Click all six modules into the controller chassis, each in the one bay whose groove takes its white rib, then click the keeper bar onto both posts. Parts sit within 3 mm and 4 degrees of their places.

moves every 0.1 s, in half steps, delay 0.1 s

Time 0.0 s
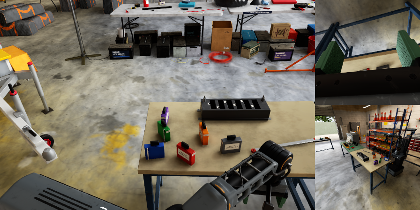C534 R572683373501600500401501517094e503640325

hold
R500496500
R500488500e500488500
R500478500e500476500
R500468500e500464500
R500458500e500460500
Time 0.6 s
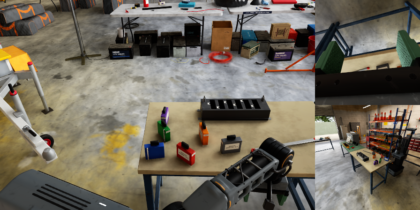C534 R572678373501600500401501517094e503636325

R500448500e500458500
R500448500e500458500
R500454500e500458500
R500458500e500458500
R500460500e500458500
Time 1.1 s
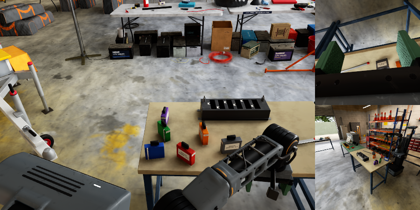C534 R572665373501600500401501517094e503625325

R500458500e500458500
R500460500e500458500
R500458500e500458500
R500456500e500458500
R500460500e500458500
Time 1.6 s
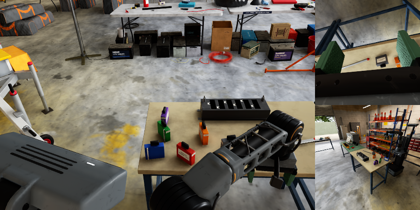C534 R572654373501600500401501517094e503614325

R500462500e500458500
R500458500e500458500
R500456500e500458500
R500458500e500458500
R500458500e500458500
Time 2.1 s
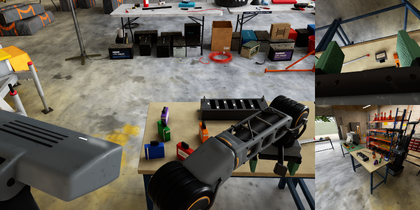C534 R572643373501600500401501517094e503602325

R500460500e500458500
R500462500e500458500
R500468500e500458500
R500478500e500466500
R500490500
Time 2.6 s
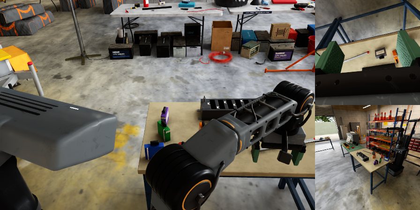C534 R572634373501600500401501517094e503592325

hold
hold
hold
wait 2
B500500504
B501500511
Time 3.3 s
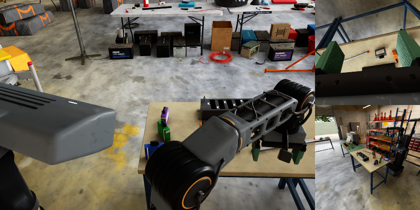C534 R572634373501600500401501516094e502591325

B502500521
R499500503 B503500531
B504500540
B505500548
B506500554
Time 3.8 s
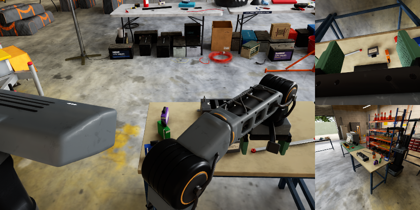C534 R563634384501600500400501504094e500591328

B506500560
B507500567
B508500573
R499500503 B508501577
B508501580
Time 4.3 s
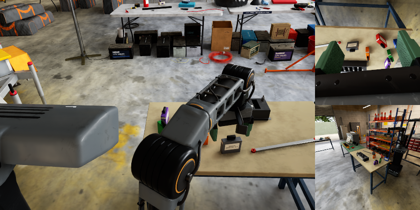C534 R542634403501600500402501480094e495591333

B508501583
B509501584
B509501585
B509501584
B508501582
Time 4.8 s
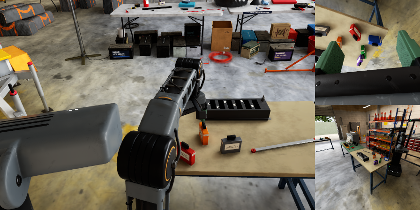C534 R509634418501600500413501451094e486591337

B508501579
B508501576
B507501571
B507501567
B506501560
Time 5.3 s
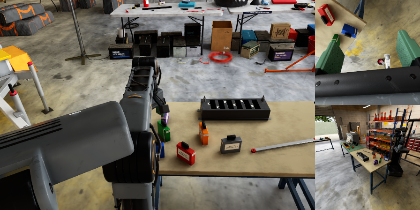C534 R479634422501600500430501429094e478591338

B505501552
R502500499 B504500544
B504500537
B503500528
B502500520
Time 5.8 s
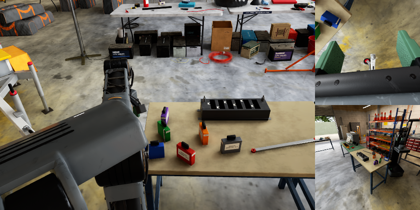C534 R461634420501600501442501419094e474591337

B501500510
R503498501
hold
hold
hold
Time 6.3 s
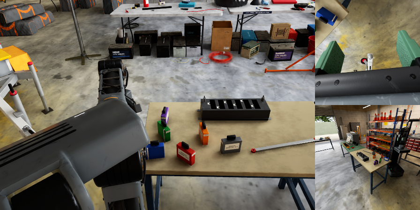C534 R459634420501600501443501418094e473591337

hold
B503500499
B510500495
B521500489
B532499482
B542499476
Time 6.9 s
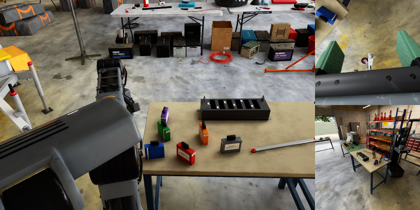C534 R456633424500600501442501419094e467591342

B550499472
B558498469
B563498465
B566498465
B569498465
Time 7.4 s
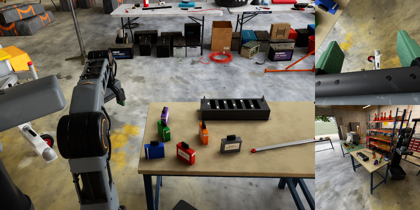C534 R445634445501600501433501426094e445591363

R501500502 B568498465
B567498466
B562498467
B556498470
B548499476
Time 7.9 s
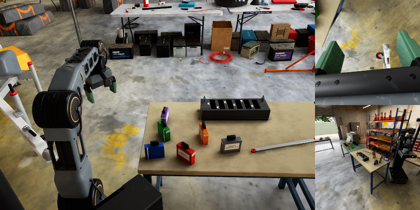C534 R433634471501600500424501435094e424591389

B539499481
B529499486
R501500497 B518499491
hold
hold
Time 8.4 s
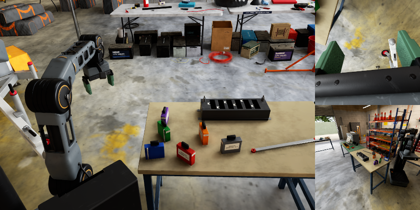C534 R429634483501600500420501440094e417591400

R501498497
hold
hold
hold
R504500500500500500460 B500500500
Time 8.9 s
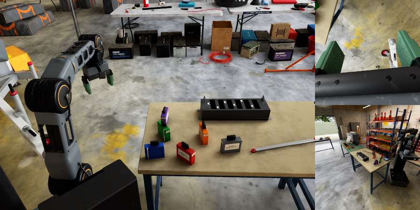C534 R429634483501600500421501439094e417591399

R527500502500500500460
R555500503500498500460
R590500504500490500460
R614500505500480500460
R626502506500472500461
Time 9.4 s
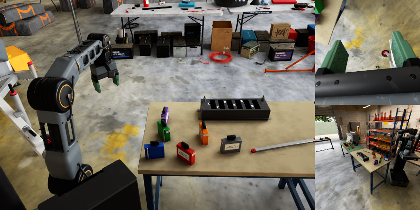C534 R443634483500600500424500435069e420592404

R630506507500466500500
R630522505502462499500
R623540503501462497500
R603568503499462498500
R581592503499462498500
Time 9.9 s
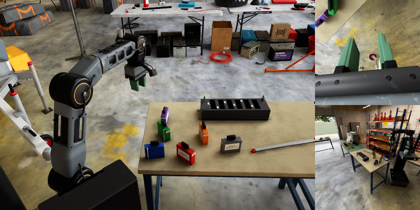C534 R476639485500600500448500415034e432597415

R557612502502464499500
R537624500502462499500
R519630499499462498500
R506630500499462498500
R500632500500462500500
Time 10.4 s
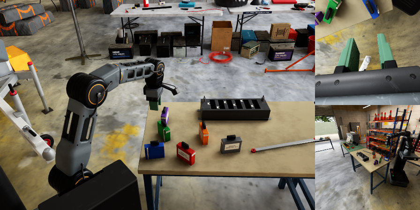C534 R488670486500600500480500402034e439601421

R497628499502464499500
R497628497502468499500
R497622497500474500500
R499598498500486500500
R498570501500494500500
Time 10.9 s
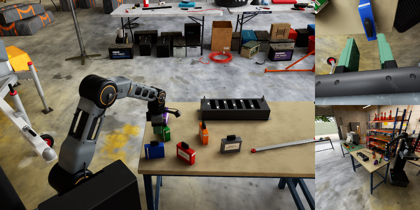C534 R488704486499600500508500400034e446609430

R498534501
hold
R500500500501500497500
hold
hold
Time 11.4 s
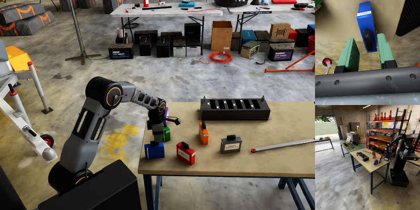C534 R488710486500600500510500400034e447610432

R491514499
R482528499500498500500
R480538498
R482538499500498500492
R488534498
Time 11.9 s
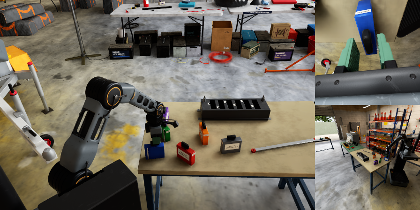C534 R484717486500600500511500401034e447612434

R494528500
R497518499
hold
hold
R500498500500500500474
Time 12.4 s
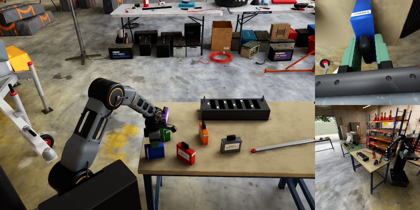C534 R483722486500600500511500401026e448614436

hold
hold
hold
hold
hold
R498474501
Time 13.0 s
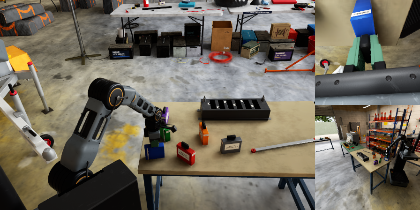C534 R483721486500600500511500401014e447614436

R494444500500502500500
R482410499500508500500
R467392494500516500500
R447390492500524500500
R426398489501530502500
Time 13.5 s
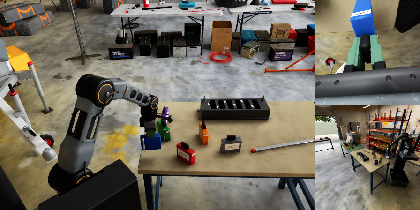C534 R476699484501600500500500400014e438603425

R408414486499534503500
R394430483498536501500
R385448483498534501500
R378460481498534501500
R375472480498536501500
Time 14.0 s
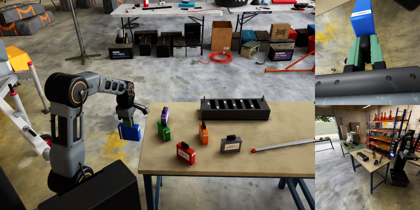C534 R448682480501600500469500405014e422594409

R372480479501536502500
R372488479501536502500
R370494478498536501500
R371498480498536501500
R371498480499534503500
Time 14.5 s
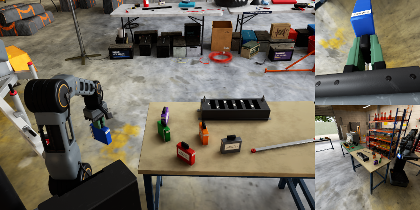C534 R415679474501600500440501420014e415591399

R372498479501534502500
R372500479500536500500
R371500480498536501500
R371500480499534503500
R375500480501528502500
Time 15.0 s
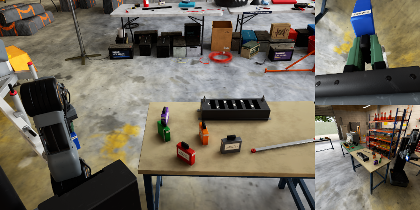C534 R381679468501600500418501443014e412592399

R379500481501520502500
R401500485498512501500
R428500489498506501500
R463500494
hold
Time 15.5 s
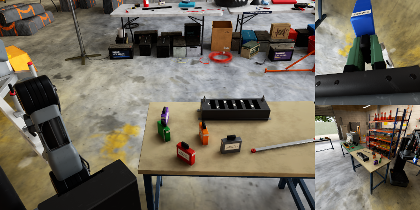C534 R359679464501600500413500452014e405593404

hold
hold
hold
B503500498
B507500496
B511500494
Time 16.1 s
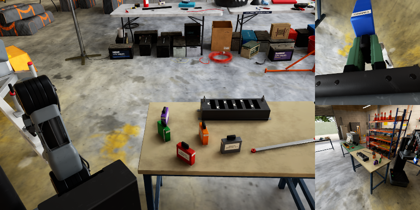C534 R359679465500600500412500452014e405593405

B514500492
B517500490
B520500488
B524500486
B528500484
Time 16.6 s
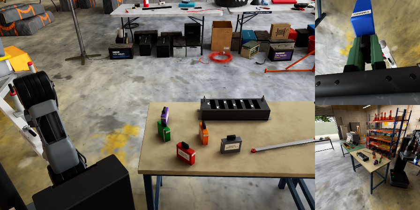C534 R356679476500600500411500455014e400593414

B531499482
B534499480
B537499479
B540499479
B543499476
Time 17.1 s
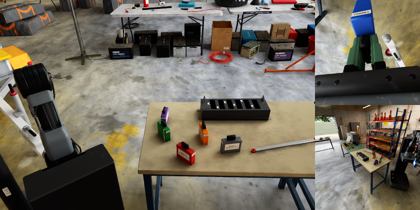C534 R353679496500600500407500462014e392593431

B546499475
B549499473
B552499471
B554498469
B557498467
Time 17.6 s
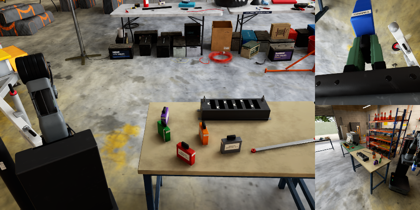C534 R350679524500600500404500472014e382593455

B559498467
B562498467
B564498464
B565498463
R502498499 B568497462
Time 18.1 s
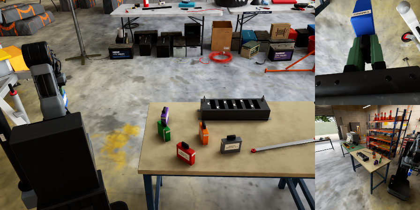C534 R351679560500600500401500485014e374593488

B569497461
B572497461
B572497461
B573497459
B575497458
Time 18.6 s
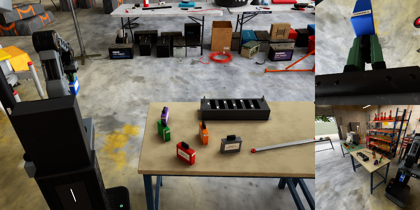C534 R359679601500600500400500500014e370593526

B576497458
B576497457
B577497457
B578497457
B579496456
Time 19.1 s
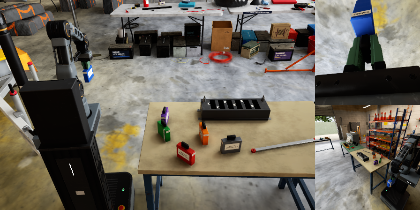C534 R373679643500600500401500516014e372593567

B578496455
B578496457
B578497459
B578497458
B578497457
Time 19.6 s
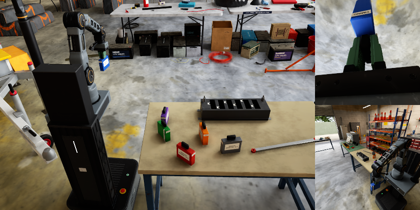C534 R394679683500600500405500532014e381593608

B577496456
B575496457
B574497459
B575497461
B573497460
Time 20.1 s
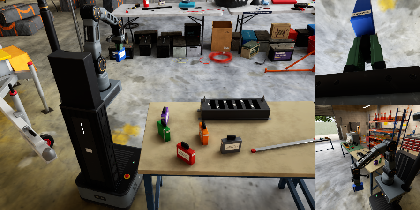C534 R421679718500600500412500547014e396593646

B572497460
B570497462
B568497463
B566497464
B564498467
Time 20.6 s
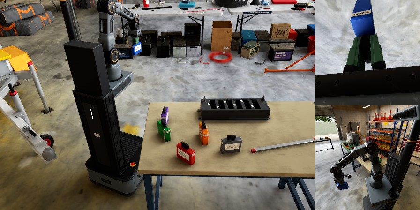C534 R451679745500600500420500559014e415593678

B562498468
B560498468
B558498468
B555498471
B553498473
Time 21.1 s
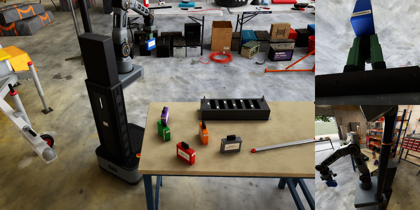C534 R479679766500600500428500569014e435593703

B550499475
B547499477
B544499477
B541499478
B539499480
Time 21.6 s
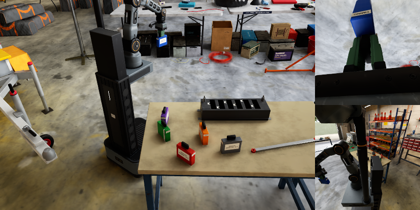C534 R502679779500600500435500576014e453593721

B535499482
R498498501 B532500484
B529500487
B526500488
B522500488
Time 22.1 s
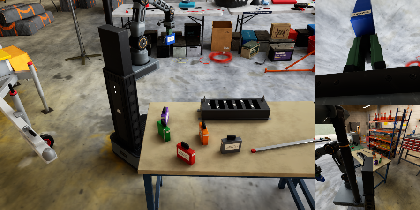C534 R519679787500600500440500580014e466593732

B518500490
B515500491
B512500492
B509500494
B505500496
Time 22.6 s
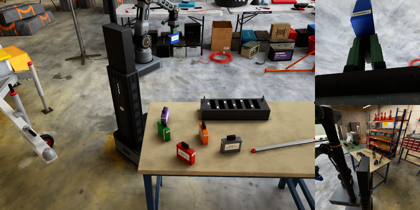C534 R526679790500600500442500581014e472593737

hold
hold
B500500500
B501500497
B504500492
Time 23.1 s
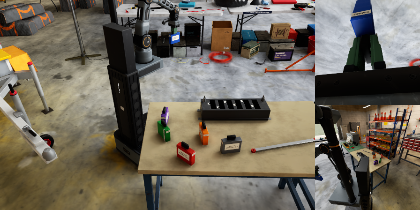C534 R527679790500600500442500581014e472593737

B507500483
B510500476
B514500468
B517499462
R502500499 B520499455
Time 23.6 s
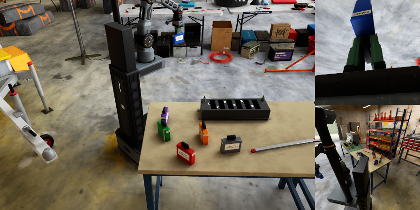C534 R538679786500600500450500587014e479593739

B522499451
R501498497 B525499445
B527499439
B529498432
B531498428
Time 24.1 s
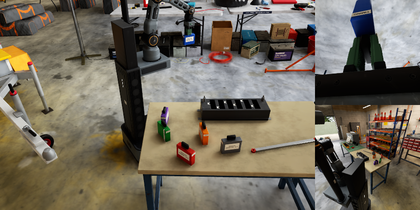C534 R562679774500600500470500595014e494593741

B533498424
B534497423
B536497418
B536497418
B537497417
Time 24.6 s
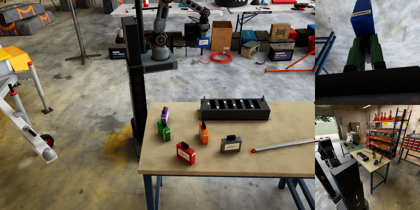C534 R589679749500600500499500600014e514593737

B537497414
B537497414
B537497415
B536497417
B535497420
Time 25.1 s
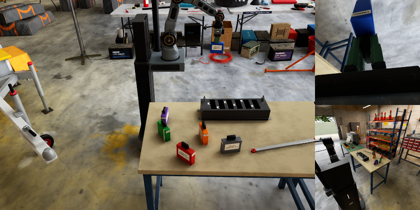C534 R609679715500600500531500595014e534593727

B534497423
B533497425
B531497429
B529497435
B527498441
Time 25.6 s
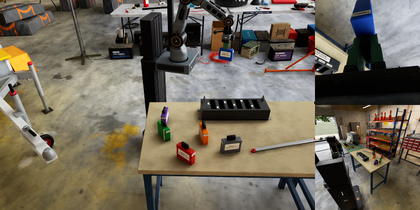C534 R617679679500600500557500582014e548593714

B524498446
B521498451
B519498456
B516498464
R501498502 B513499471
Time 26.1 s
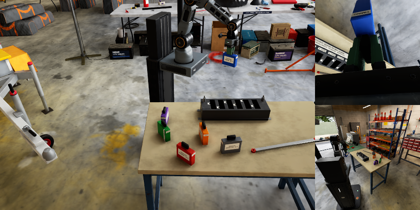C534 R617679659500600500569500572014e555593703

B510499478
B506499485
B503499491
R499498503
hold
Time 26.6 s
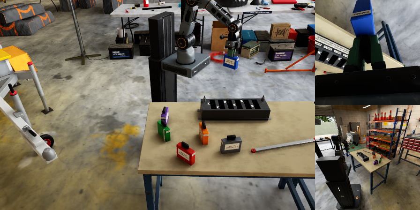C534 R617679654500600500572500569014e557593700

hold
R502498504500498500500 B500500500
R511498521500490500500
R519498540500478500500
R520498544500452500500
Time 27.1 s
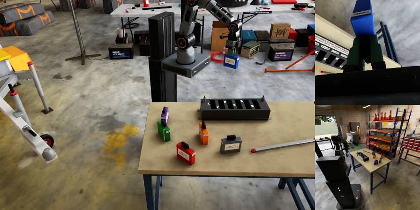C534 R619679658500600500567500574014e556593702

R518500538500430500500
R517500530502420499500
R514500529502418499500
R514498529500416500500
R513498527500416500500
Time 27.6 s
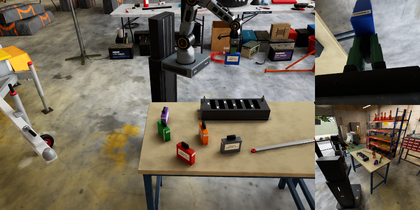C534 R623679667499600500502500600014e557592704

R513498527502418499500
R514500529502418499500
R514500529499418498500
R514500529499416498500
R513500527502416499500
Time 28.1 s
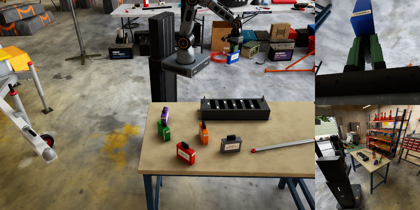C534 R627679675500600499432500573014e557592705

R513500527502418499500
R516502528500418500500
R514504529500416500500
R513506527502416499500
R513508527501418497500
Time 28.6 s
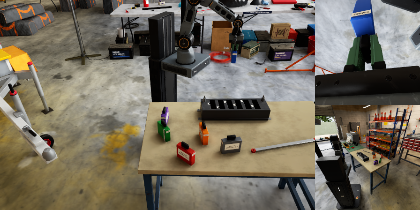C534 R630681682499600500400499505014e559593706

R513510527499418498500
R513514525500418500500
R511526521502430499500
R509532516502448499500
R505522511500472500500
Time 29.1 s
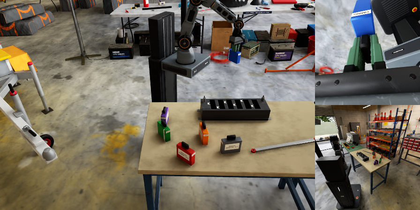C534 R634686688500600500418500443014e563594706

hold
hold
hold
R499500498500500500500
B505500494
B512500483
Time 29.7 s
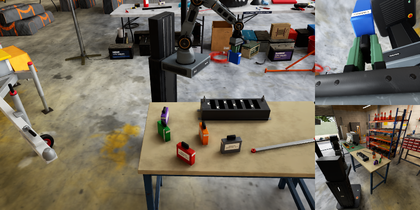C534 R634687689500600500421500439014e564594705

B521499470
B530499460
B538499452
B544498444
R499498498 B549497433
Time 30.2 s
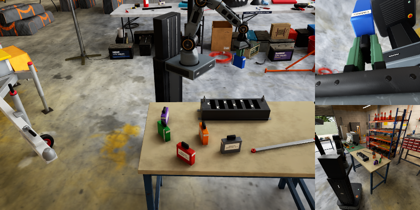C534 R639687665500600500413500451014e574594689

R498498496 B553497427
B556496424
B557496422
B556496422
B554496426
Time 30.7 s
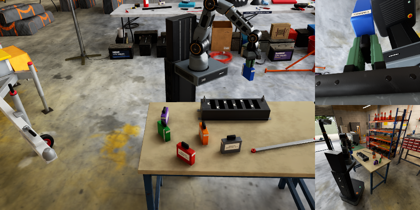C534 R640687616500600500403500477014e584594657

B551497429
B547497436
B540498445
B532498455
B524499467
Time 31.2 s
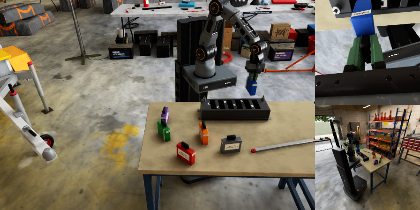C534 R630687576500600500400500501014e585594631

B516499478
R501498502
R502498504
hold
hold
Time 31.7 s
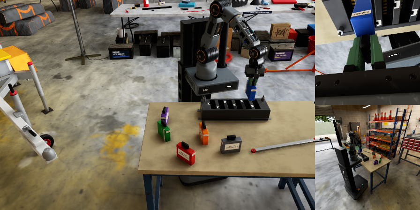C534 R627687568500600500400500506014e585594627

hold
hold
hold
hold
hold
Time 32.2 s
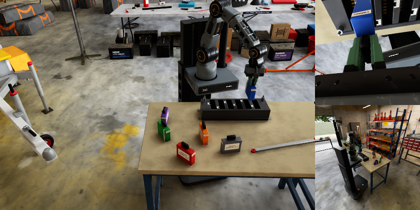C534 R626687568500600500400500506014e585594627

hold
R502512504
R502528506
R502544506500498500500
R501548502
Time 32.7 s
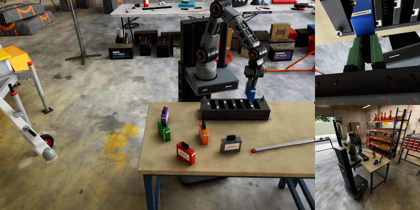C534 R627691568500600500400500506014e586595624

R498532501500498500500
hold
hold
R500498500
R500500500
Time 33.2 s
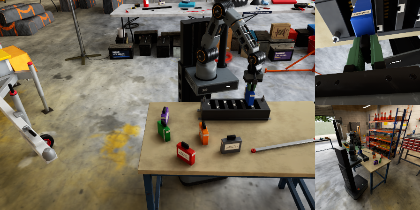C534 R627697568500600500400500505014e588595622

R494506496500502500500
R487510495500504500500
R490512496
R495510498
R500512500
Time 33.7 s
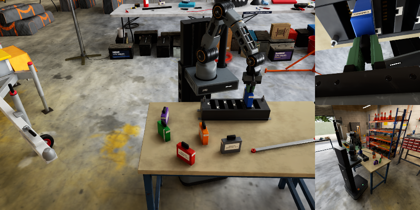C534 R625700568500600500400500507014e588596621

R500516500
R500518500
R500520500
R500522500
R498522501
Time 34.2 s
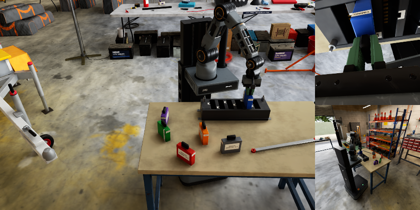C534 R625705567500600500400500507014e590597618

R498522501
R499522503
R500522500500500500500
R500524500
R500526500
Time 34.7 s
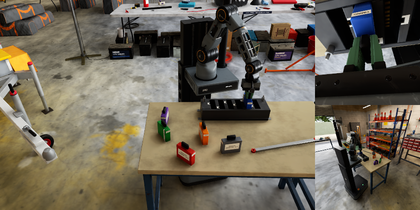C534 R625711567500600500400500507014e593599614

R498530501
R498532501
R498538501
R498528501
R499514503
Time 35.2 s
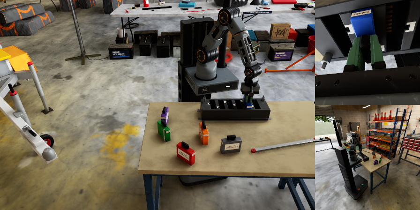C534 R625717567500600500400500507014e595601611

R498504501
R498496501
hold
R498494501
hold
hold
R500498500500500500500
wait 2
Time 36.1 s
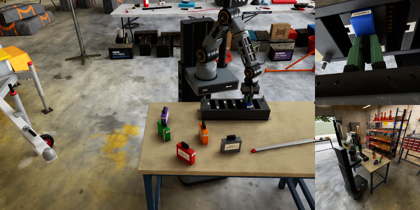C534 R625717567500600500400500507014e595601611

hold
R500500500500500500510
R500500500500500500508
hold
hold
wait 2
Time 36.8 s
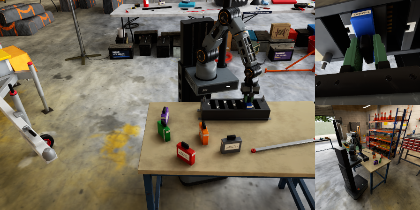C534 R625717567500600500400500507022e595601611

R498488501500500500512
R497460499
R493434488500504500500
R481412469500516500500
R466416445501530502500
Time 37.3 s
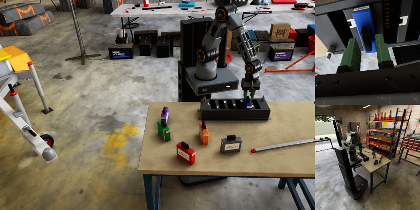C534 R623704565500600500401501512034e589597617

R449444419503546501500
R438476398502558499500
R429494386500566500500
R427500387501566502500
R427502385501566502500
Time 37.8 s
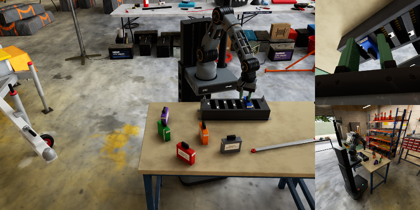C534 R607696539501600501419500559034e585601606

R428504383498566501500
R428506383498566501500
R427508385499566503500
R427512385499566503500
R429524386498560501500
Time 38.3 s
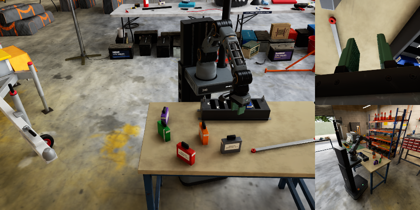C534 R588697508500600501467499594034e579616586

R433540391500544500500
R443554409500528500500
R464560444
R482552473498504501500
R495530489
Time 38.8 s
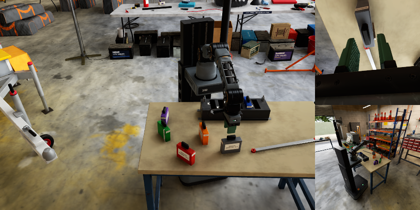C534 R576708489500600501490499599034e574639571

hold
R500502500
hold
R504506500
R512518502
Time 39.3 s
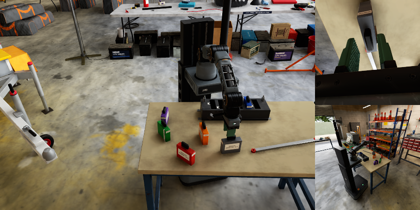C534 R577710489500600500490500599034e574640571

R517532504500498500500
R519540503
R514540503500498500492
R509536501
R504526500
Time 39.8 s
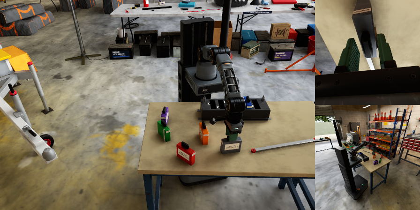C534 R580720489500600500488500599034e576643569

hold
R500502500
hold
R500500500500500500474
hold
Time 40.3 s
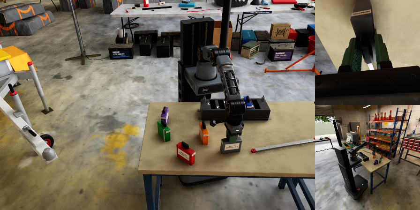C534 R581721489500600500488500599017e576644569

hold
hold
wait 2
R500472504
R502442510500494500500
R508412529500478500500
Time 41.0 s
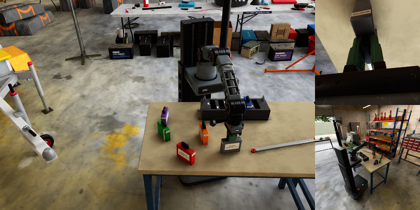C534 R581718490500600500488500599014e576640571

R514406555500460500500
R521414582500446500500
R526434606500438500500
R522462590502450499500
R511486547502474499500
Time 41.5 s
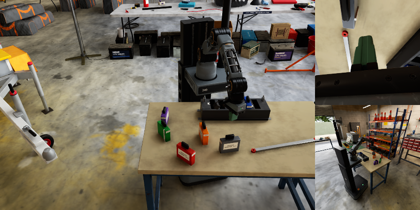C534 R585697509500600499448501586000e578614588

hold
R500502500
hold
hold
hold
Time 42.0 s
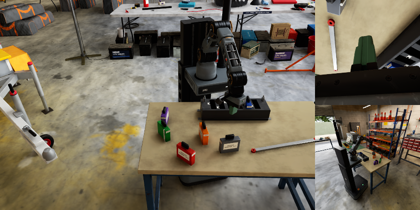C534 R586697512500600500443500582000e578613589

R487500473500504500534
R471500445500512500500
R459506422500528500500
R456514414500542500500
R464532428500546500500
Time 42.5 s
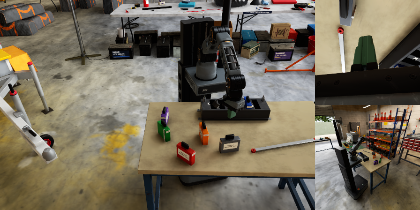C534 R580697500500600500456500590002e575625579

R472552447500542500500
R483562468498534501500
R491560484498524501500
R498538494
R499514498500504500500
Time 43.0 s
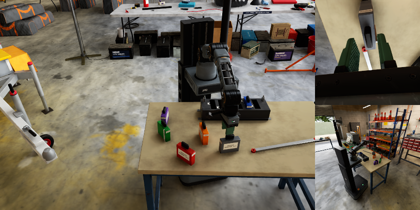C534 R574710490500600500485500599034e573639571

hold
hold
R510514502
R519526503
R521534504500502500500
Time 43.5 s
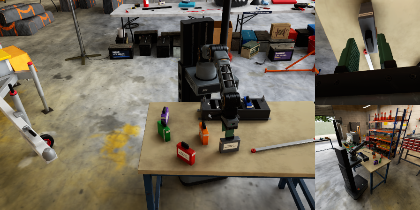C534 R576713490500600500485500599034e574640571

R517534504500502500492
R512534504
R507528501
R503518501
hold
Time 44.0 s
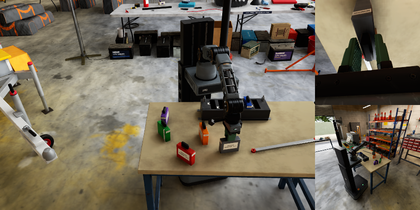C534 R579721490500600500486500599026e576643570

hold
R500500500500500500474
hold
hold
hold
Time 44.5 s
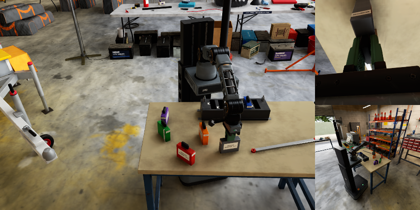C534 R579721490500600500486500599014e576643570

hold
hold
R501472502
R502442510500494500500
R508414529498480501500
R515406552500462500500
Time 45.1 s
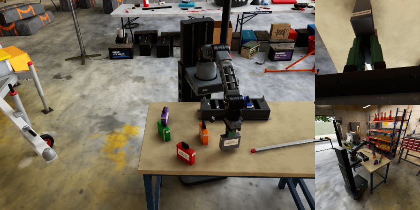C534 R580712493500600500480500598014e576634573

R522414580500448500500
R527434601500440500500
R532454619500434500500
R534470624502434499500
R534484629502434499500
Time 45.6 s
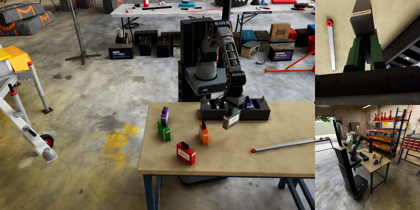C534 R587696520500600499432501573014e578608595

R533492627502434499500
R534498629500434500500
R536500628501434502500
R535502626503438501500
R533506621502446499500
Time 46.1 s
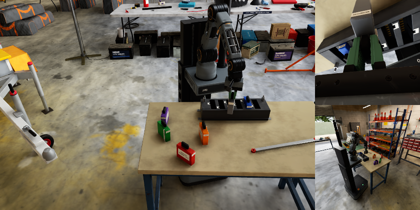C534 R595696554499600499403500523014e579595619

R524512596502466499500
R517514567502484499500
R509510533
hold
R501498502
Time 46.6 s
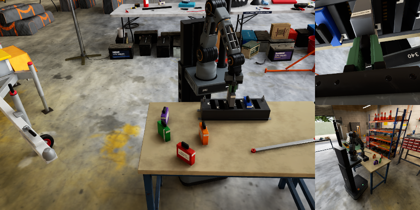C534 R599698569500600500400500507014e578593629

hold
R500500500
R498506501
R498510501
R498514501
R500518500
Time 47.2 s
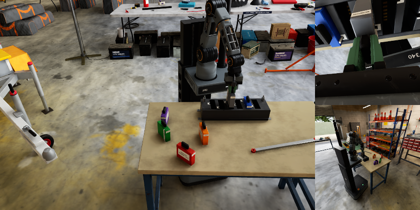C534 R599700569500600500400500507014e578593627

R500520500
R500520500
R500522500
R499524498
R500522500
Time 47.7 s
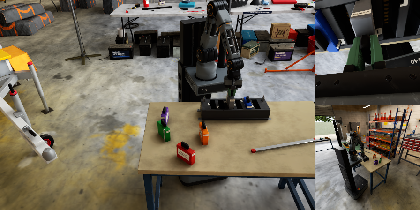C534 R599707569500600501400500507014e580594623

R500520500
R500522500
R500524500
R500526500
R499528498
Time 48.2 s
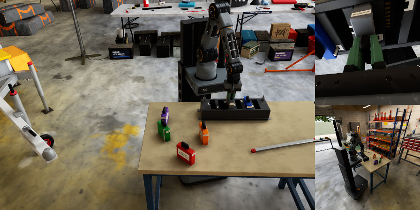C534 R599713569500600500400500507014e582596618

R499532498
R499536498498500501500
R499526498
hold
R497502499
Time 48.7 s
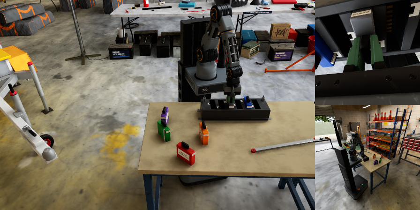C534 R599717569500600500400500507014e583598614

R497494499
R497492499
hold
R499492498
hold
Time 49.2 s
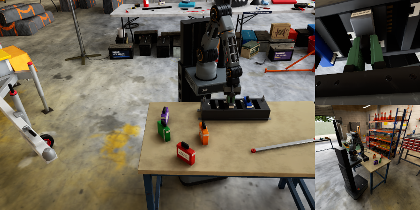C534 R599717569500600500400500507014e583597614

R499494498
R499502498
R500512500
R500520500
R499526498
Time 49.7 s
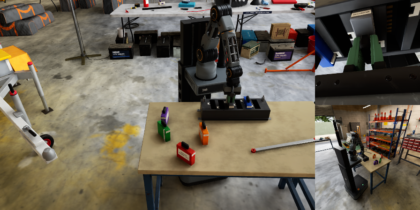C534 R599717569500600500400500507014e583597613

hold
hold
hold
R498514501
R498502501
R498500501
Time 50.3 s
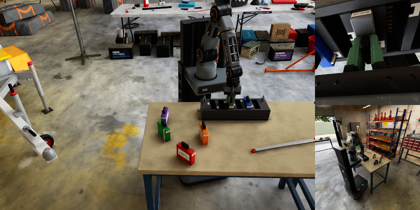C534 R599717569500600499400500507014e583597614

hold
hold
R499500498501500502510
R499500498501500502508
hold
hold
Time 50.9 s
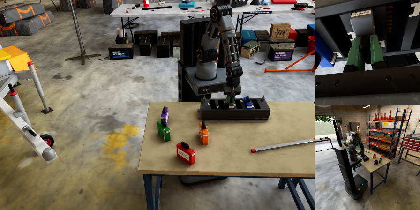C534 R599717569500600500400500507014e583597614

R498502501
hold
R499486503502500499512
R501458502502502499500
R495426498500512500500
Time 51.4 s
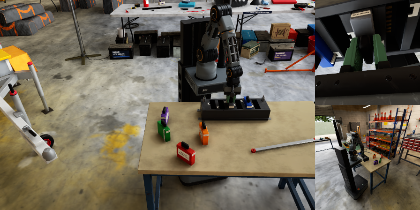C534 R599715569500600500400500507022e582596617

R487404495500528500500
R466416486500544500500
R438450476500554500500
R409482464501566502500
R388496455503580501500
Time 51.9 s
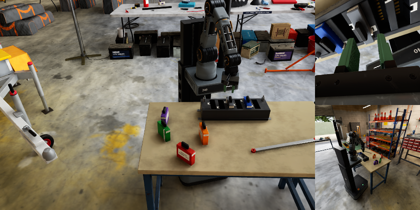C534 R589697565500600500409500541034e575593628

R379500453500586500500
R374502451500588500500
R374502451501588502500
R374502451501588502500
R372502451501590502500
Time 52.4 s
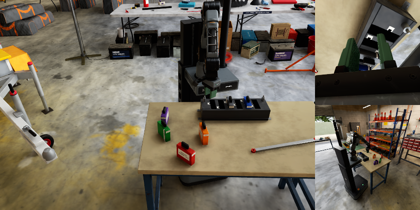C534 R557696552501600500464500593034e567596617

R372502451501588502500
R371504449499588503500
R374504451499588503500
R374506452501588502500
R374512451501588502500
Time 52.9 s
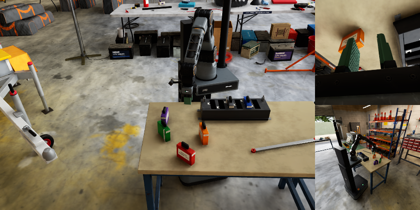C534 R524696539501600500543500590034e553605604

R375526450501582502500
R381542454501572502500
R403556464501552502500
R441562477498526501500
R471550488498510501500
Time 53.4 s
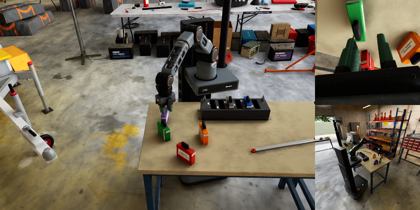C534 R496705528501600501587499549034e538623591

hold
R497508499
hold
hold
R503516492
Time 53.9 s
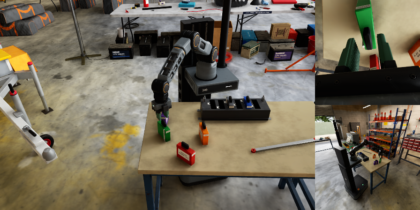C534 R493710527500600500588500547034e536625590

R505530487500502500500
R507540484
R505540487500502500492
R503536492
R501528497
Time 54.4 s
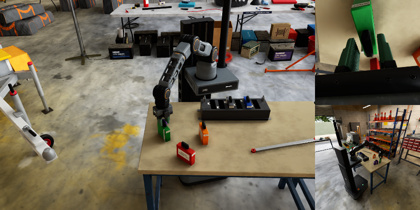C534 R495719524500600500589499546028e535631586

R500516500
hold
R500500500
R500500500500500500474
hold
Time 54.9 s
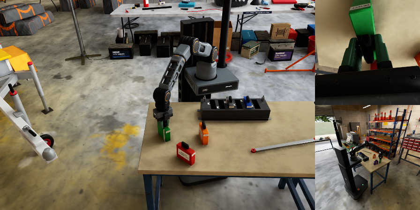C534 R495721524500600500589500546017e535632586

hold
hold
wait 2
R500470500
R503436501
R508396503
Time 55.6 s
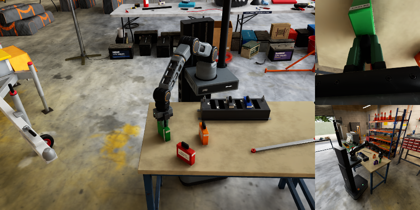C534 R495718524500600500589499546014e536628587

R518378508
R540378518500504500500
R564398530500510500500
R591438542500516500500
R609474554500520500500
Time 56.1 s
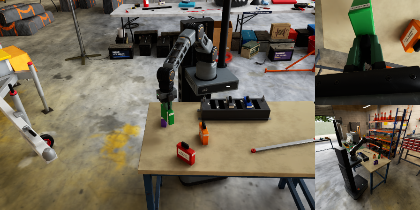C534 R505690529500600499591500542014e547610599

R620494561502522499500
R627496562502524499500
R628498564502524499500
R626498563502524499500
R626498563502524499500
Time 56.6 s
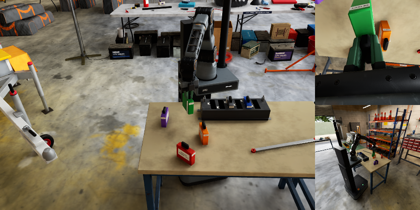C534 R537688545499600500598501522014e564596616

R627500562502524499500
R627502562499524498500
R626508563499524498500
R621518563502522499500
R612528557502518499500
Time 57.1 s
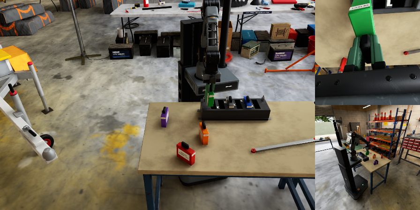C534 R573690564499600500600501499014e573592633

R585540543501512497500
R552544526
R524528510
R508510503500502500500
hold
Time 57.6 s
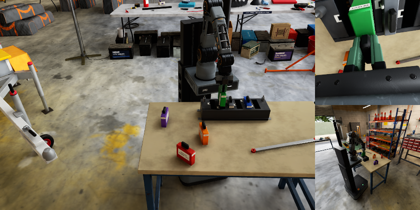C534 R586698570500600500600500493014e575592632

R500500500500500500500
hold
R500504500
R498508501
R498514501
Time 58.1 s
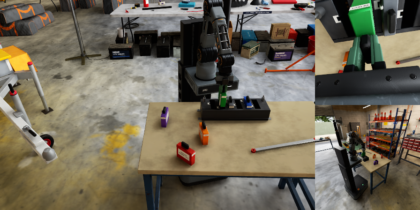C534 R586699570500600500600500493014e575592631

R500518500
R500520500
R501520502
R500520500
R500522500
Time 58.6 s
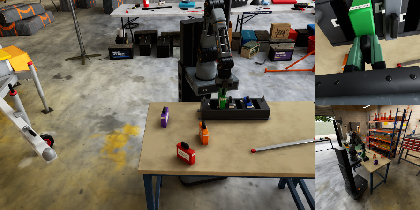C534 R586704570500600500600500493014e576593627

R500522500
R500522500
R500522500
R499524503
R498526501
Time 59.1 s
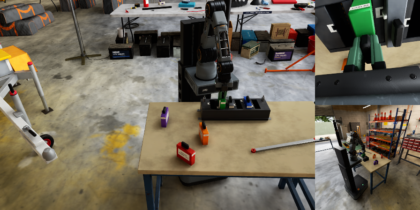C534 R586711570500600500600500493014e577594621

R499530503
R499532503
R499534503
R499526503
R499512503
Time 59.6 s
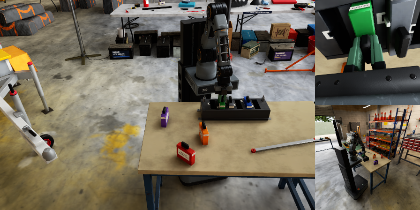C534 R586717570500600499600500493014e578596615

R498502501
R498494501
R499492503
hold
hold
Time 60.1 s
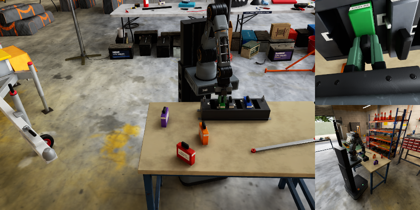C534 R586717570501600499600499493014e577596616

R500502500
R500512500
R500520500
R500526500
hold
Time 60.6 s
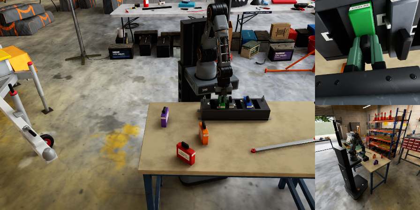C534 R586717570500600499600500493014e578596615

R498526501
hold
hold
R498512501
R500502500
R500500500
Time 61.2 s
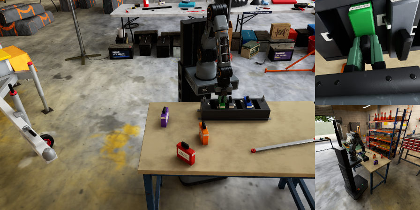C534 R586717570500600499600500493014e578596615

hold
hold
R498500501500500500510
R498500501500500500508
hold
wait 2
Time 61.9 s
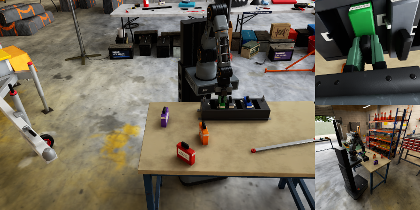C534 R586717570500600499600500493022e578596615

hold
R501484497500500500512
R501456497
R496426500500502500500
R484406498
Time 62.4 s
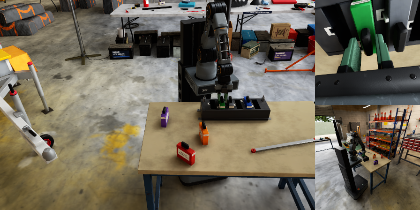C534 R585708570500600499600500493034e576594623

R461416495502504499500
R432450491
R402482488501504502500
R377496486501506502500
R365502487500506500500
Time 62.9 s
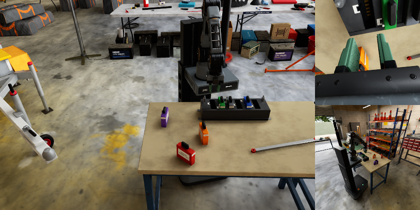C534 R565696567500600500599500489034e572592632

R359502485500506500500
R359502485501506502500
R359504485501506502500
R358508485
R358512485499504503500
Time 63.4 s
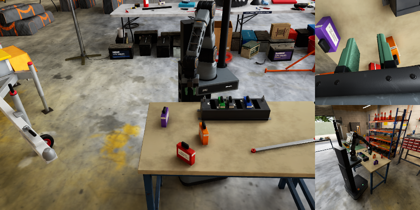C534 R528696563501600500599499484034e560595621

R362524486499506503500
R369540487501506502500
R394554490501504502500
R435562494
R469550498
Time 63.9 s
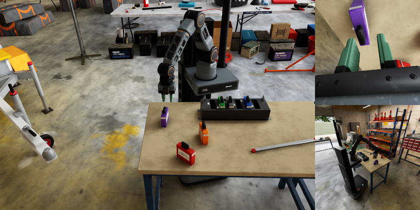C534 R500707560501600500598499480034e543605610

R488526498
hold
hold
R497516493
R494530485
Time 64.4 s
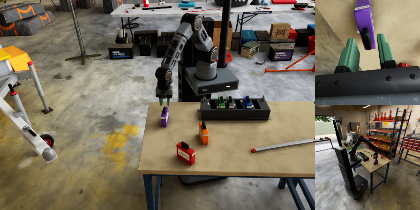C534 R498711559500600500598500480034e541607607

R493538483
R495538487500500500492
R497536493
R498530494
R499518498
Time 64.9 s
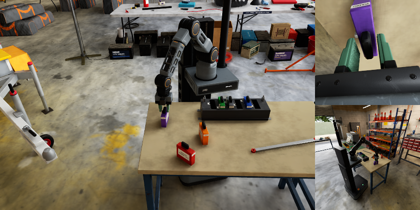C534 R497721556500600500598500480031e537613602

hold
hold
R500498500500500500474
hold
hold
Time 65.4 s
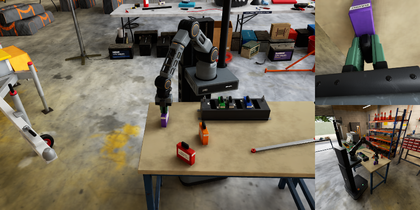C534 R497721556500600500598500480014e537613602

R500500500
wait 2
R500472500
R503442501
R514408503500498500500
R526388505
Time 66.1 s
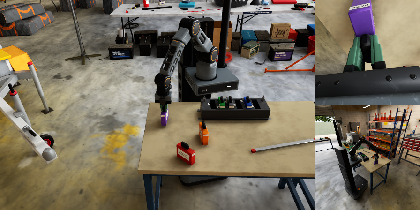C534 R497713556500600500598500480014e541608606

R544382508500496500500
R565390510500494500500
R589408515500494500500
R605428519500496500500
R619452522501496497500
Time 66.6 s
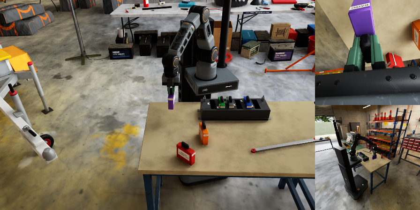C534 R514686559499600500599501484014e559595622

R626472522501494497500
R628486523502494499500
R631494524500494500500
R632498526
R629500525501496497500
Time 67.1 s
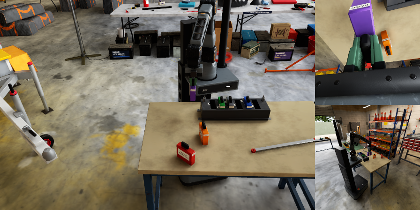C534 R547681566499600500599501489014e571591638

R617504521501494497500
R598514518
R568544513
R538572508502498499500
R517578504502498499500
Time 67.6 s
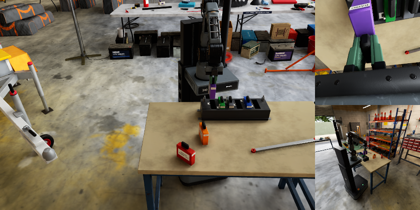C534 R572687571500600500600500492014e573591640

R505564502
R501536502
hold
hold
hold
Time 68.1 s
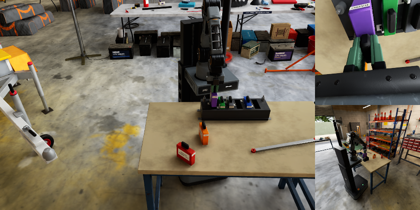C534 R573698571500600500600500493014e573592633

R500506500
R500512500500498500500
R498516501
R498516501
R500520500
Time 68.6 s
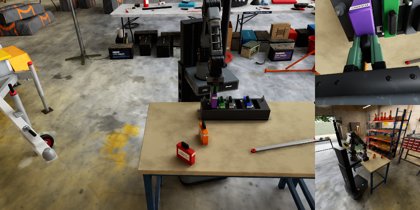C534 R573701571500600500600500493014e573592631

R501522502
R500522500
R500522500
R500522500
R500522500
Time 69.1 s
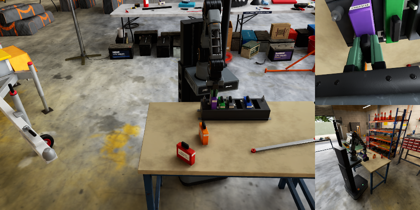C534 R573707571500600500600500493014e573593625

R500522500
R500522500
R500524500
R498530501498500501500
R498534501
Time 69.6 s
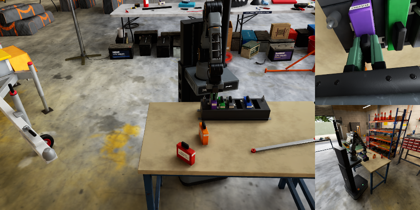C534 R573713571500600500600500493014e573595619

R498536501
R500526500
R500512500
R498504501
R498496501
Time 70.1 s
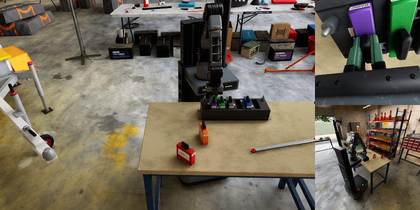C534 R573717571500600500600500493013e573596616

hold
hold
R500496500500500500510
R500496500500500500508
hold
hold
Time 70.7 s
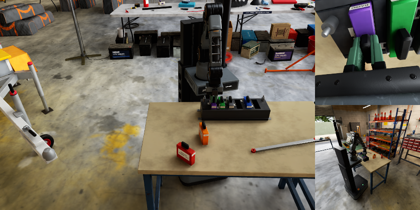C534 R573717571500600500600500493015e573596617

hold
hold
R500496500500500500512
R498472496
R496446491
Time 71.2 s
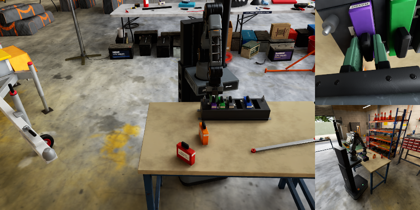C534 R573714571500600500600500493022e573595619

R486440471500498500500
R476452447500494500500
R461476417502492499500
R452494394500490500500
R443502378500490500500
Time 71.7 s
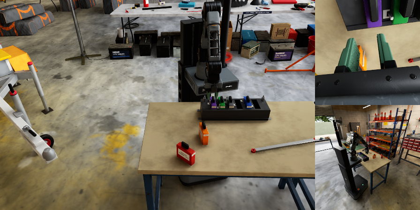C534 R565704554500600500600500499034e570596615

R442504375500488500500
R443510377498488501500
R446518384498490501500
R458528409
R473534440498496501500
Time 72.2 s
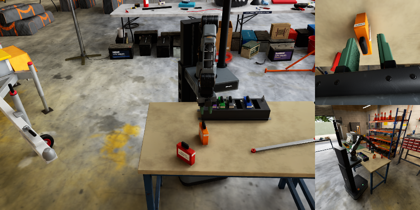C534 R552707524501600501600499507034e564610593

R487524473
R496510491
hold
hold
R501514491
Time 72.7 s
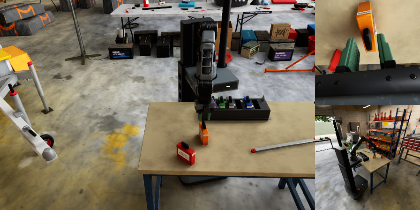C534 R550710520500600500600500509034e563614589

R499530483
R499540481
R498538484500500500492
R499534492
R500528494
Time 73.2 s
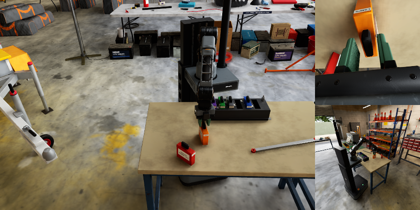C534 R550719516500600500600500509034e562620584

R501518497
hold
hold
R500498500500500500474
hold
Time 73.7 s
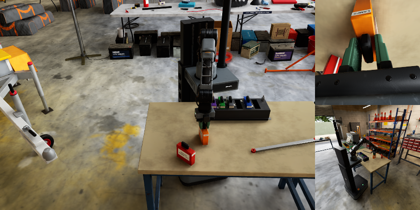C534 R550721516500600500600500509017e562621583

hold
hold
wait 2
R501472502500498500500
R501442502500492500500
R507406506500472500500
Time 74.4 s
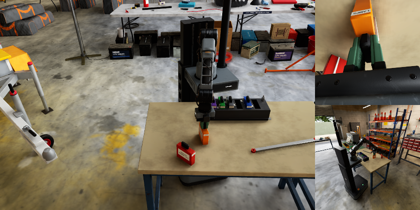C534 R550718516500600500600500510014e562618585

R515388511500450500500
R525388518500430500500
R530400526500420500500
R542412533500416500500
R551422540500416500500
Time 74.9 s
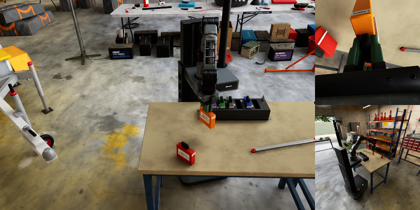C534 R555691521500600500580500561014e567605599

R561434548500416500500
R567446557500416500500
R574460563500414500500
R578474563502416499500
R581486564501416497500
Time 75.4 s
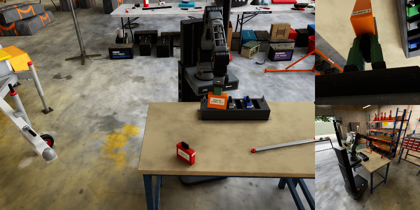C534 R572677535499600499514501599014e573596616

R581494566501416497500
R580496567500416500500
R580498567500416500500
R580500567501416497500
R580504567501416497500
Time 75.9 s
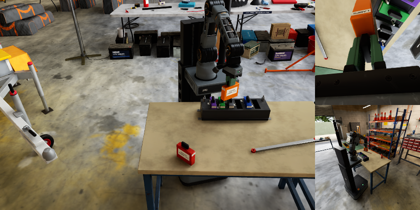C534 R593675553499600500441500581014e576592630

R579516565500414500500
R572534559500418500500
R552566543502426499500
R533592527501436497500
R514590514501458497500
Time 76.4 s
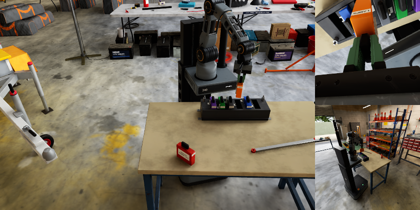C534 R611689568500600500401500515014e579592631

R504568505500482500500
R501536502500494500500
hold
R500500500
hold
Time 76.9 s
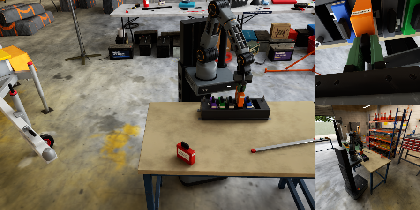C534 R612698569500600500400500506014e582594626

hold
R500506500
R500514500
R500518500
R500516500
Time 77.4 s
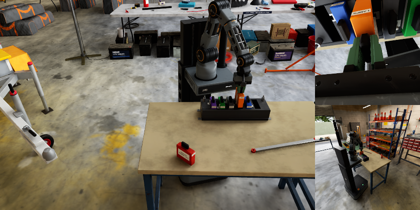C534 R612701568500600500400500507014e583594624

R500518500
R500520500
R500522500
R499522503
R500522500498500501500
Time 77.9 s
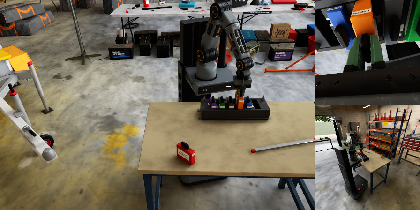C534 R612707569500600500400500507014e585596620

R500522500
R500524500
R500524500
R498526501
R498530501
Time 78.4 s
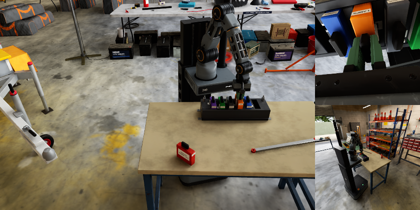C534 R612713569500600500400500506014e587597616

R498532501
R500536500
R500526500
R498514501
R497506499
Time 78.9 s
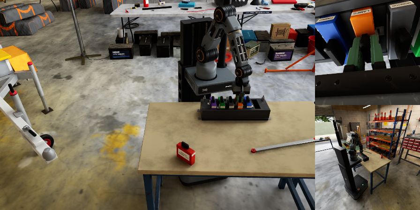C534 R612717569500600499400500507014e589599613

R497498499
R498496501
hold
hold
R500498500500500500500
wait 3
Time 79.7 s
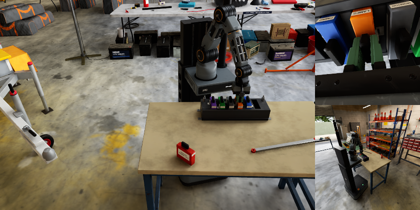C534 R612717569500600499400500507014e589599613

R500500500500500500510
R500500500500500500508
hold
hold
R498488501500502500512
R497460499
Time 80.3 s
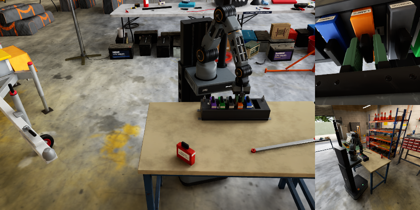C534 R612716569500600499400500507022e588598614

R493436494501508502500
R483424481501520502500
R468434464502534499500
R443464441502552499500
R425490423500566500500
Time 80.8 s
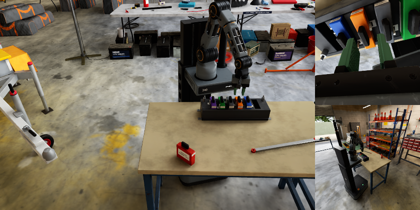C534 R605700561500600500405500532034e582595620

R414502408501576502500
R408502404501580502500
R403502402500584500500
R402502400498584501500
R402502400499584503500
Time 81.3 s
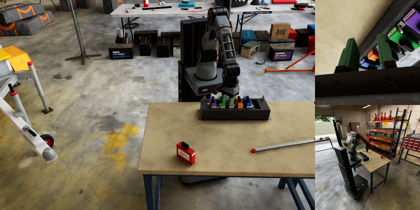C534 R581700536501600500450500587034e576601604

R404504399501584502500
R404504399501584502500
R402506400499584503500
R405508401498582501500
R408514404498578501500
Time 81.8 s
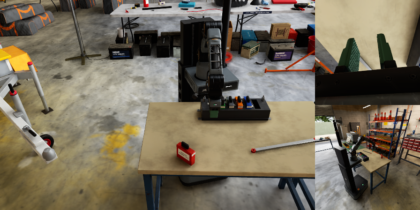C534 R556700509500600500524500597034e565616586

R412524407500568500500
R421534418501554502500
R443546441499534503500
R466548464498516501500
R487530484
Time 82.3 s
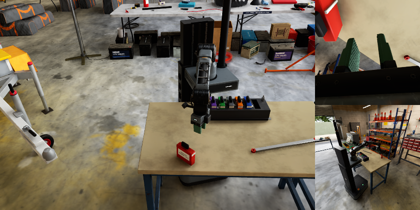C534 R539709491500600501561499579034e557641572

R496512495
hold
hold
B502500498
B510500487
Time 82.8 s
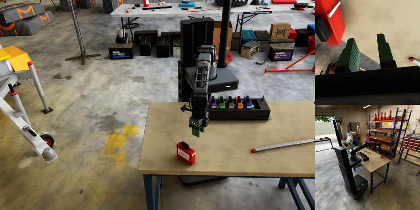C534 R538710491500600500562500579034e556643571

B524499471
R496504495 B535499461
B536499466
B527500476
hold
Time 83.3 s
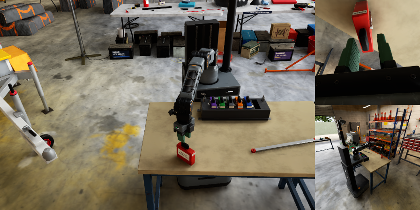C534 R517711481500600500572500569034e546643559

R503496503
hold
R500500500
hold
hold
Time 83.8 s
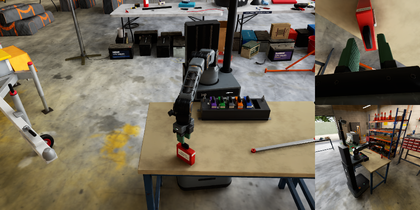C534 R519710481500600500571500570034e547643558

hold
hold
hold
hold
R505514496
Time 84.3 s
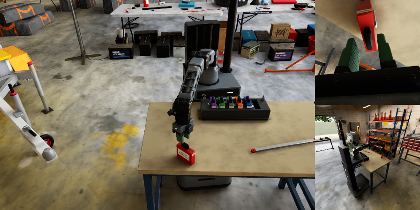C534 R518710481500600500572500570034e547643558

R509530490500498500500
R511540489
R509538490498498501492
R507534495
R503528497500500500500
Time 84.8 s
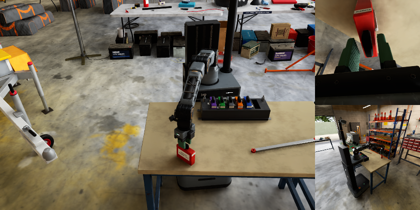C534 R520719479500600500571500571034e547648556

R500516500
R500504500
hold
R500500500
R500500500500500500474
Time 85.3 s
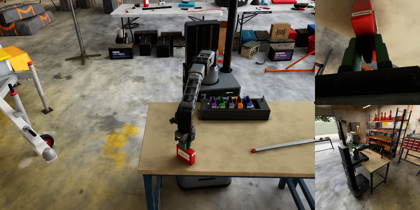C534 R521721479500600500571500571026e547650556

hold
hold
hold
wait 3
R501470502
R506438504500496500500
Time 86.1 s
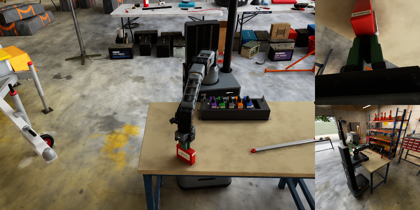C534 R521721479500600500571500571014e548649556

R518402512500488500500
R536386524500476500500
R555384540500462500500
R574398554500450500500
R590418565500444500500
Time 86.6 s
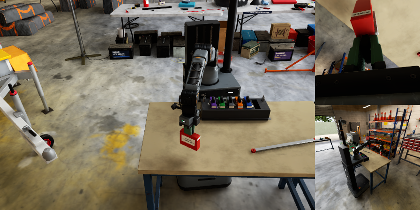C534 R529695485500600500554500584014e555624566

R601436571502442499500
R607452577502440499500
R611466580500438500500
R612478583500440500500
R612486583502440499500
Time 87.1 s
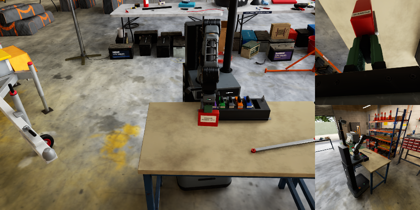C534 R556682505499600499503501600014e568603587

R612492582502440499500
R612496582502440499500
R612498583502440499500
R612500583501440497500
R614500583501440497500
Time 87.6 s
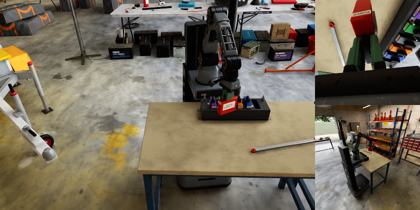C534 R585681527499600500451500587014e576595605

R613500581500440500500
R612500582500440500500
R612500583502440499500
R614498583502440499500
R612500582502442499500
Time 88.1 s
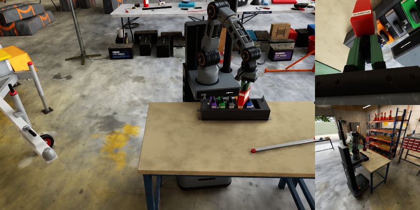C534 R614681549499600500413499549014e580592616

R605502576501448497500
R591512568501456497500
R565542547502466499500
R537570528502476499500
R515578511
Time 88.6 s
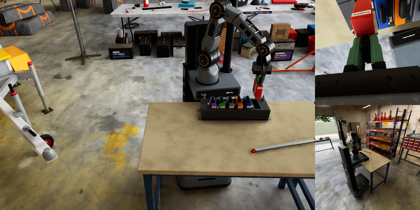C534 R637687566499600500401499511014e586593615

R504566505499494498500
R501540502
R500514500
hold
hold
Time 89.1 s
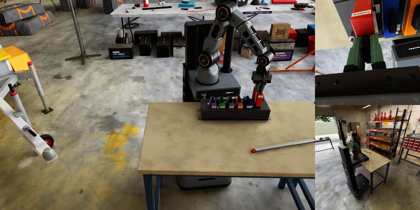C534 R638698567500600500400500506014e590595611

R500506500
R499514498503502501500
R499518498
R500518500
R499518503
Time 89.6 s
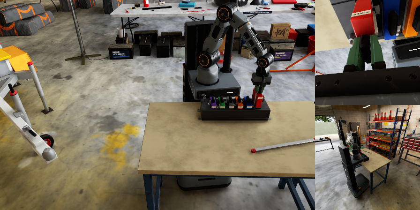C534 R638701566500600501400500507014e592596609

R498520501
R500522500
R500522500
R500522500
R498520501
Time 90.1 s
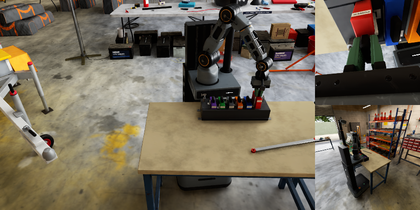C534 R638707567500600501400500507014e595598606

R498522501
R500524500
R498526501
R498532501
R498534501
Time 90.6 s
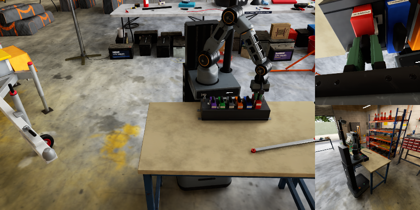C534 R638713566500600501400500507014e598599603

R498536501
R498526501
hold
R498508501
R498500501
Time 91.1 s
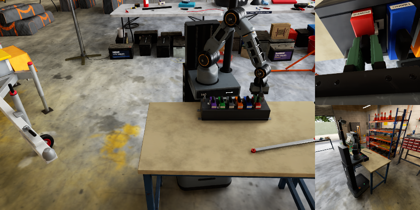C534 R638717566500600500400500507014e600601602

R498498501
hold
hold
R498498501501500502510
R498498501501500502508
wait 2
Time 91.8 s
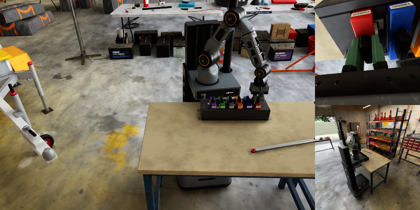C534 R638717567500600500400500507024e600600602

R500484496500500500516
R498458490
R490440470500508500500
R479440439500520500500
R472454406500540500500
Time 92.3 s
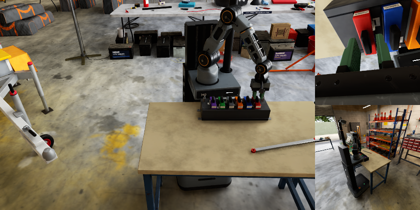C534 R636706560500600500401500514039e594598604

R463478385500558500500
R460496376500568500500
R459502370501572502500
R458502368501574502500
R457504369498574501500
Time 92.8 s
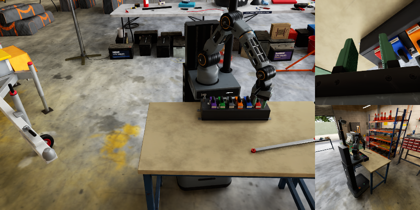C534 R626703527500600501426499568040e593605588

R457510370498574501500
R457516370498574501500
R460532376498564501500
R463550385498548501500
R472562412498530501500
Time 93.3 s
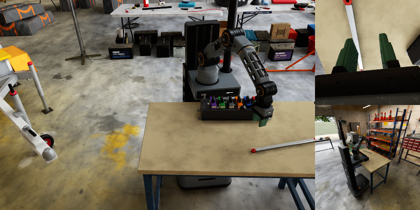C534 R615708494500600501477499597040e592624567

R483564449
R493550479
R500526494498500501500
hold
hold
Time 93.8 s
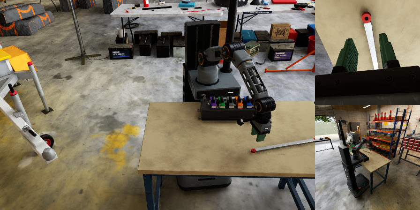C534 R613718487500600500483500598040e592633561

hold
R528500506
R560500510
R595500515
R615502517
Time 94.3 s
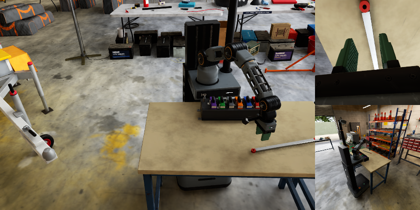C534 R624718489500600500483500598040e597635562

R623508521
R619518520
R600538517
R579556513
R549564508
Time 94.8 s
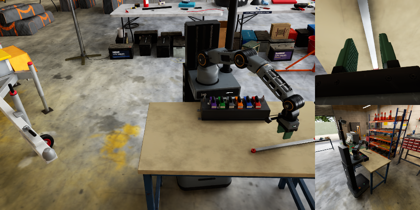C534 R653726494500600500483500598040e612649563

R523558503
R506536500
hold
hold
R498500501
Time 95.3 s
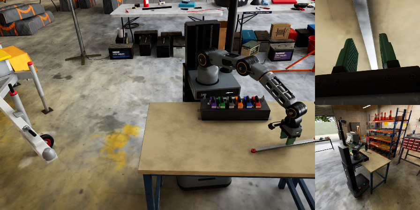C534 R656734495500600500483500598040e613656562

hold
hold
R499514498
R499528498500500500494
R500536500
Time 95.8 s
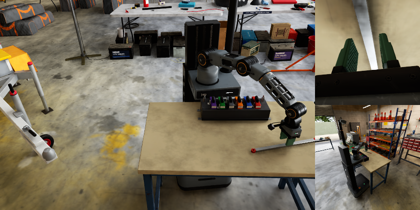C534 R656737494500600500483500598040e614658562

R500530500500500500490
R500522500
R500512500
R500504500
hold
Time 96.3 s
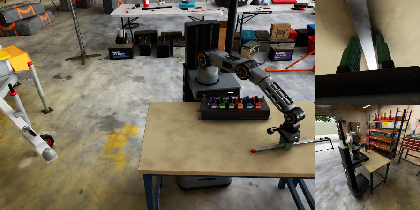C534 R656742494500600500483500598030e614662561

R500500500500500500470
hold
hold
hold
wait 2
R498472501
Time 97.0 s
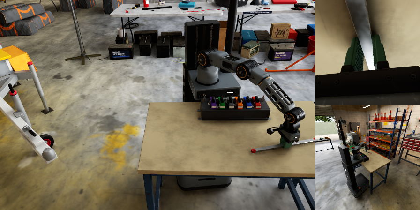C534 R656742494500600500483500598019e614662561

R497442503500502500500
R493406509500504500500
R488386522500506500500
R476380540500508500500
R462392561500510500500
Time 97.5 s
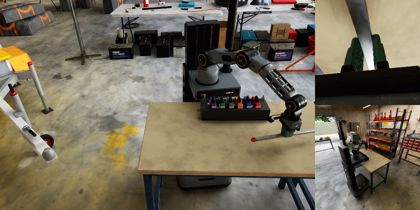C534 R653718499500600500487500599019e611638566

R449418580501510502500
R440440596501512502500
R434466607503512501500
R431484611503510501500
R427496612503510501500
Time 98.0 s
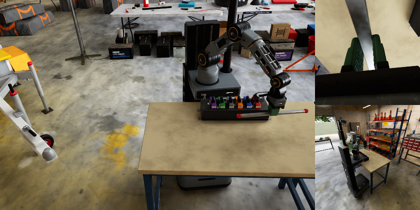C534 R637705524500600500497500600019e599610584

R428498614500510500500
R428498614500510500500
R428498614501508502500
R429498611
R435498605
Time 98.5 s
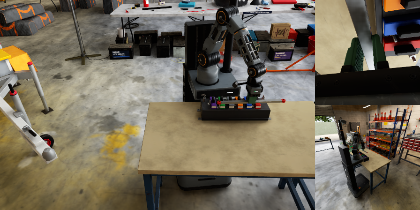C534 R618705553500600499504501600019e587596605

R446498585
R461498562
R479500533
R492500512
hold
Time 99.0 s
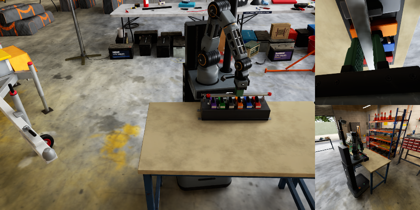C534 R609705567500600500504500600019e580592615

hold
B496500499
B484500494
B471500492
B467500495
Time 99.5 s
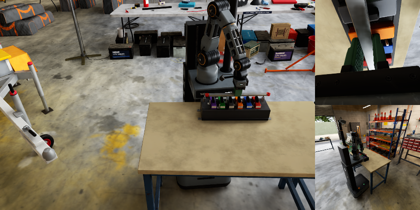C534 R606705572500600500507500600019e579592621

B476499501
hold
hold
hold
hold
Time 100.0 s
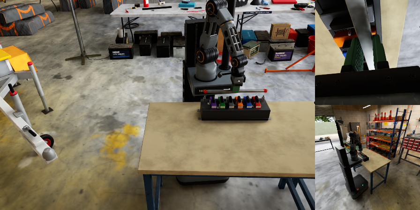C534 R607705578500600500506500600019e579592627

R497508503 B500500500
R494520502
R496520502500502500500
R498512501
R500510500
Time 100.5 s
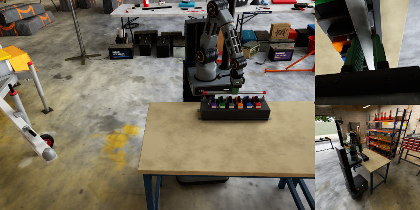C534 R606709579500600500507500600019e580593625

R500510500
R500510500
R500510500
R500512500
R500512500
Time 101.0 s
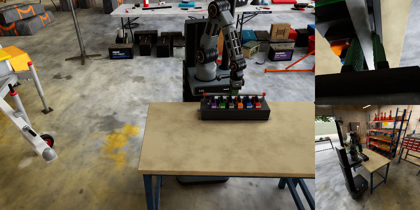C534 R606712578500600500507500600019e582594622

R500512500
R498514501
R498516501
R498514501
R499512503
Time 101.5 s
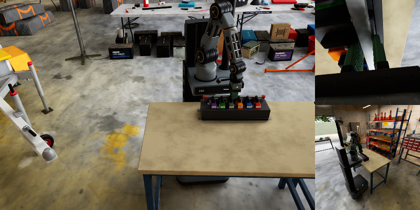C534 R606716578500600500507500600019e584595618

R499514503
R499516503
R499512503
R499504503
R499496503
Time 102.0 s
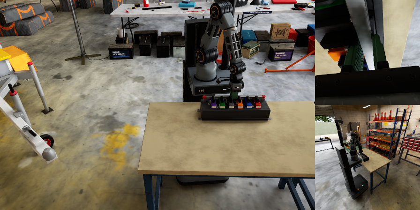C534 R606716578500600499507501600019e584595618

R499494503
hold
hold
R500498500500500500500
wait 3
R500500500500500500510
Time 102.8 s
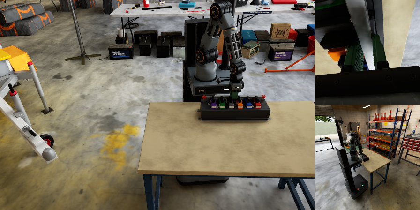C534 R606716578500600499507501600019e584595618

R500500500500500500507
hold
hold
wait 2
R500488500
R500462500
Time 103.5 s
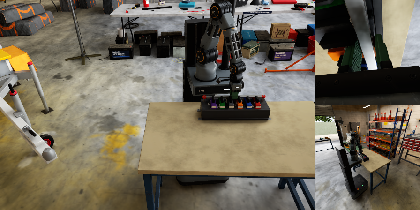C534 R606716578500600499507501600026e583595619

R498438501502498499534
R499426503
R501426508500500500500
R503428518
R503434527
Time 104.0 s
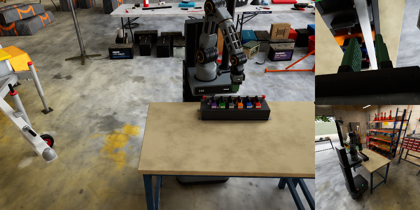C534 R606699580500600499507500600032e574591635

R502442532
R503458529
R502480516
hold
hold
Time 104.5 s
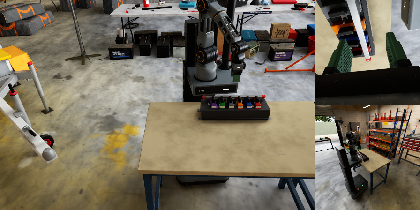C534 R607688586500600499507500600060e568591645

hold
hold
hold
hold
hold
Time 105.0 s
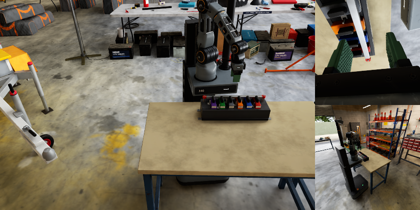C534 R607688586500600500507500600060e568591645

hold
hold
hold
hold
hold
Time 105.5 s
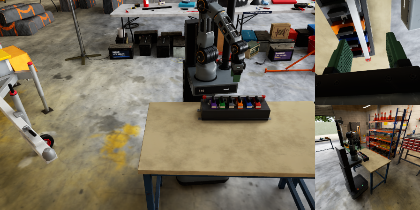C534 R607688586500600500507500600060e568591645

done
